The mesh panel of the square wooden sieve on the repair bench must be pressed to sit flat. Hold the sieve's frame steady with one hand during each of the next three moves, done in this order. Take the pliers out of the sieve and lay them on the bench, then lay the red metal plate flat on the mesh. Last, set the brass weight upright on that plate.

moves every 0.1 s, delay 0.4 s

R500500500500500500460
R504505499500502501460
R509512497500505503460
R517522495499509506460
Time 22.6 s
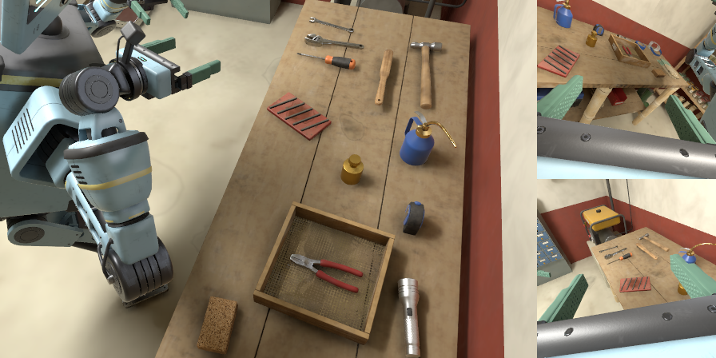C554 R463628416564526572576492435110e438675331 L429674511560522423428472436110e351719577

R523531492499513508467
R527536491499515509500
R528538491498516509500
R527538490498517509500
R526537490498517509500
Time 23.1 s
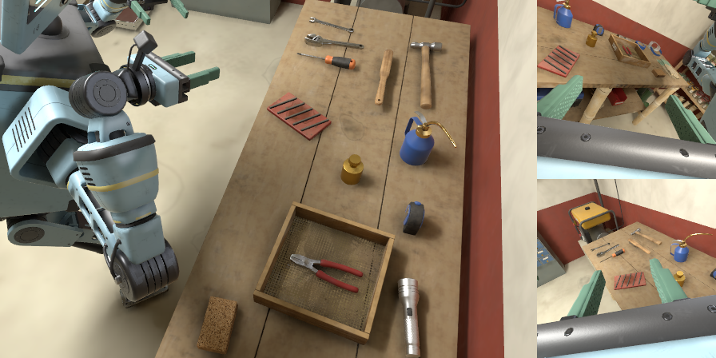C554 R470637413571532563567497426046e441681333 L429674511560522423428472436110e351719577

R527538490499516509500
R527538490499516509500
R526538490498516510500
R525537490498516509500
R525536490499516509500
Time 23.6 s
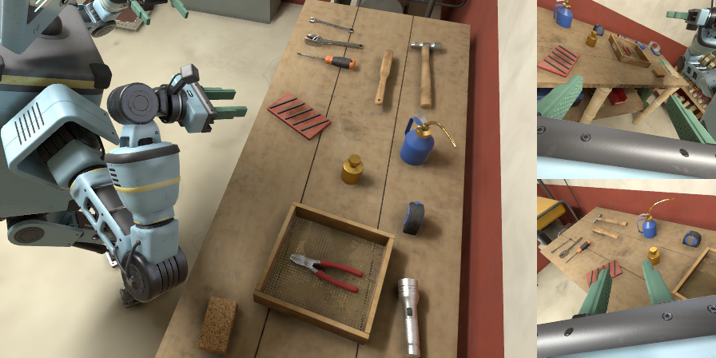C554 R485658408580546539541505409042e441690335 L429674511560522423428472436110e351719577

R525537490499516509500
R525537490499516509500e501487498
R525538490499516509500e505489502
R524537490499516509500e512502511
R524537490499516509500
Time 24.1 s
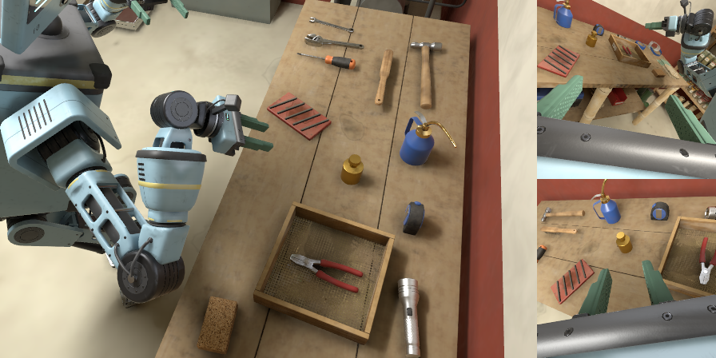C554 R499678402578561513511507401042e440689334 L429674511560522423428472436110e351719577

R523537491499515510500
R523538491498516510500e515514518
R520536492498514508500e511505513
R517533493499512506500e507503508
R513529494500507504500
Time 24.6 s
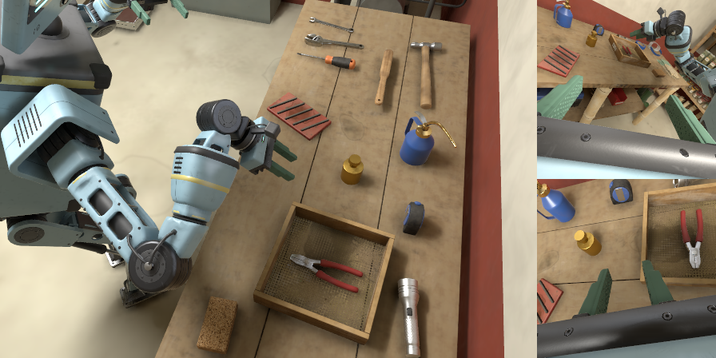C554 R512699397566574490479505402042e446692340 L429674511560522423428472436110e351719577

R510525496500503502500
R505518498
R502508499
hold
R500499500
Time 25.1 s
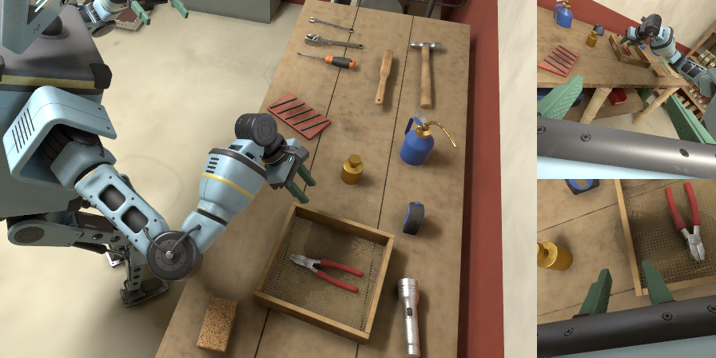C554 R521716393555580477462500408042e450695344 L429674511560522423428472436110e351719577

hold
R501506499
R503515496
R504522493
R503524493
R502523496
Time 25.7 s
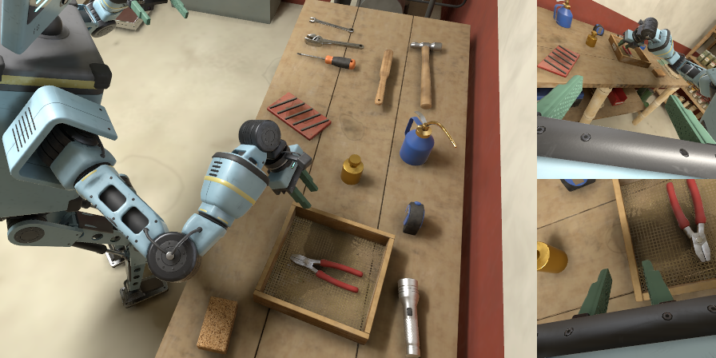C554 R521718393555580477462500408042e449696344 L429674511560522423428472436110e351719577

R501520498
R500513500
R500505500
hold
R500500500500500500460
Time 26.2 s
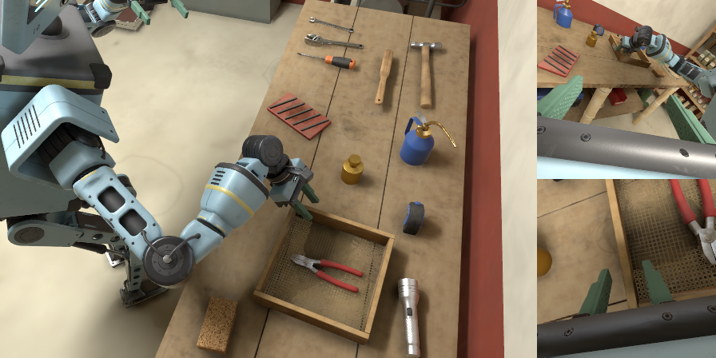C554 R523731390555580477462500408042e446697342 L429674511560522423428472436110e351719577

R500500500500500500460
R500500500500500500460
hold
hold
hold
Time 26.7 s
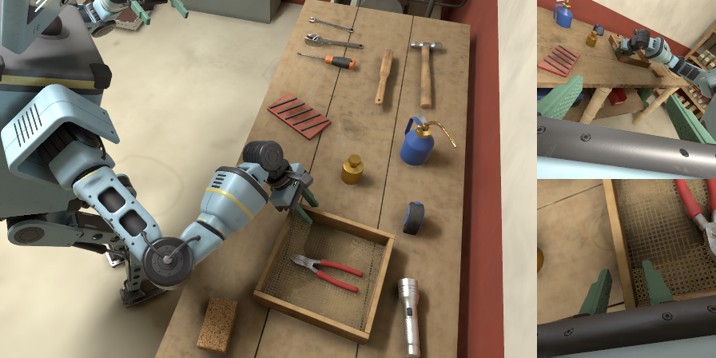C554 R523733390555580477462500408027e446698342 L429674511560522423428472436110e351719577

hold
R496500505
R491500513
R486500521
R483500527
R482500528
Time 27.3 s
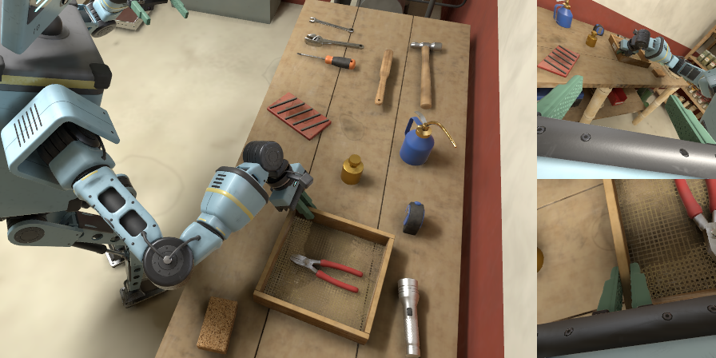C554 R522733391556580477462500407012e446698342 L429674511560522423428472436110e351719577

R481500528e508510515
R481500528e510502513
R481501529e512497513
R482501528e512496514
R481501528e513495517
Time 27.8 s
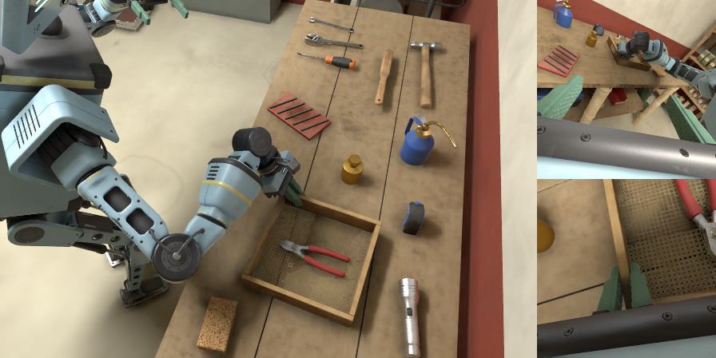C554 R513732404556580476461499408012e450704349 L429674511560522423428472436110e351719577

R481501528e513495518
R481501528e514494520
R482501528e514495521
R482501528e514494523
R483501526e511497523
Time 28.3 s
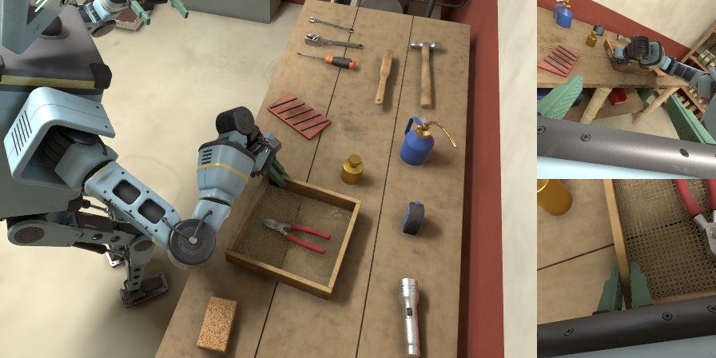C554 R504732418556579476462500408012e457702358 L429674511560522423428472436110e351719577

R485501523501500501500e509498520
R490502515e507495514
R496502507e504495505
hold
hold
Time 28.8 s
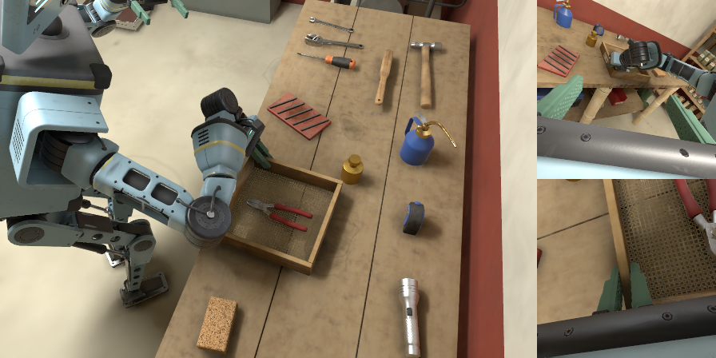C554 R494732434556579476462500408012e464700370 L429674511560522423428472436110e351719577

R500500500500500500500
hold
hold
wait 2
R501500500500500500530 L506503493501499500460
R500499500 L512506485502497500460
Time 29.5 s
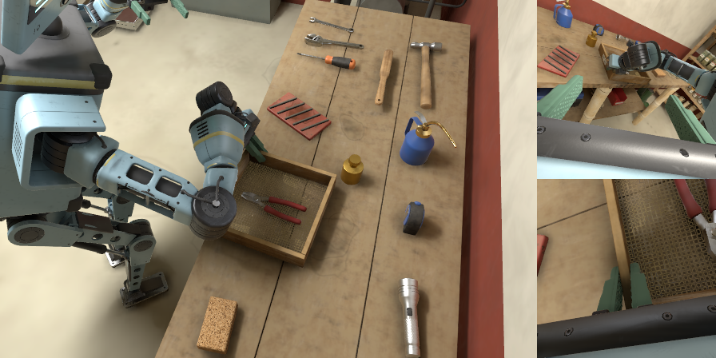C554 R493732435556579476462500408012e465699371 L429674511560522423428472436110e351719577

R497491502501500501500e505486501 L520510475504496500460
R492480503501500501540e509470501 L526513468505495501460
R489468498500500500538e509459499 L529514464505494501466
R489461491e506451492 L529515463506493501500
R497469474e495454474 L529516463506493501500
R506481458500501500500e483466457 L529515464506494500500
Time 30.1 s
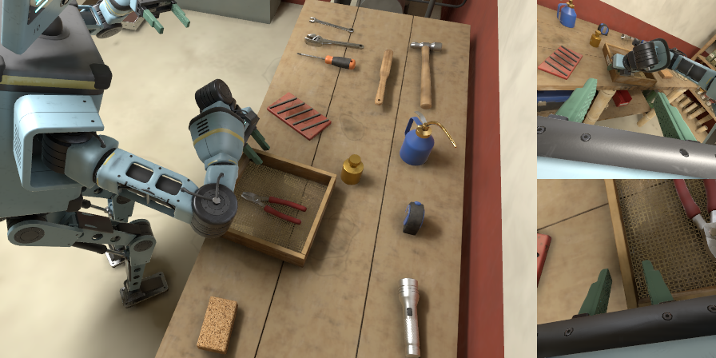C554 R491728436556580477462500408056e467692372 L437678501564526427432475431062e360719573

R509491449e473482447 L529516463506494500500
R510497448e468494449 L529518463505493501500
R513503450500500499500 L529518464505493501500
R514511455499501499500 L529520465506494501500
R513515470 L528518465506494500500
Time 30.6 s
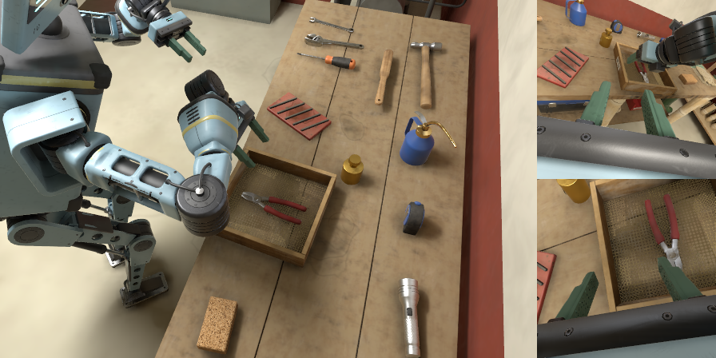C554 R491714420556579476461500408080e461673355 L453686480571534438440482422042e380720559

R512517485 L528520466505494500500
R507511494 L528521466505494501500
L528522466505494501500
L528521466505494500500e516494465
L527522466505494501500e519483473
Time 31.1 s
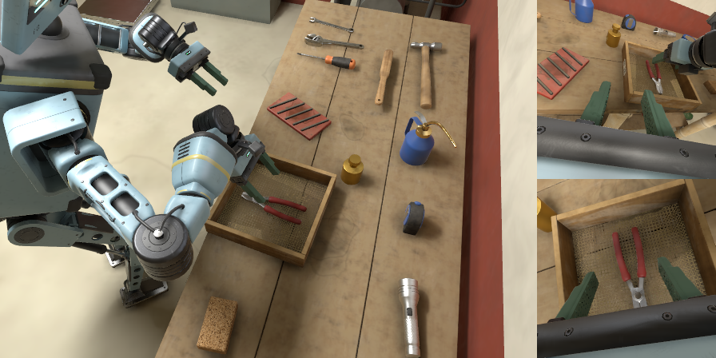C554 R498720400556579475460500408080e448674339 L468696460577541451450490414042e393720540

L526525469505494501500e520473481
L524528474505495500500e518472486
L517526484e512480493
L510522494e506489499
L504512499e502495501
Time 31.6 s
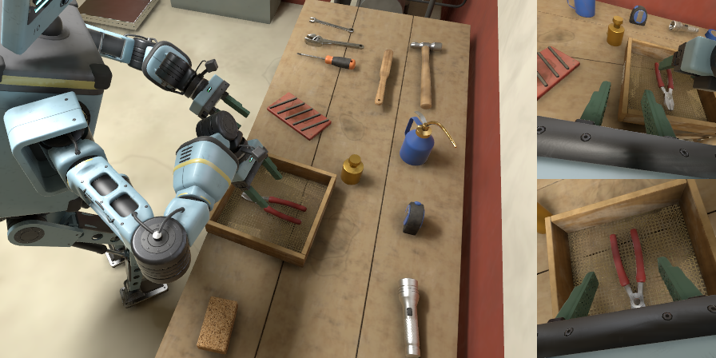C554 R498721400556579475460500408080e448674338 L483709441581546463460498408042e403713523

Le501498501
L500501500
hold
R501501500 L501501500
R503507498500499500500 L506507498e503494497
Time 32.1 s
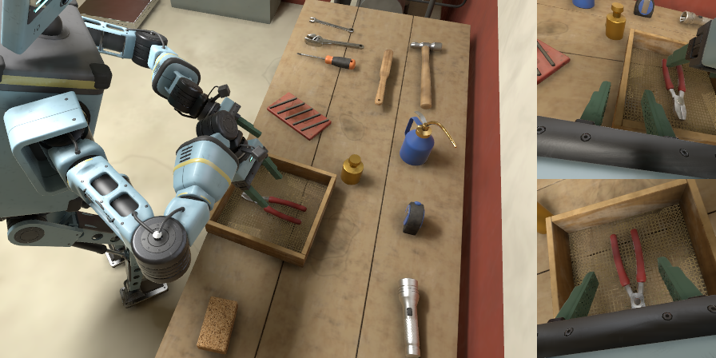C554 R498721400556579475460500408080e448674338 L488718437582546466462500408042e406707521

R506514496 L511513495e505490495
R508520495500499500500 L513517494e503495492
R507523496 L511519495
R504520497 L506518497
R501517499 L502515500e499502499
R500516500 L500509501e501498502
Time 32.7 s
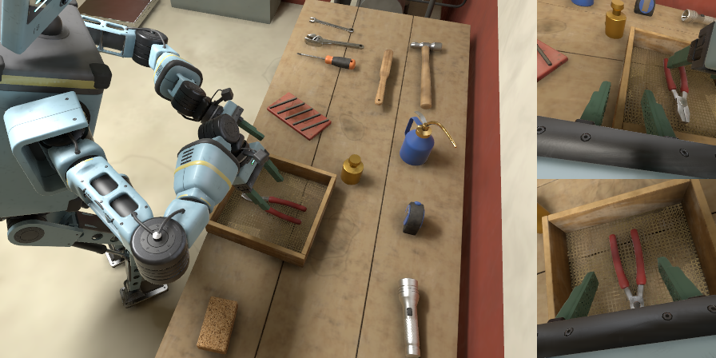C554 R500725399557579476461500408080e447675338 L492722435582547466462500408042e408705519

R501514500 L500503501
R500509500
hold
hold
L500500500500500500460
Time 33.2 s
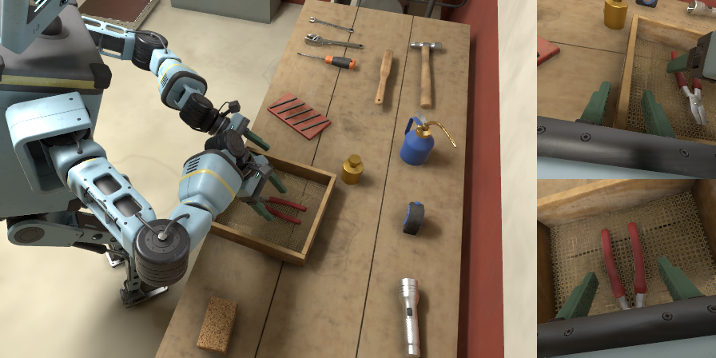C554 R501736398557579476462500408080e448678338 L494729434582547466462500408042e407706518

L500500500500500500460
L500500500500500500463
hold
hold
hold
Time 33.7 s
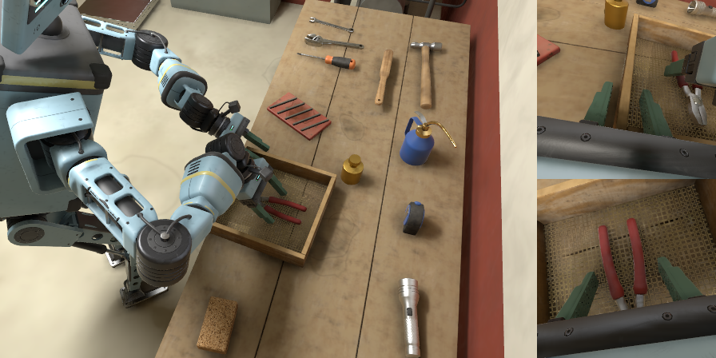C554 R501737398557579476462499408080e448678338 L494729435582547466462500408016e407706518

R500500500501500500460
R500500500501500500460
R500500500500500500460
R501500501500499500460
R500500500500500500460
R500500500501500500490
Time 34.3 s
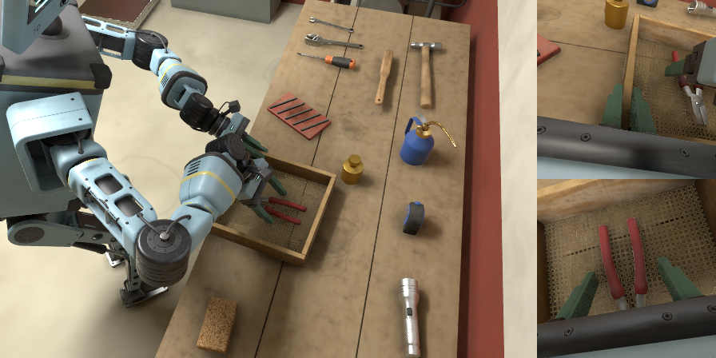C554 R501737398557579476462500408066e447678338 L494729435582547466462500408012e407706518

R500499500500500500490
R500491500500500500490
R500481500
R498470501
R496464502
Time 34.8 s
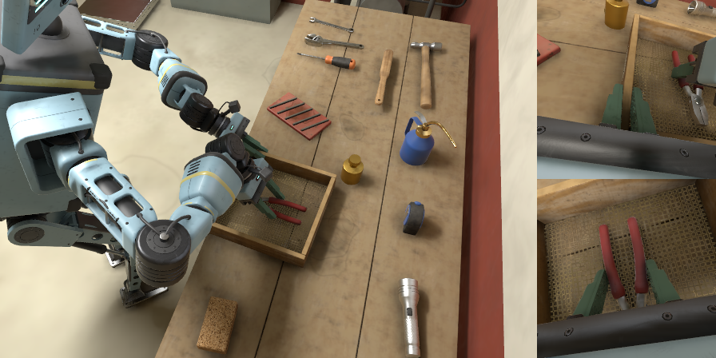C554 R501737398557579477462500407051e447678338 L494729435582547466462500408012e407706518

R496467502
R497476501
R498488501
hold
R500499500
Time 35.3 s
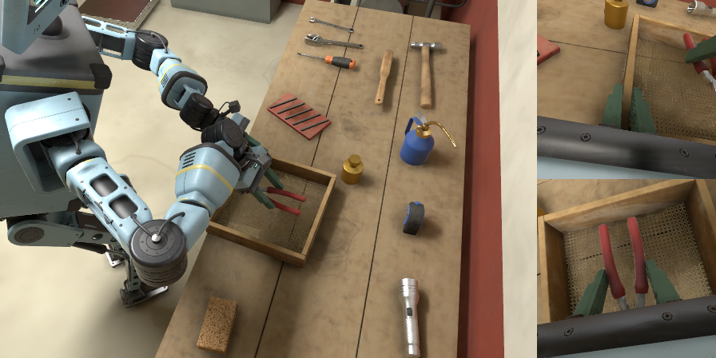C554 R500722398557579477462500408051e446675337 L494729435582547466462500408012e407706518

R500499500
R501499502
R505499510500498499500
R511498520500495499500e513497512
R518497533500492500500
R523497543500490500500
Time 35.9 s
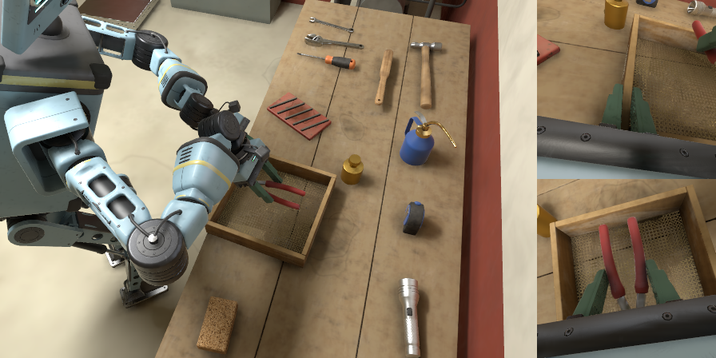C554 R500719399557579476462500408051e447674337 L494729435582547466462500408012e407706518

R525498547500489500500
R527497547501489500500
R529498545501488499500e520498532
R532500543500488499500e518498532
R537502540500488499500e516500532
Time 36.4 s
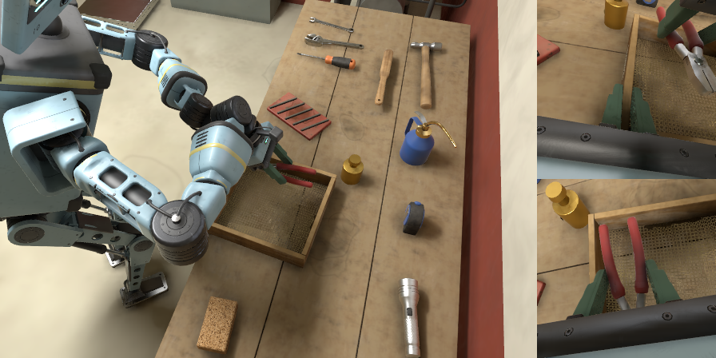C554 R512718420560579486478499402051e458674350 L494729434582547466462500408012e407706518

R539505537501488500500
R542506532501489499500
R544508529500489499500
R545509527500489499500
R545511525501489499500
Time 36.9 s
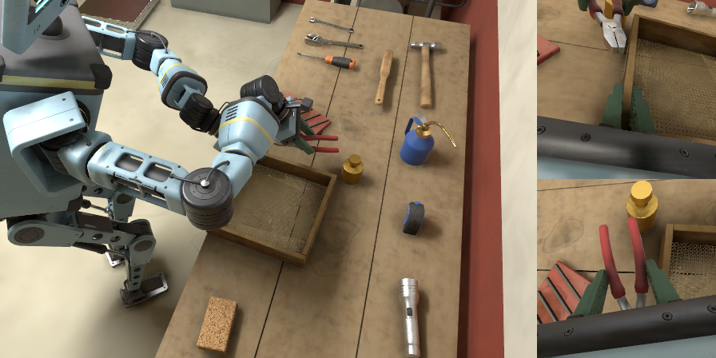C554 R529719440561579499498500400051e468674368 L494729434582547466462500408012e407706518

R541517521501490499500e506507533
R535522517500492499500e503509532
R521526510500495499500e501512522
R507527502e499512507
R500522498
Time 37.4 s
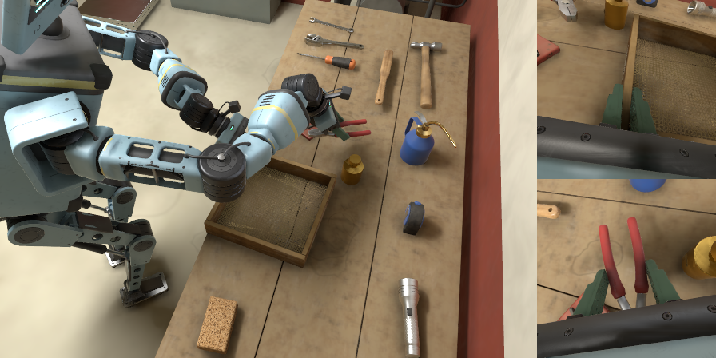C554 R552726455560579511518500402051e473678387 L494729435582547466462500408012e407706518

R499515499
R500507500
hold
hold
hold
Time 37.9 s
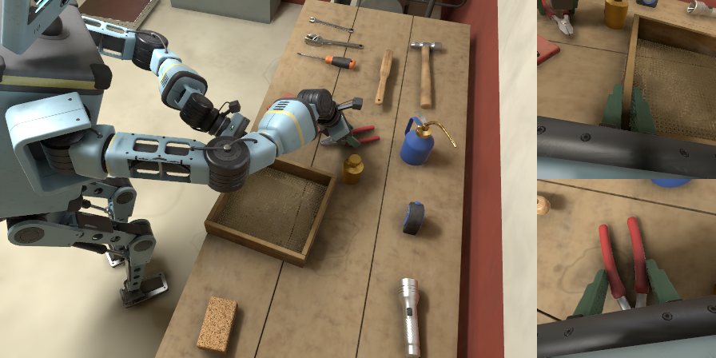C554 R558738457560579514523500403051e473683393 L494729435582547466462500408012e407706518

Re501494501
R500502500e501487501
Re502485503
Re501484503
R500502501e501485505
Re501486506
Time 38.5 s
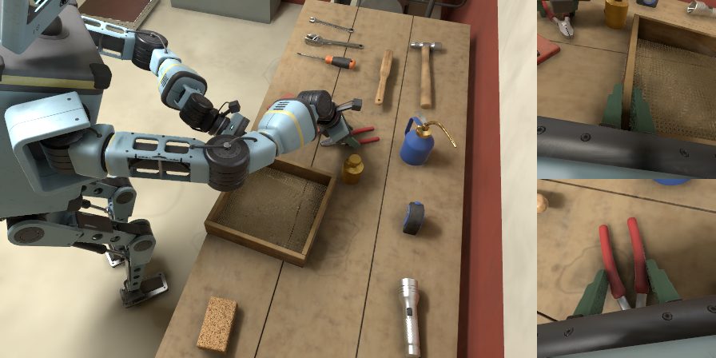C554 R558738457560579514523500403051e473681394 L494729435582547466462500408012e407706518

Re500486505
Re500486506
R499502502e500487507
Re499485508
Re499485510
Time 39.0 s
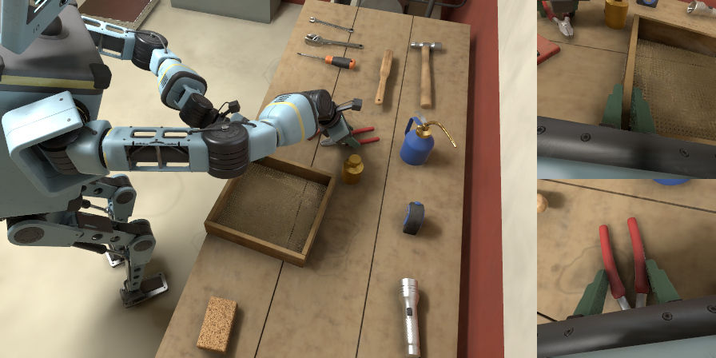C554 R558738457560579513523499403051e474672396 L494729435582547466462500408012e407706518

Re499488509
hold
hold
hold
R500500500500500500500
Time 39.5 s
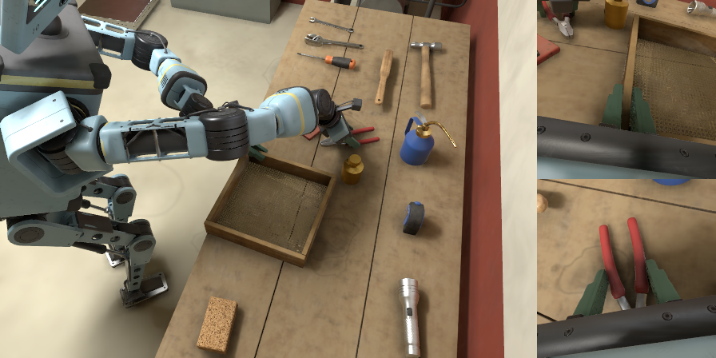C554 R558738457560579513522499403051e473664400 L494729434582547466462500408012e407706518

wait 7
R500500500500500500529
hold
hold
hold
hold
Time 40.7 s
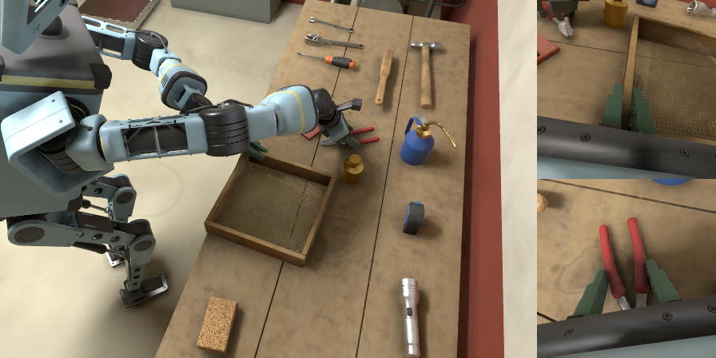C554 R558738457560579513522499403055e473664401 L494729434582546466462500408012e407706518

R500493501501500500500
R499483502501500501530e499497491
R495473504501501501500e500496489
R489468507500504500500e499489493
R485471511500510500500e498485502
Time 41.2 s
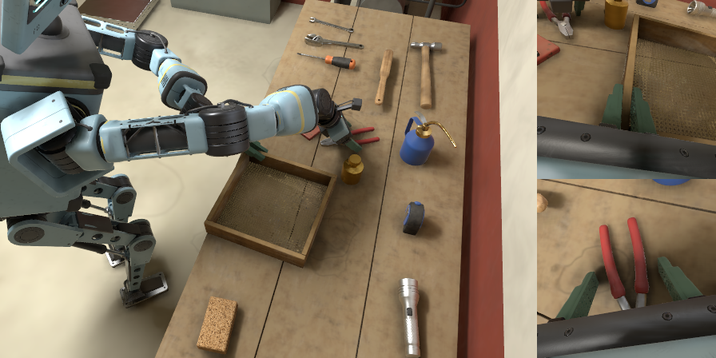C554 R558736457560579513522499403081e473664400 L494729434582546466462500408012e407706518

R481485512500515501500e498488513
R479491514500517501500
R476493516500518501500
R473495517500519501500
R473495517500519501500
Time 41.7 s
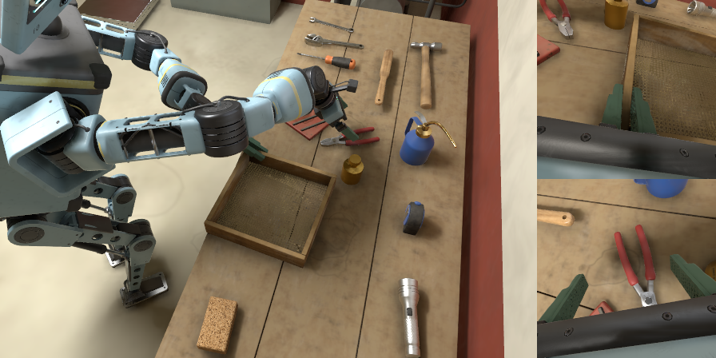C554 R550723462561579503505500400110e473658400 L494729435582546466462500408012e407706518

R473497517500518501500
R473498517500518501500
R472500517499519501500
R472501517499519501500
R472502517500518501500
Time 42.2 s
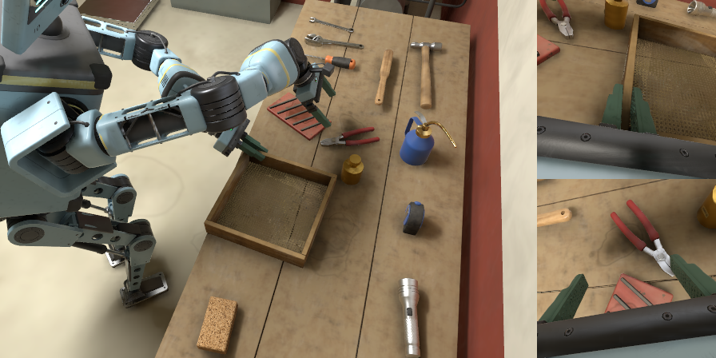C554 R538720470559579485474501403110e471654413 L494729434582546466462500408012e407706518

R473502517500518501500
R476505515500518501500
R480508511500517501500
R490513504500512500500
R498519498
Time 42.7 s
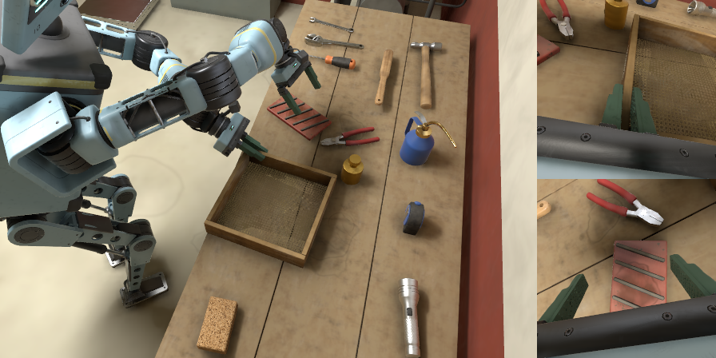C554 R522720480549580465442500419110e466656430 L494729434582546466462500408012e407706518

R502516496
R502507498
hold
hold
R504506495
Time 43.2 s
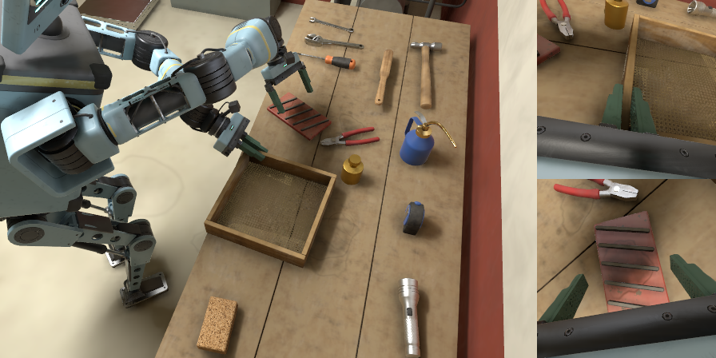C554 R518727482542580457428500430110e464663437 L494729435582546466462500408012e407706518

R507513491
R507517491
R505517494
R503516497
R500515499
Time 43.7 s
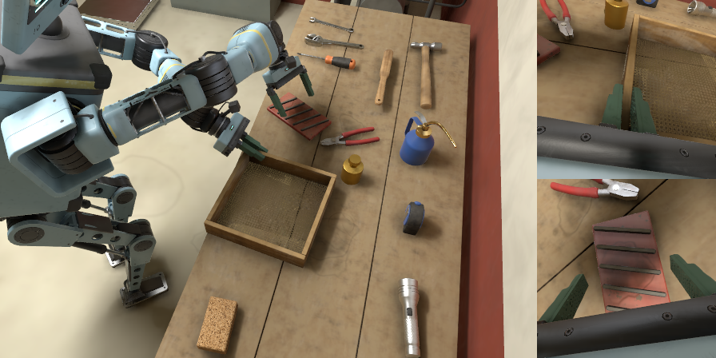C554 R520731479542580457429500430110e465664436 L494729435582546466462500408012e407706518

R500508500
R500503500
hold
hold
hold
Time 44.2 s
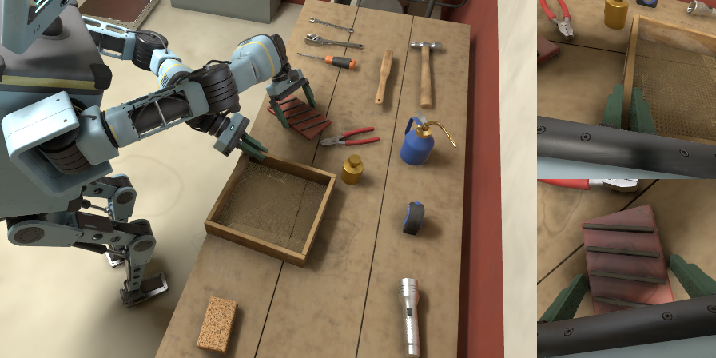C554 R521737478542580457429500430110e465668436 L494729435582546466462500408012e407706518

R500503500500500500460
R500503500500500500460
R500503500501499500460
R500503500501500500460
R500503499501500500490
R500503500501500500490
R500502500501500500490
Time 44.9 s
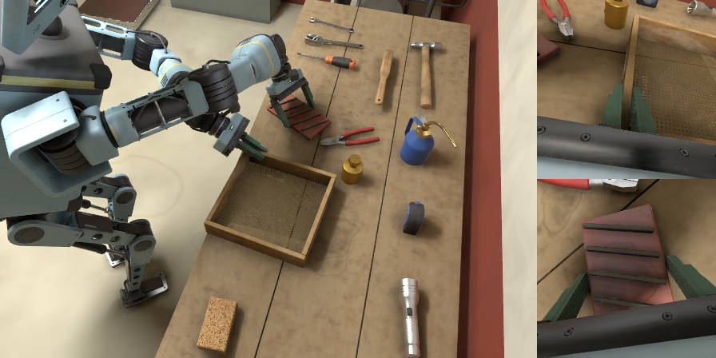C554 R520737478542579457429500430100e465669436 L494729435582546466462500408012e407706518

R500497500
R500489500
R499478501e500484498
R498468503e498479501
R495467505
R495476504
R498486502
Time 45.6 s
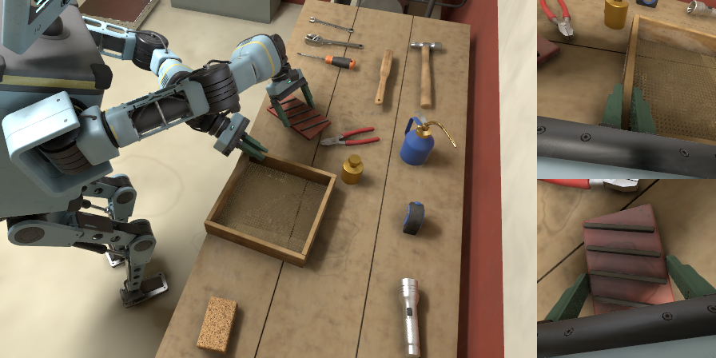C554 R520736478542580457429500429100e465666435 L494729435582546466461500408012e407706518

R499494501
hold
hold
hold
hold
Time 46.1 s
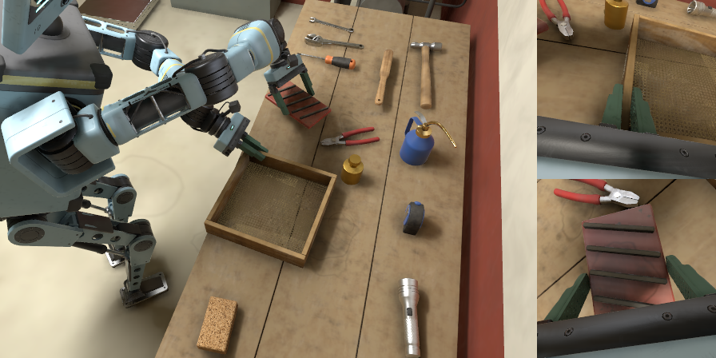C554 R519726480542580458429500430100e465660435 L494729435582546466461500408012e407706518

R497490491
R496484481
R498478466499498499500
R499477456499495499500
R502478450500493500500
R503480449500493500500
R502483448500493500500
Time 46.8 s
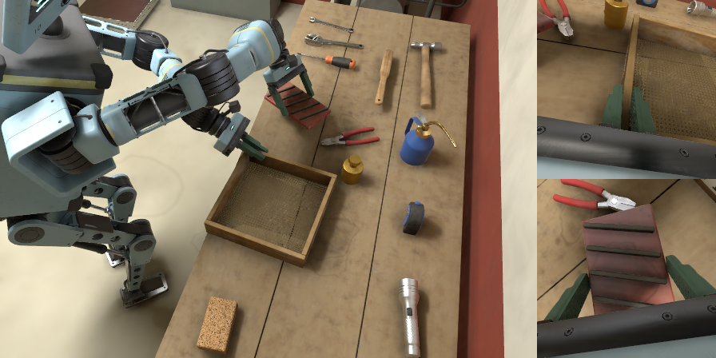C554 R518722474543580458430500429100e467654426 L494729435582546466461500408012e407706518

R499485449499492500500e499496439
R494488449499492499500e496504437
R489491449500493499500e492511436
R483496450500493500500e487513438
R479500451500493500500e482516440
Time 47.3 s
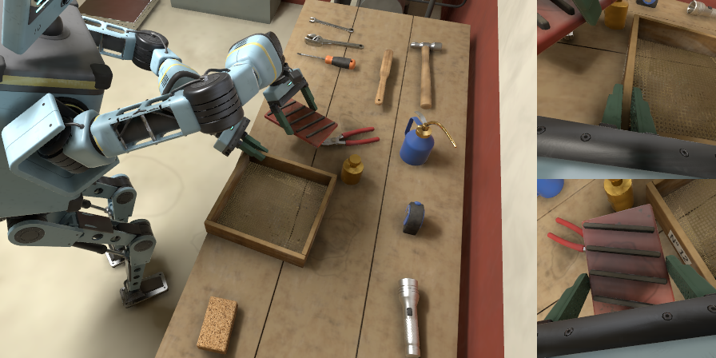C554 R519713443548580465442500419100e469646393 L494729435582546466461500408012e407706518

R475502453499493499500e478520442
R474503454499494499500
R474506456500494500500
R475512458500493500500
R482527471
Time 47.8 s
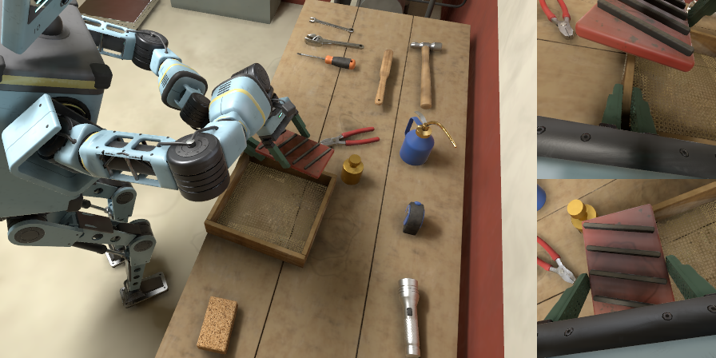C554 R512713419553580472453500412100e461655358 L494729435582546466461500408012e407706518

R490539486499499500500
R496538496
R499528500
R499518501e503507503
R498511501e501507502
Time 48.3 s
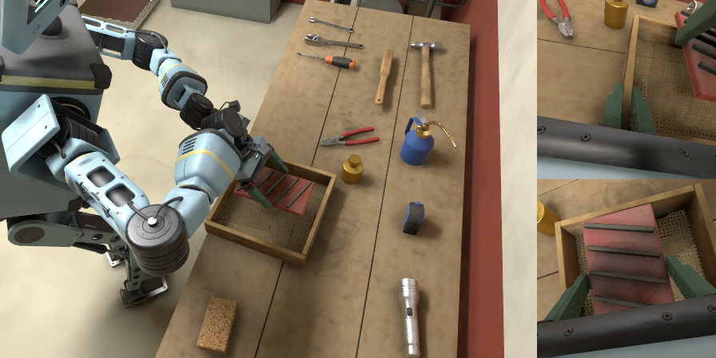C554 R500724399556580478462501407100e447668338 L494729434582546466462500408012e407706518

R499504500
hold
hold
R499497500500500500500
hold
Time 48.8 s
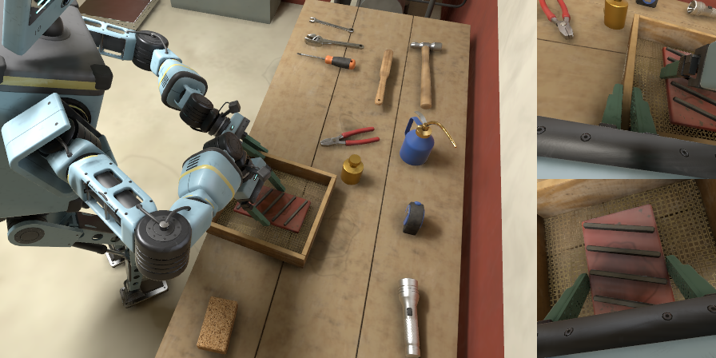C554 R500737398556580477462499407100e449671339 L494729434582547466461500408012e407706518

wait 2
R499496500
hold
R499496501
hold
R499497501500500499510
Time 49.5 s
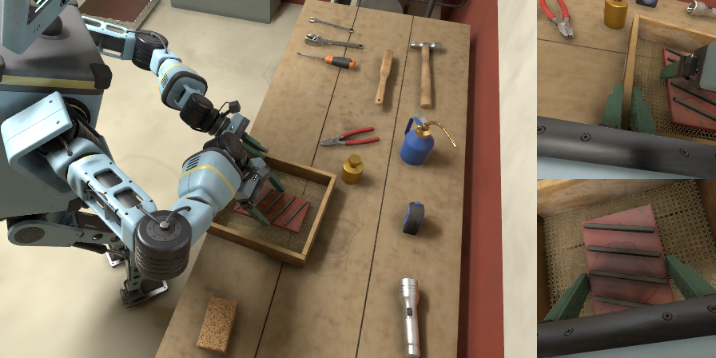C554 R500737398556580477463499407100e448671339 L494729434582547466461500408012e407706518

R500500500
R500500500500500500500
hold
R499501500
R499496500
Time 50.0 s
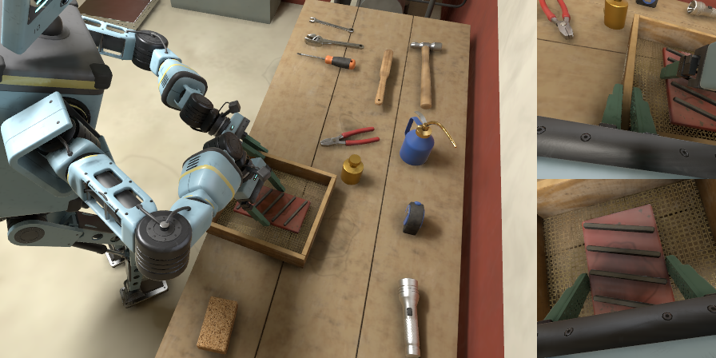C554 R500736398556579477462500407110e449671339 L494729434582547466461500408012e407706518

R499489500
R501476501501500500500
R502462502501500500480
R509459505500497501500
R521465511500492501500
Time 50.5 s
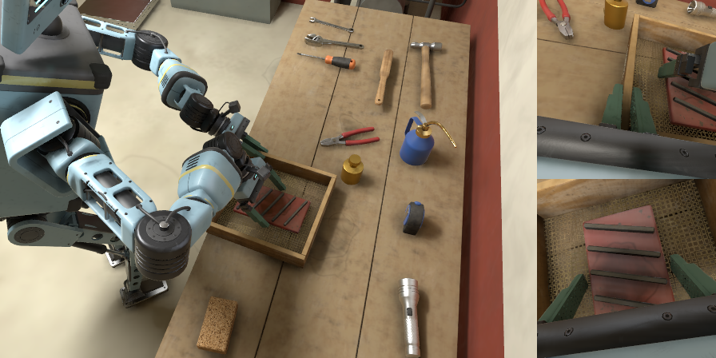C554 R500735398556580477462500407110e448671339 L494729434582547466461500408012e407706518

R532474517500488501500
R539481522500486501500e513488515
R543487524500485501500e515485518
R544490524501484501500
R544493523501484501500
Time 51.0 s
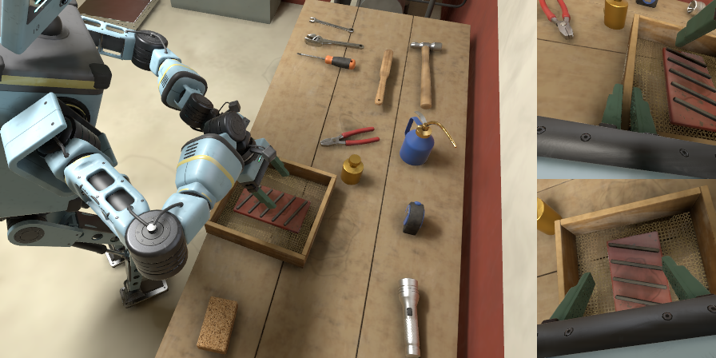C554 R506717401557580482470500405090e449667340 L494729434582546466461500408012e407706518

R544496524500484500500
R541500523500485500500
R537507519501488500500
R529512512501492500500
R520516507e508502514
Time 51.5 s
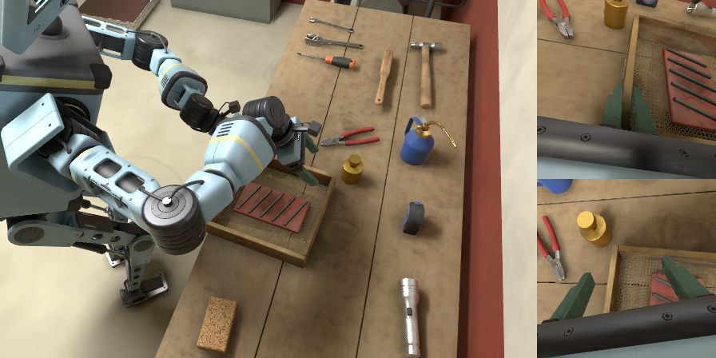C554 R532711415557582500501499400090e458661351 L494729434582547466462500408012e407706518

R510513503
R503507501
hold
hold
R501501500
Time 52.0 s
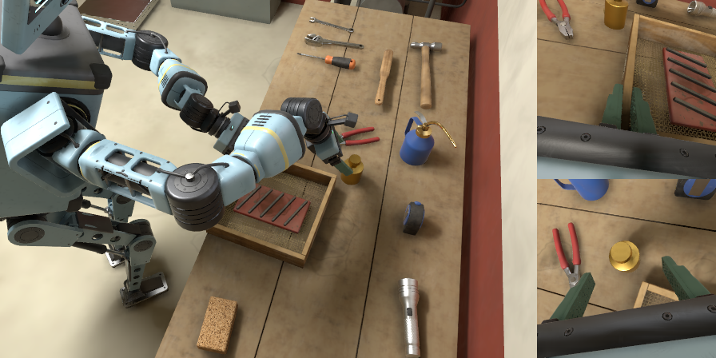C554 R545716421555583508514500401090e463662360 L494729434582547466462500408012e407706518

R504508501
R507517502
R510526503
R513530504
R513527503
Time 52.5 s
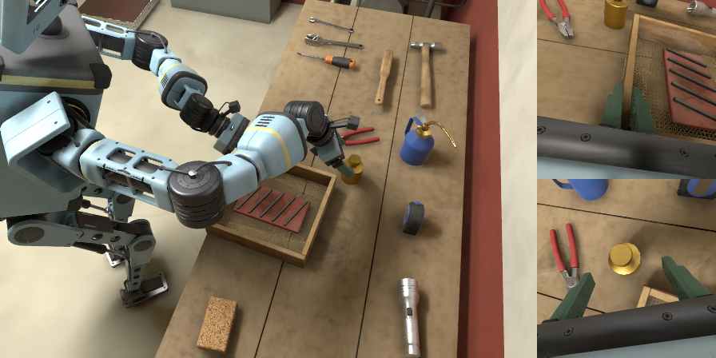C554 R546718422556583508514500401090e464663361 L494729434582547466462500408012e407706518

R512521503
R512516502
R511513502
R507507501
hold
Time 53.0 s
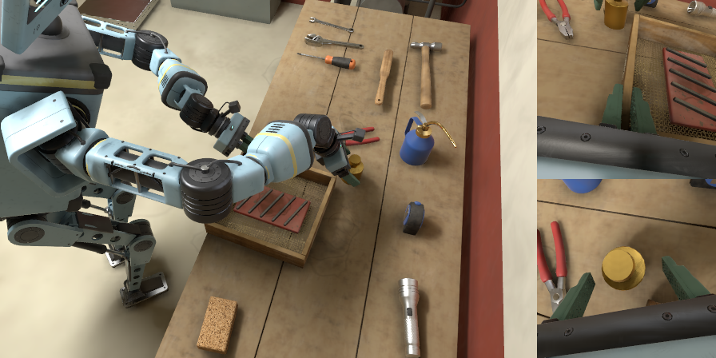C554 R552731423555583508514500401090e468668367 L494729434582547466462500408012e407706518

hold
R499500500500500500460
R500500500500500500460
R500500500500500500460
R500500501500500500460
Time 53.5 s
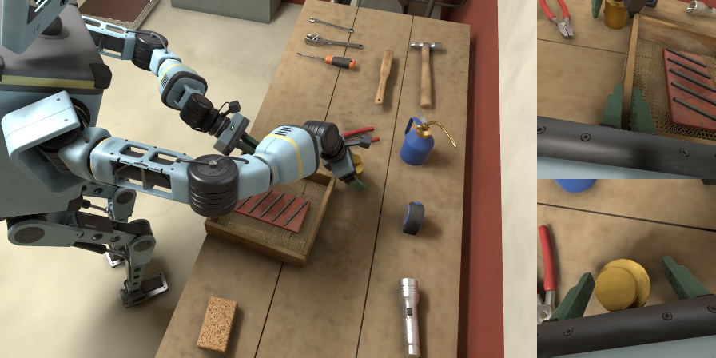C554 R556736424555583508514500401090e469670371 L494729434582547466462500408012e407706518

R500500499500500500460
R500500499500500500490
R500498499500500500490
R500491499500500500490e499492499
R498481499
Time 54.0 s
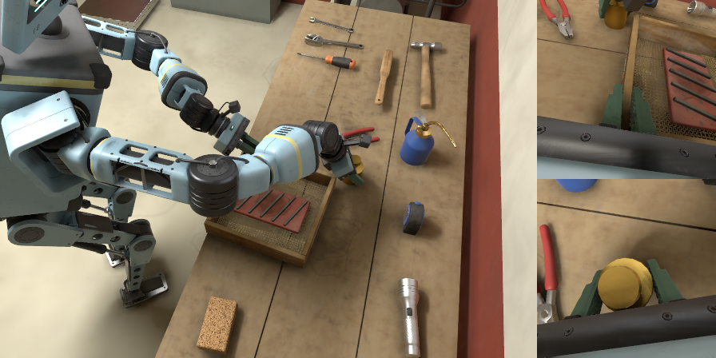C554 R556736424555583508514500401055e469670371 L494729434582547466462500408012e407706518

R493467501
R486460500
R486464499
R489474499
R493486500
hold
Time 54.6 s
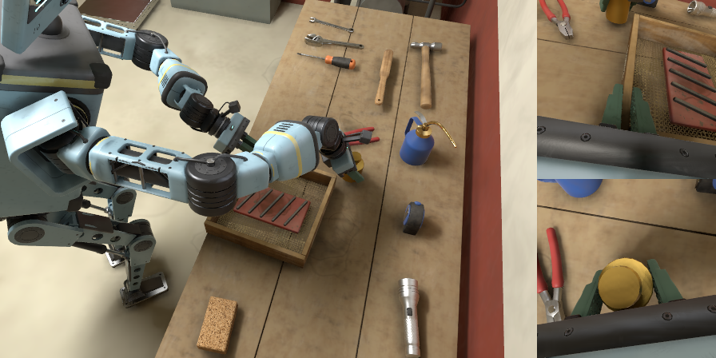C554 R554728423555583508514500401055e467665367 L494729434582547466461500408012e407706518

hold
hold
hold
hold
hold
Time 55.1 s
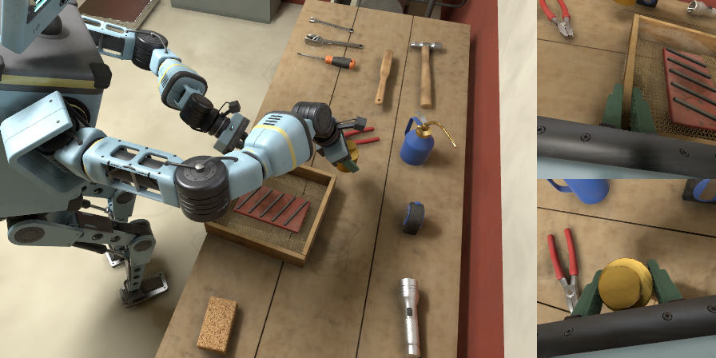C554 R550720423555583508514500401054e466663364 L494729434582547466461500408012e407706518

R499496501
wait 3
R490495496500501500500
R480493491500503500500
R469490484501505500500
R460489479500506500500
R456490477500507500500e478500467
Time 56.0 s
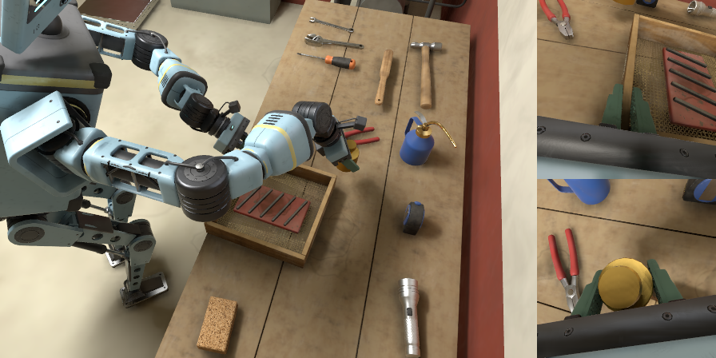C554 R550719423555583508514500401054e465663363 L494729434582547466461500408012e407706518

R455492477500507501500e477501469
R454496477500507501500e477507471
R454499477500507501500e476511472
R454501476500507500500e475513474
R456505477499507500500e475513476
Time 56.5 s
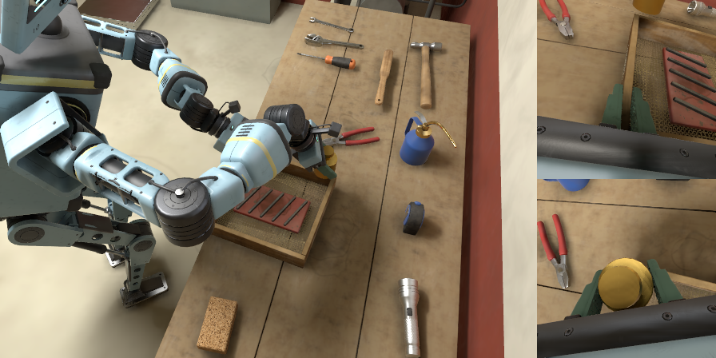C554 R531715413557582502504500400054e455663347 L494729434582547466461500408012e407706518

R463518482499506501500e480512482
R474529487500504501500
R487529494
R495523498
R498516500
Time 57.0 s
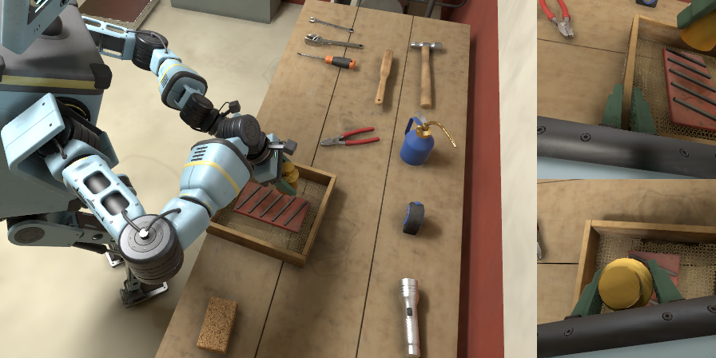C554 R505719400556583494490500401054e442670333 L494729434582547466461500408012e407706518

R499512500
R499505500
hold
hold
R499498500500500500500
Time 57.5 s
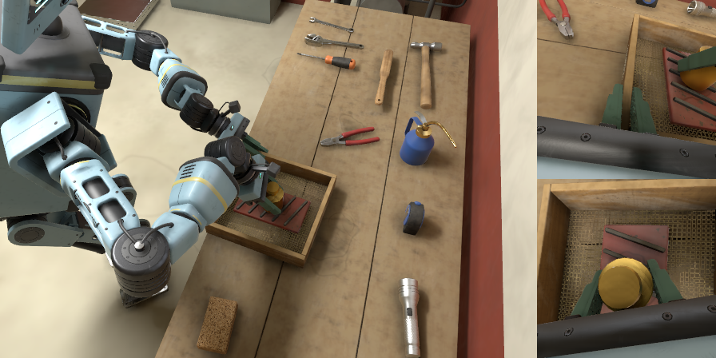C554 R502732398555583494489500401055e440673332 L494729434582547466461500408012e407706518

hold
hold
R500498500
R499497500
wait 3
R500500501500500500536
hold
hold
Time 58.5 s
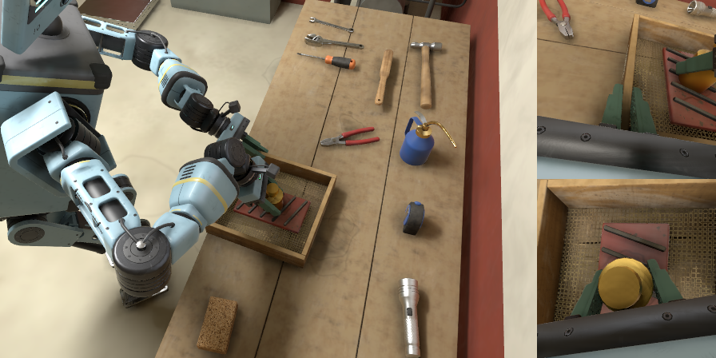C554 R502732398556583493489500401054e440673332 L494729434582547466461500408012e407706518

hold
hold
hold
R499498500
R495491500
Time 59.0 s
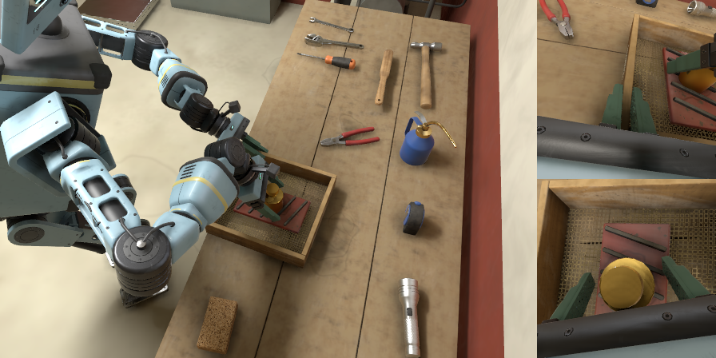C554 R502732398556583493489500401090e441673332 L494729434582547466461500408012e407706518

R490482501500501500500
R483468502
R480456501501500500460
R482452493500501500460
R489456482499504499460
R501468466499508497471
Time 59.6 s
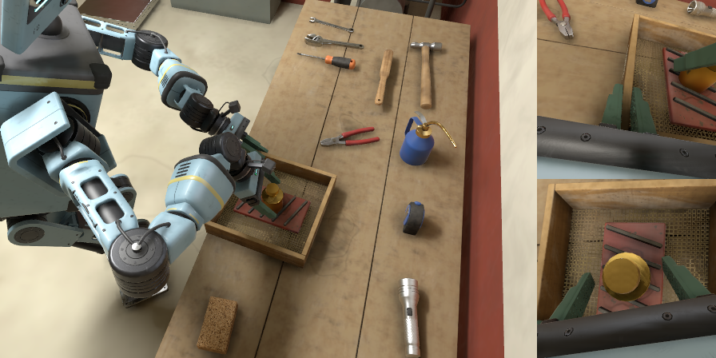C554 R498724399556583493488500401090e439672331 L494729434582547466461500408012e407706518

R512482453499511496500
R517495448499511496500e473516488
R518505449499511496500e475517489
R517518454499510496500e478512492
R515528462498509497500e483508494
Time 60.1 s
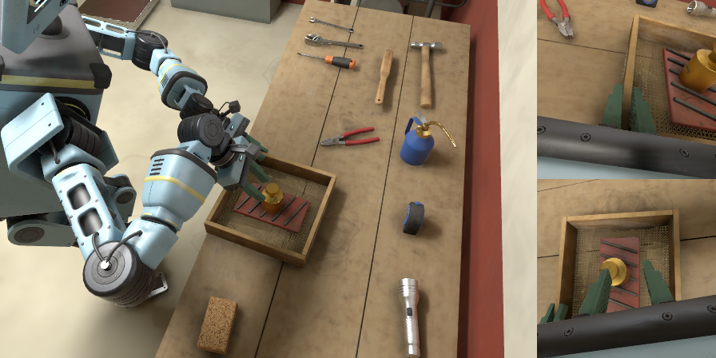C554 R495704385558580486477500403042e429675325 L494729434582547466461500408012e407706518

R511529477499505498500e490505497
R507524491e494503498
R502514498
hold
hold
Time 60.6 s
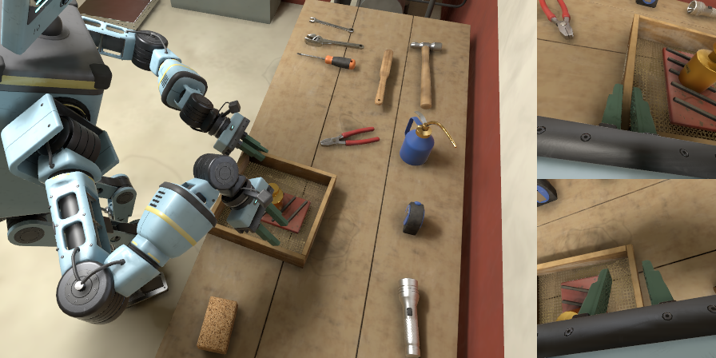C554 R504715363559577476462500408042e418681321 L494729434582546466461500408012e407706518

R501501500
R505508498
R510517497
R511522497
R509523497
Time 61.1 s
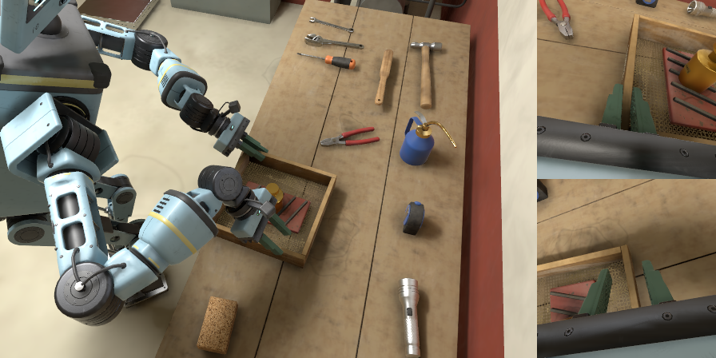C554 R504718363559577476462500407042e418681321 L494729434582546466461500408012e407706518

R505521498
R502517500
R500509500
R500503500
hold
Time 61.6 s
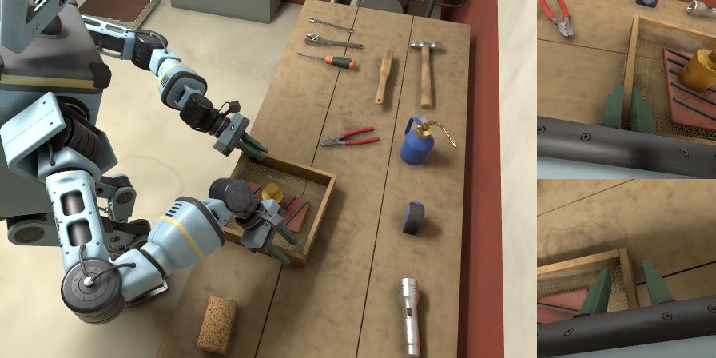C554 R509729361559577476462500407042e420680321 L494729434582546466461500408012e407706518

R500500500500500500460 L500500501500500500530
R500499500500500500460
R500499500500500500460
R500500500500500500472
hold
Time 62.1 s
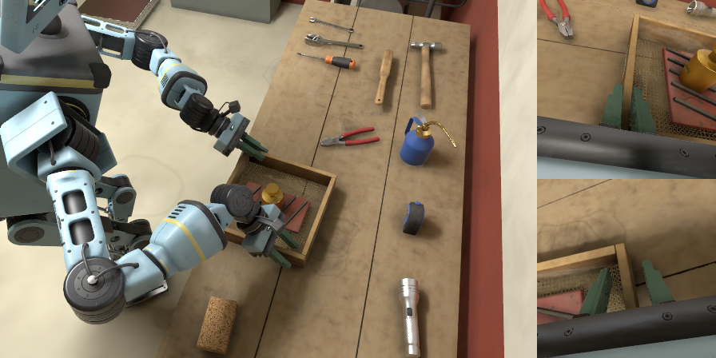C554 R509731361559577476462500407035e420679321 L494729435582547466462500408021e407706518

R500500500
L499498499
L496491500
L493481503
L488469507
R501500499 L482462511
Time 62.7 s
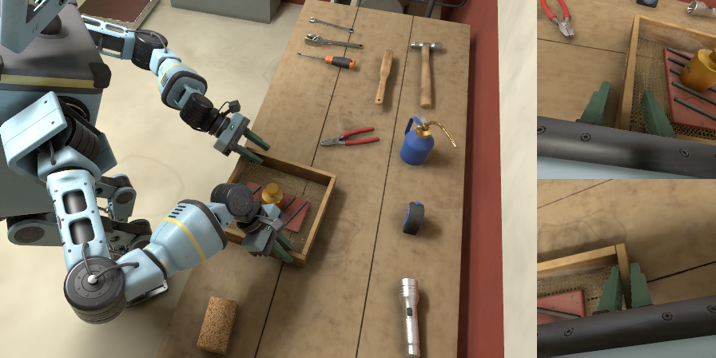C554 R509731361559577475462500408012e421679322 L494729435582546466461500408042e407706518

R505500492 L476468521
R511500484 L472476531e495492538
R515500476 L471482535
R516500473 L472485534
R517500471 L478488528
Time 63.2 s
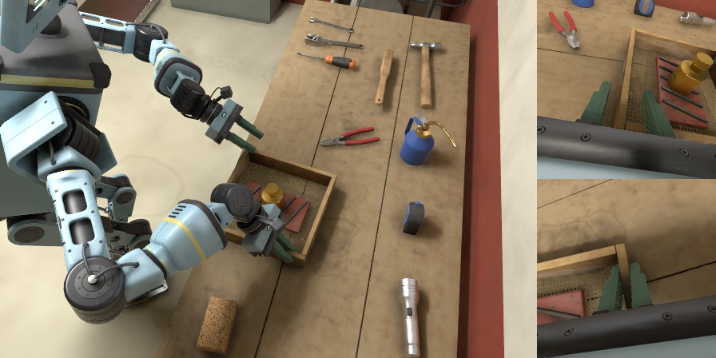C554 R509731361559577476462500407012e421679321 L487715439582546466461500408042e407701527

R518500472 L485493520
R518500472 L492497510
R517500472
R517499472e504502502
R517499472
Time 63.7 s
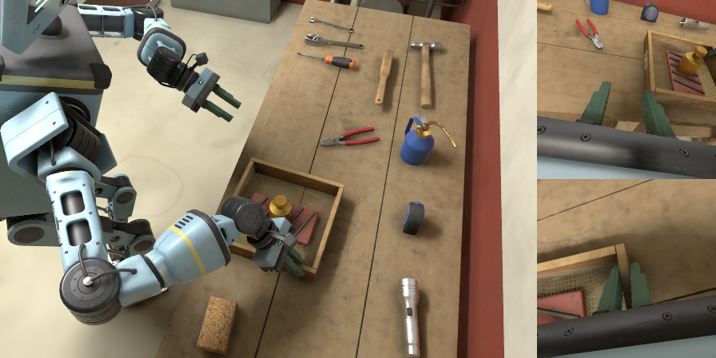C554 R517731350559577477464500407012e419680321 L473706456582546466461500408042e402700545

R517499472
R517499472
R517499473500502498500
R517499473
R518499473
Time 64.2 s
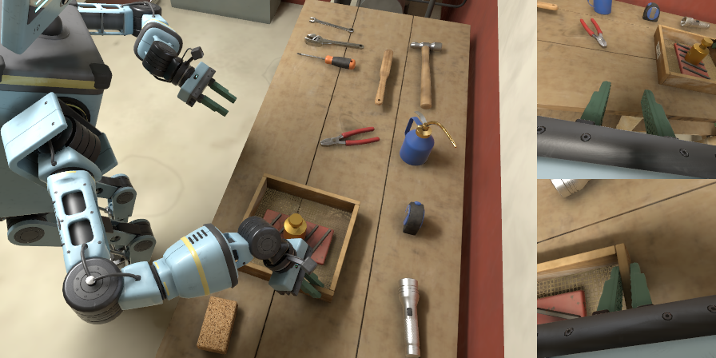C554 R525731337559577477464500407012e421679322 L472705458582546466461500408042e401700546

R518499473
R516499474
R513499478
R508499486
R504499493
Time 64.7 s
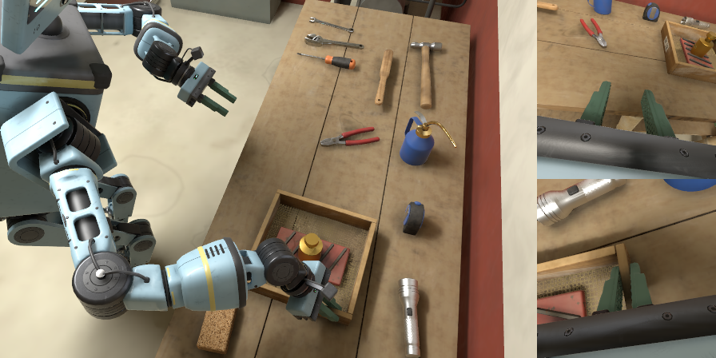C554 R535731323559577477464500407012e427677324 L472705458582546466461500408042e401700546

hold
hold
hold
hold
R500501500500500500500
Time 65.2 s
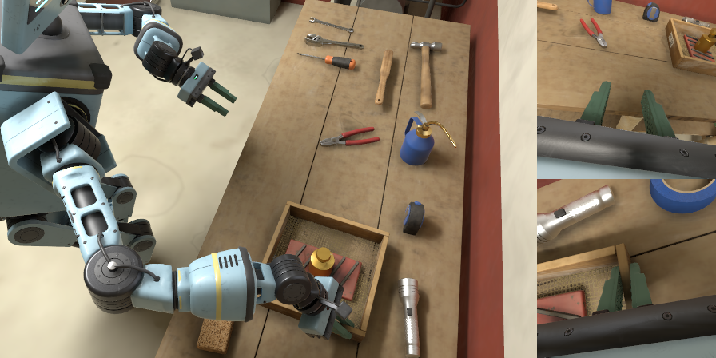C554 R538731318559577477464500407012e429676325 L472705458582546466461500408042e401700546

hold
hold
hold
R500500500500500500500
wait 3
R500500500500500500530
hold
hold
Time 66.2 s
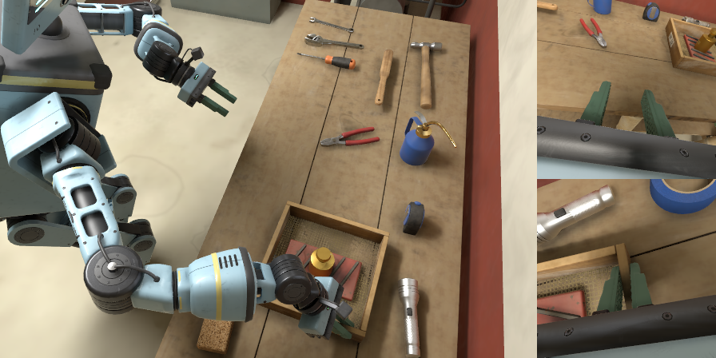C554 R538731318559577477464499407012e429676325 L472705457582546466461500408042e401700546

hold
R500498500
R497489499500502499500
R493478500
R487467502500501499500
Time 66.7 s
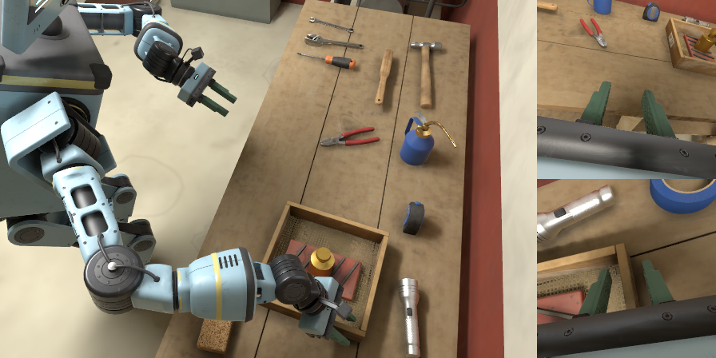C554 R538731318559577477464499407042e429676325 L472705457582546466461500408042e401700546

R480460504
R470462503
R462468501e470513490
R458472500
R459476500
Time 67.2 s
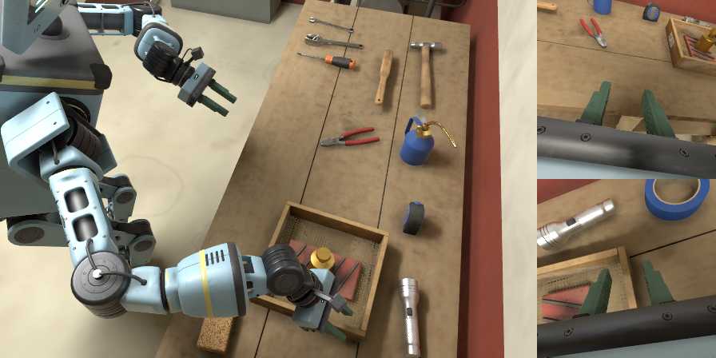C554 R532718319560576475462500407042e422677322 L472705457582546466461500408042e401700546

R467482500
R478487500
R489494500
hold
hold
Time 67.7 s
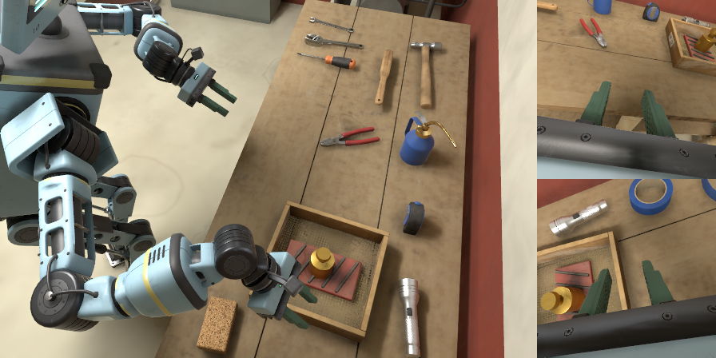C554 R511702319560576475462500407042e406683318 L472705457582546466461500408042e401700546

hold
hold
hold
R501501500
hold
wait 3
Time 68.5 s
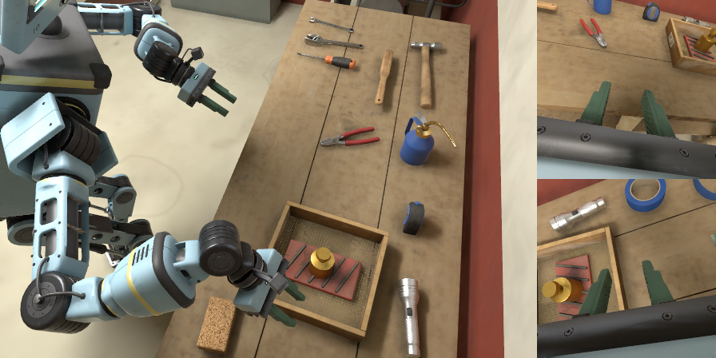C554 R509701319560576475462500407042e404683317 L472705457582546466461500408042e401699546

hold
hold
hold
hold
hold
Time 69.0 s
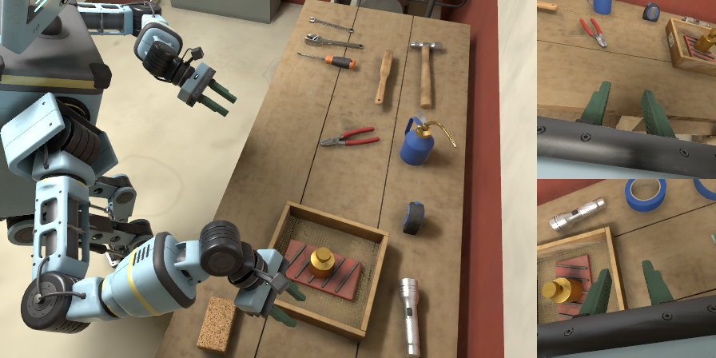C554 R509701319560576475462500407042e404683317 L472705457582546466461500408042e401699546

hold
hold
hold
hold
hold
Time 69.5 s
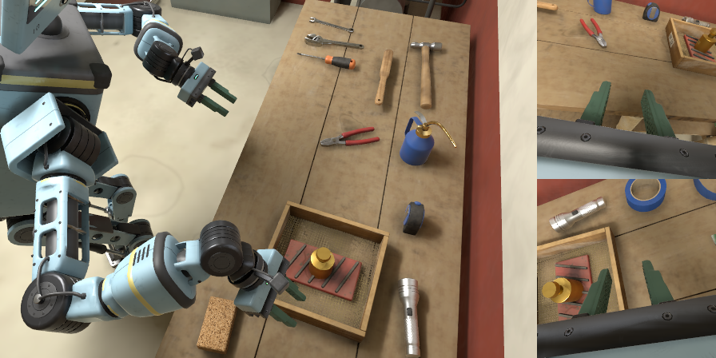C554 R509701319560576475462500407042e404683317 L472705457582546466461500408042e401699546

done
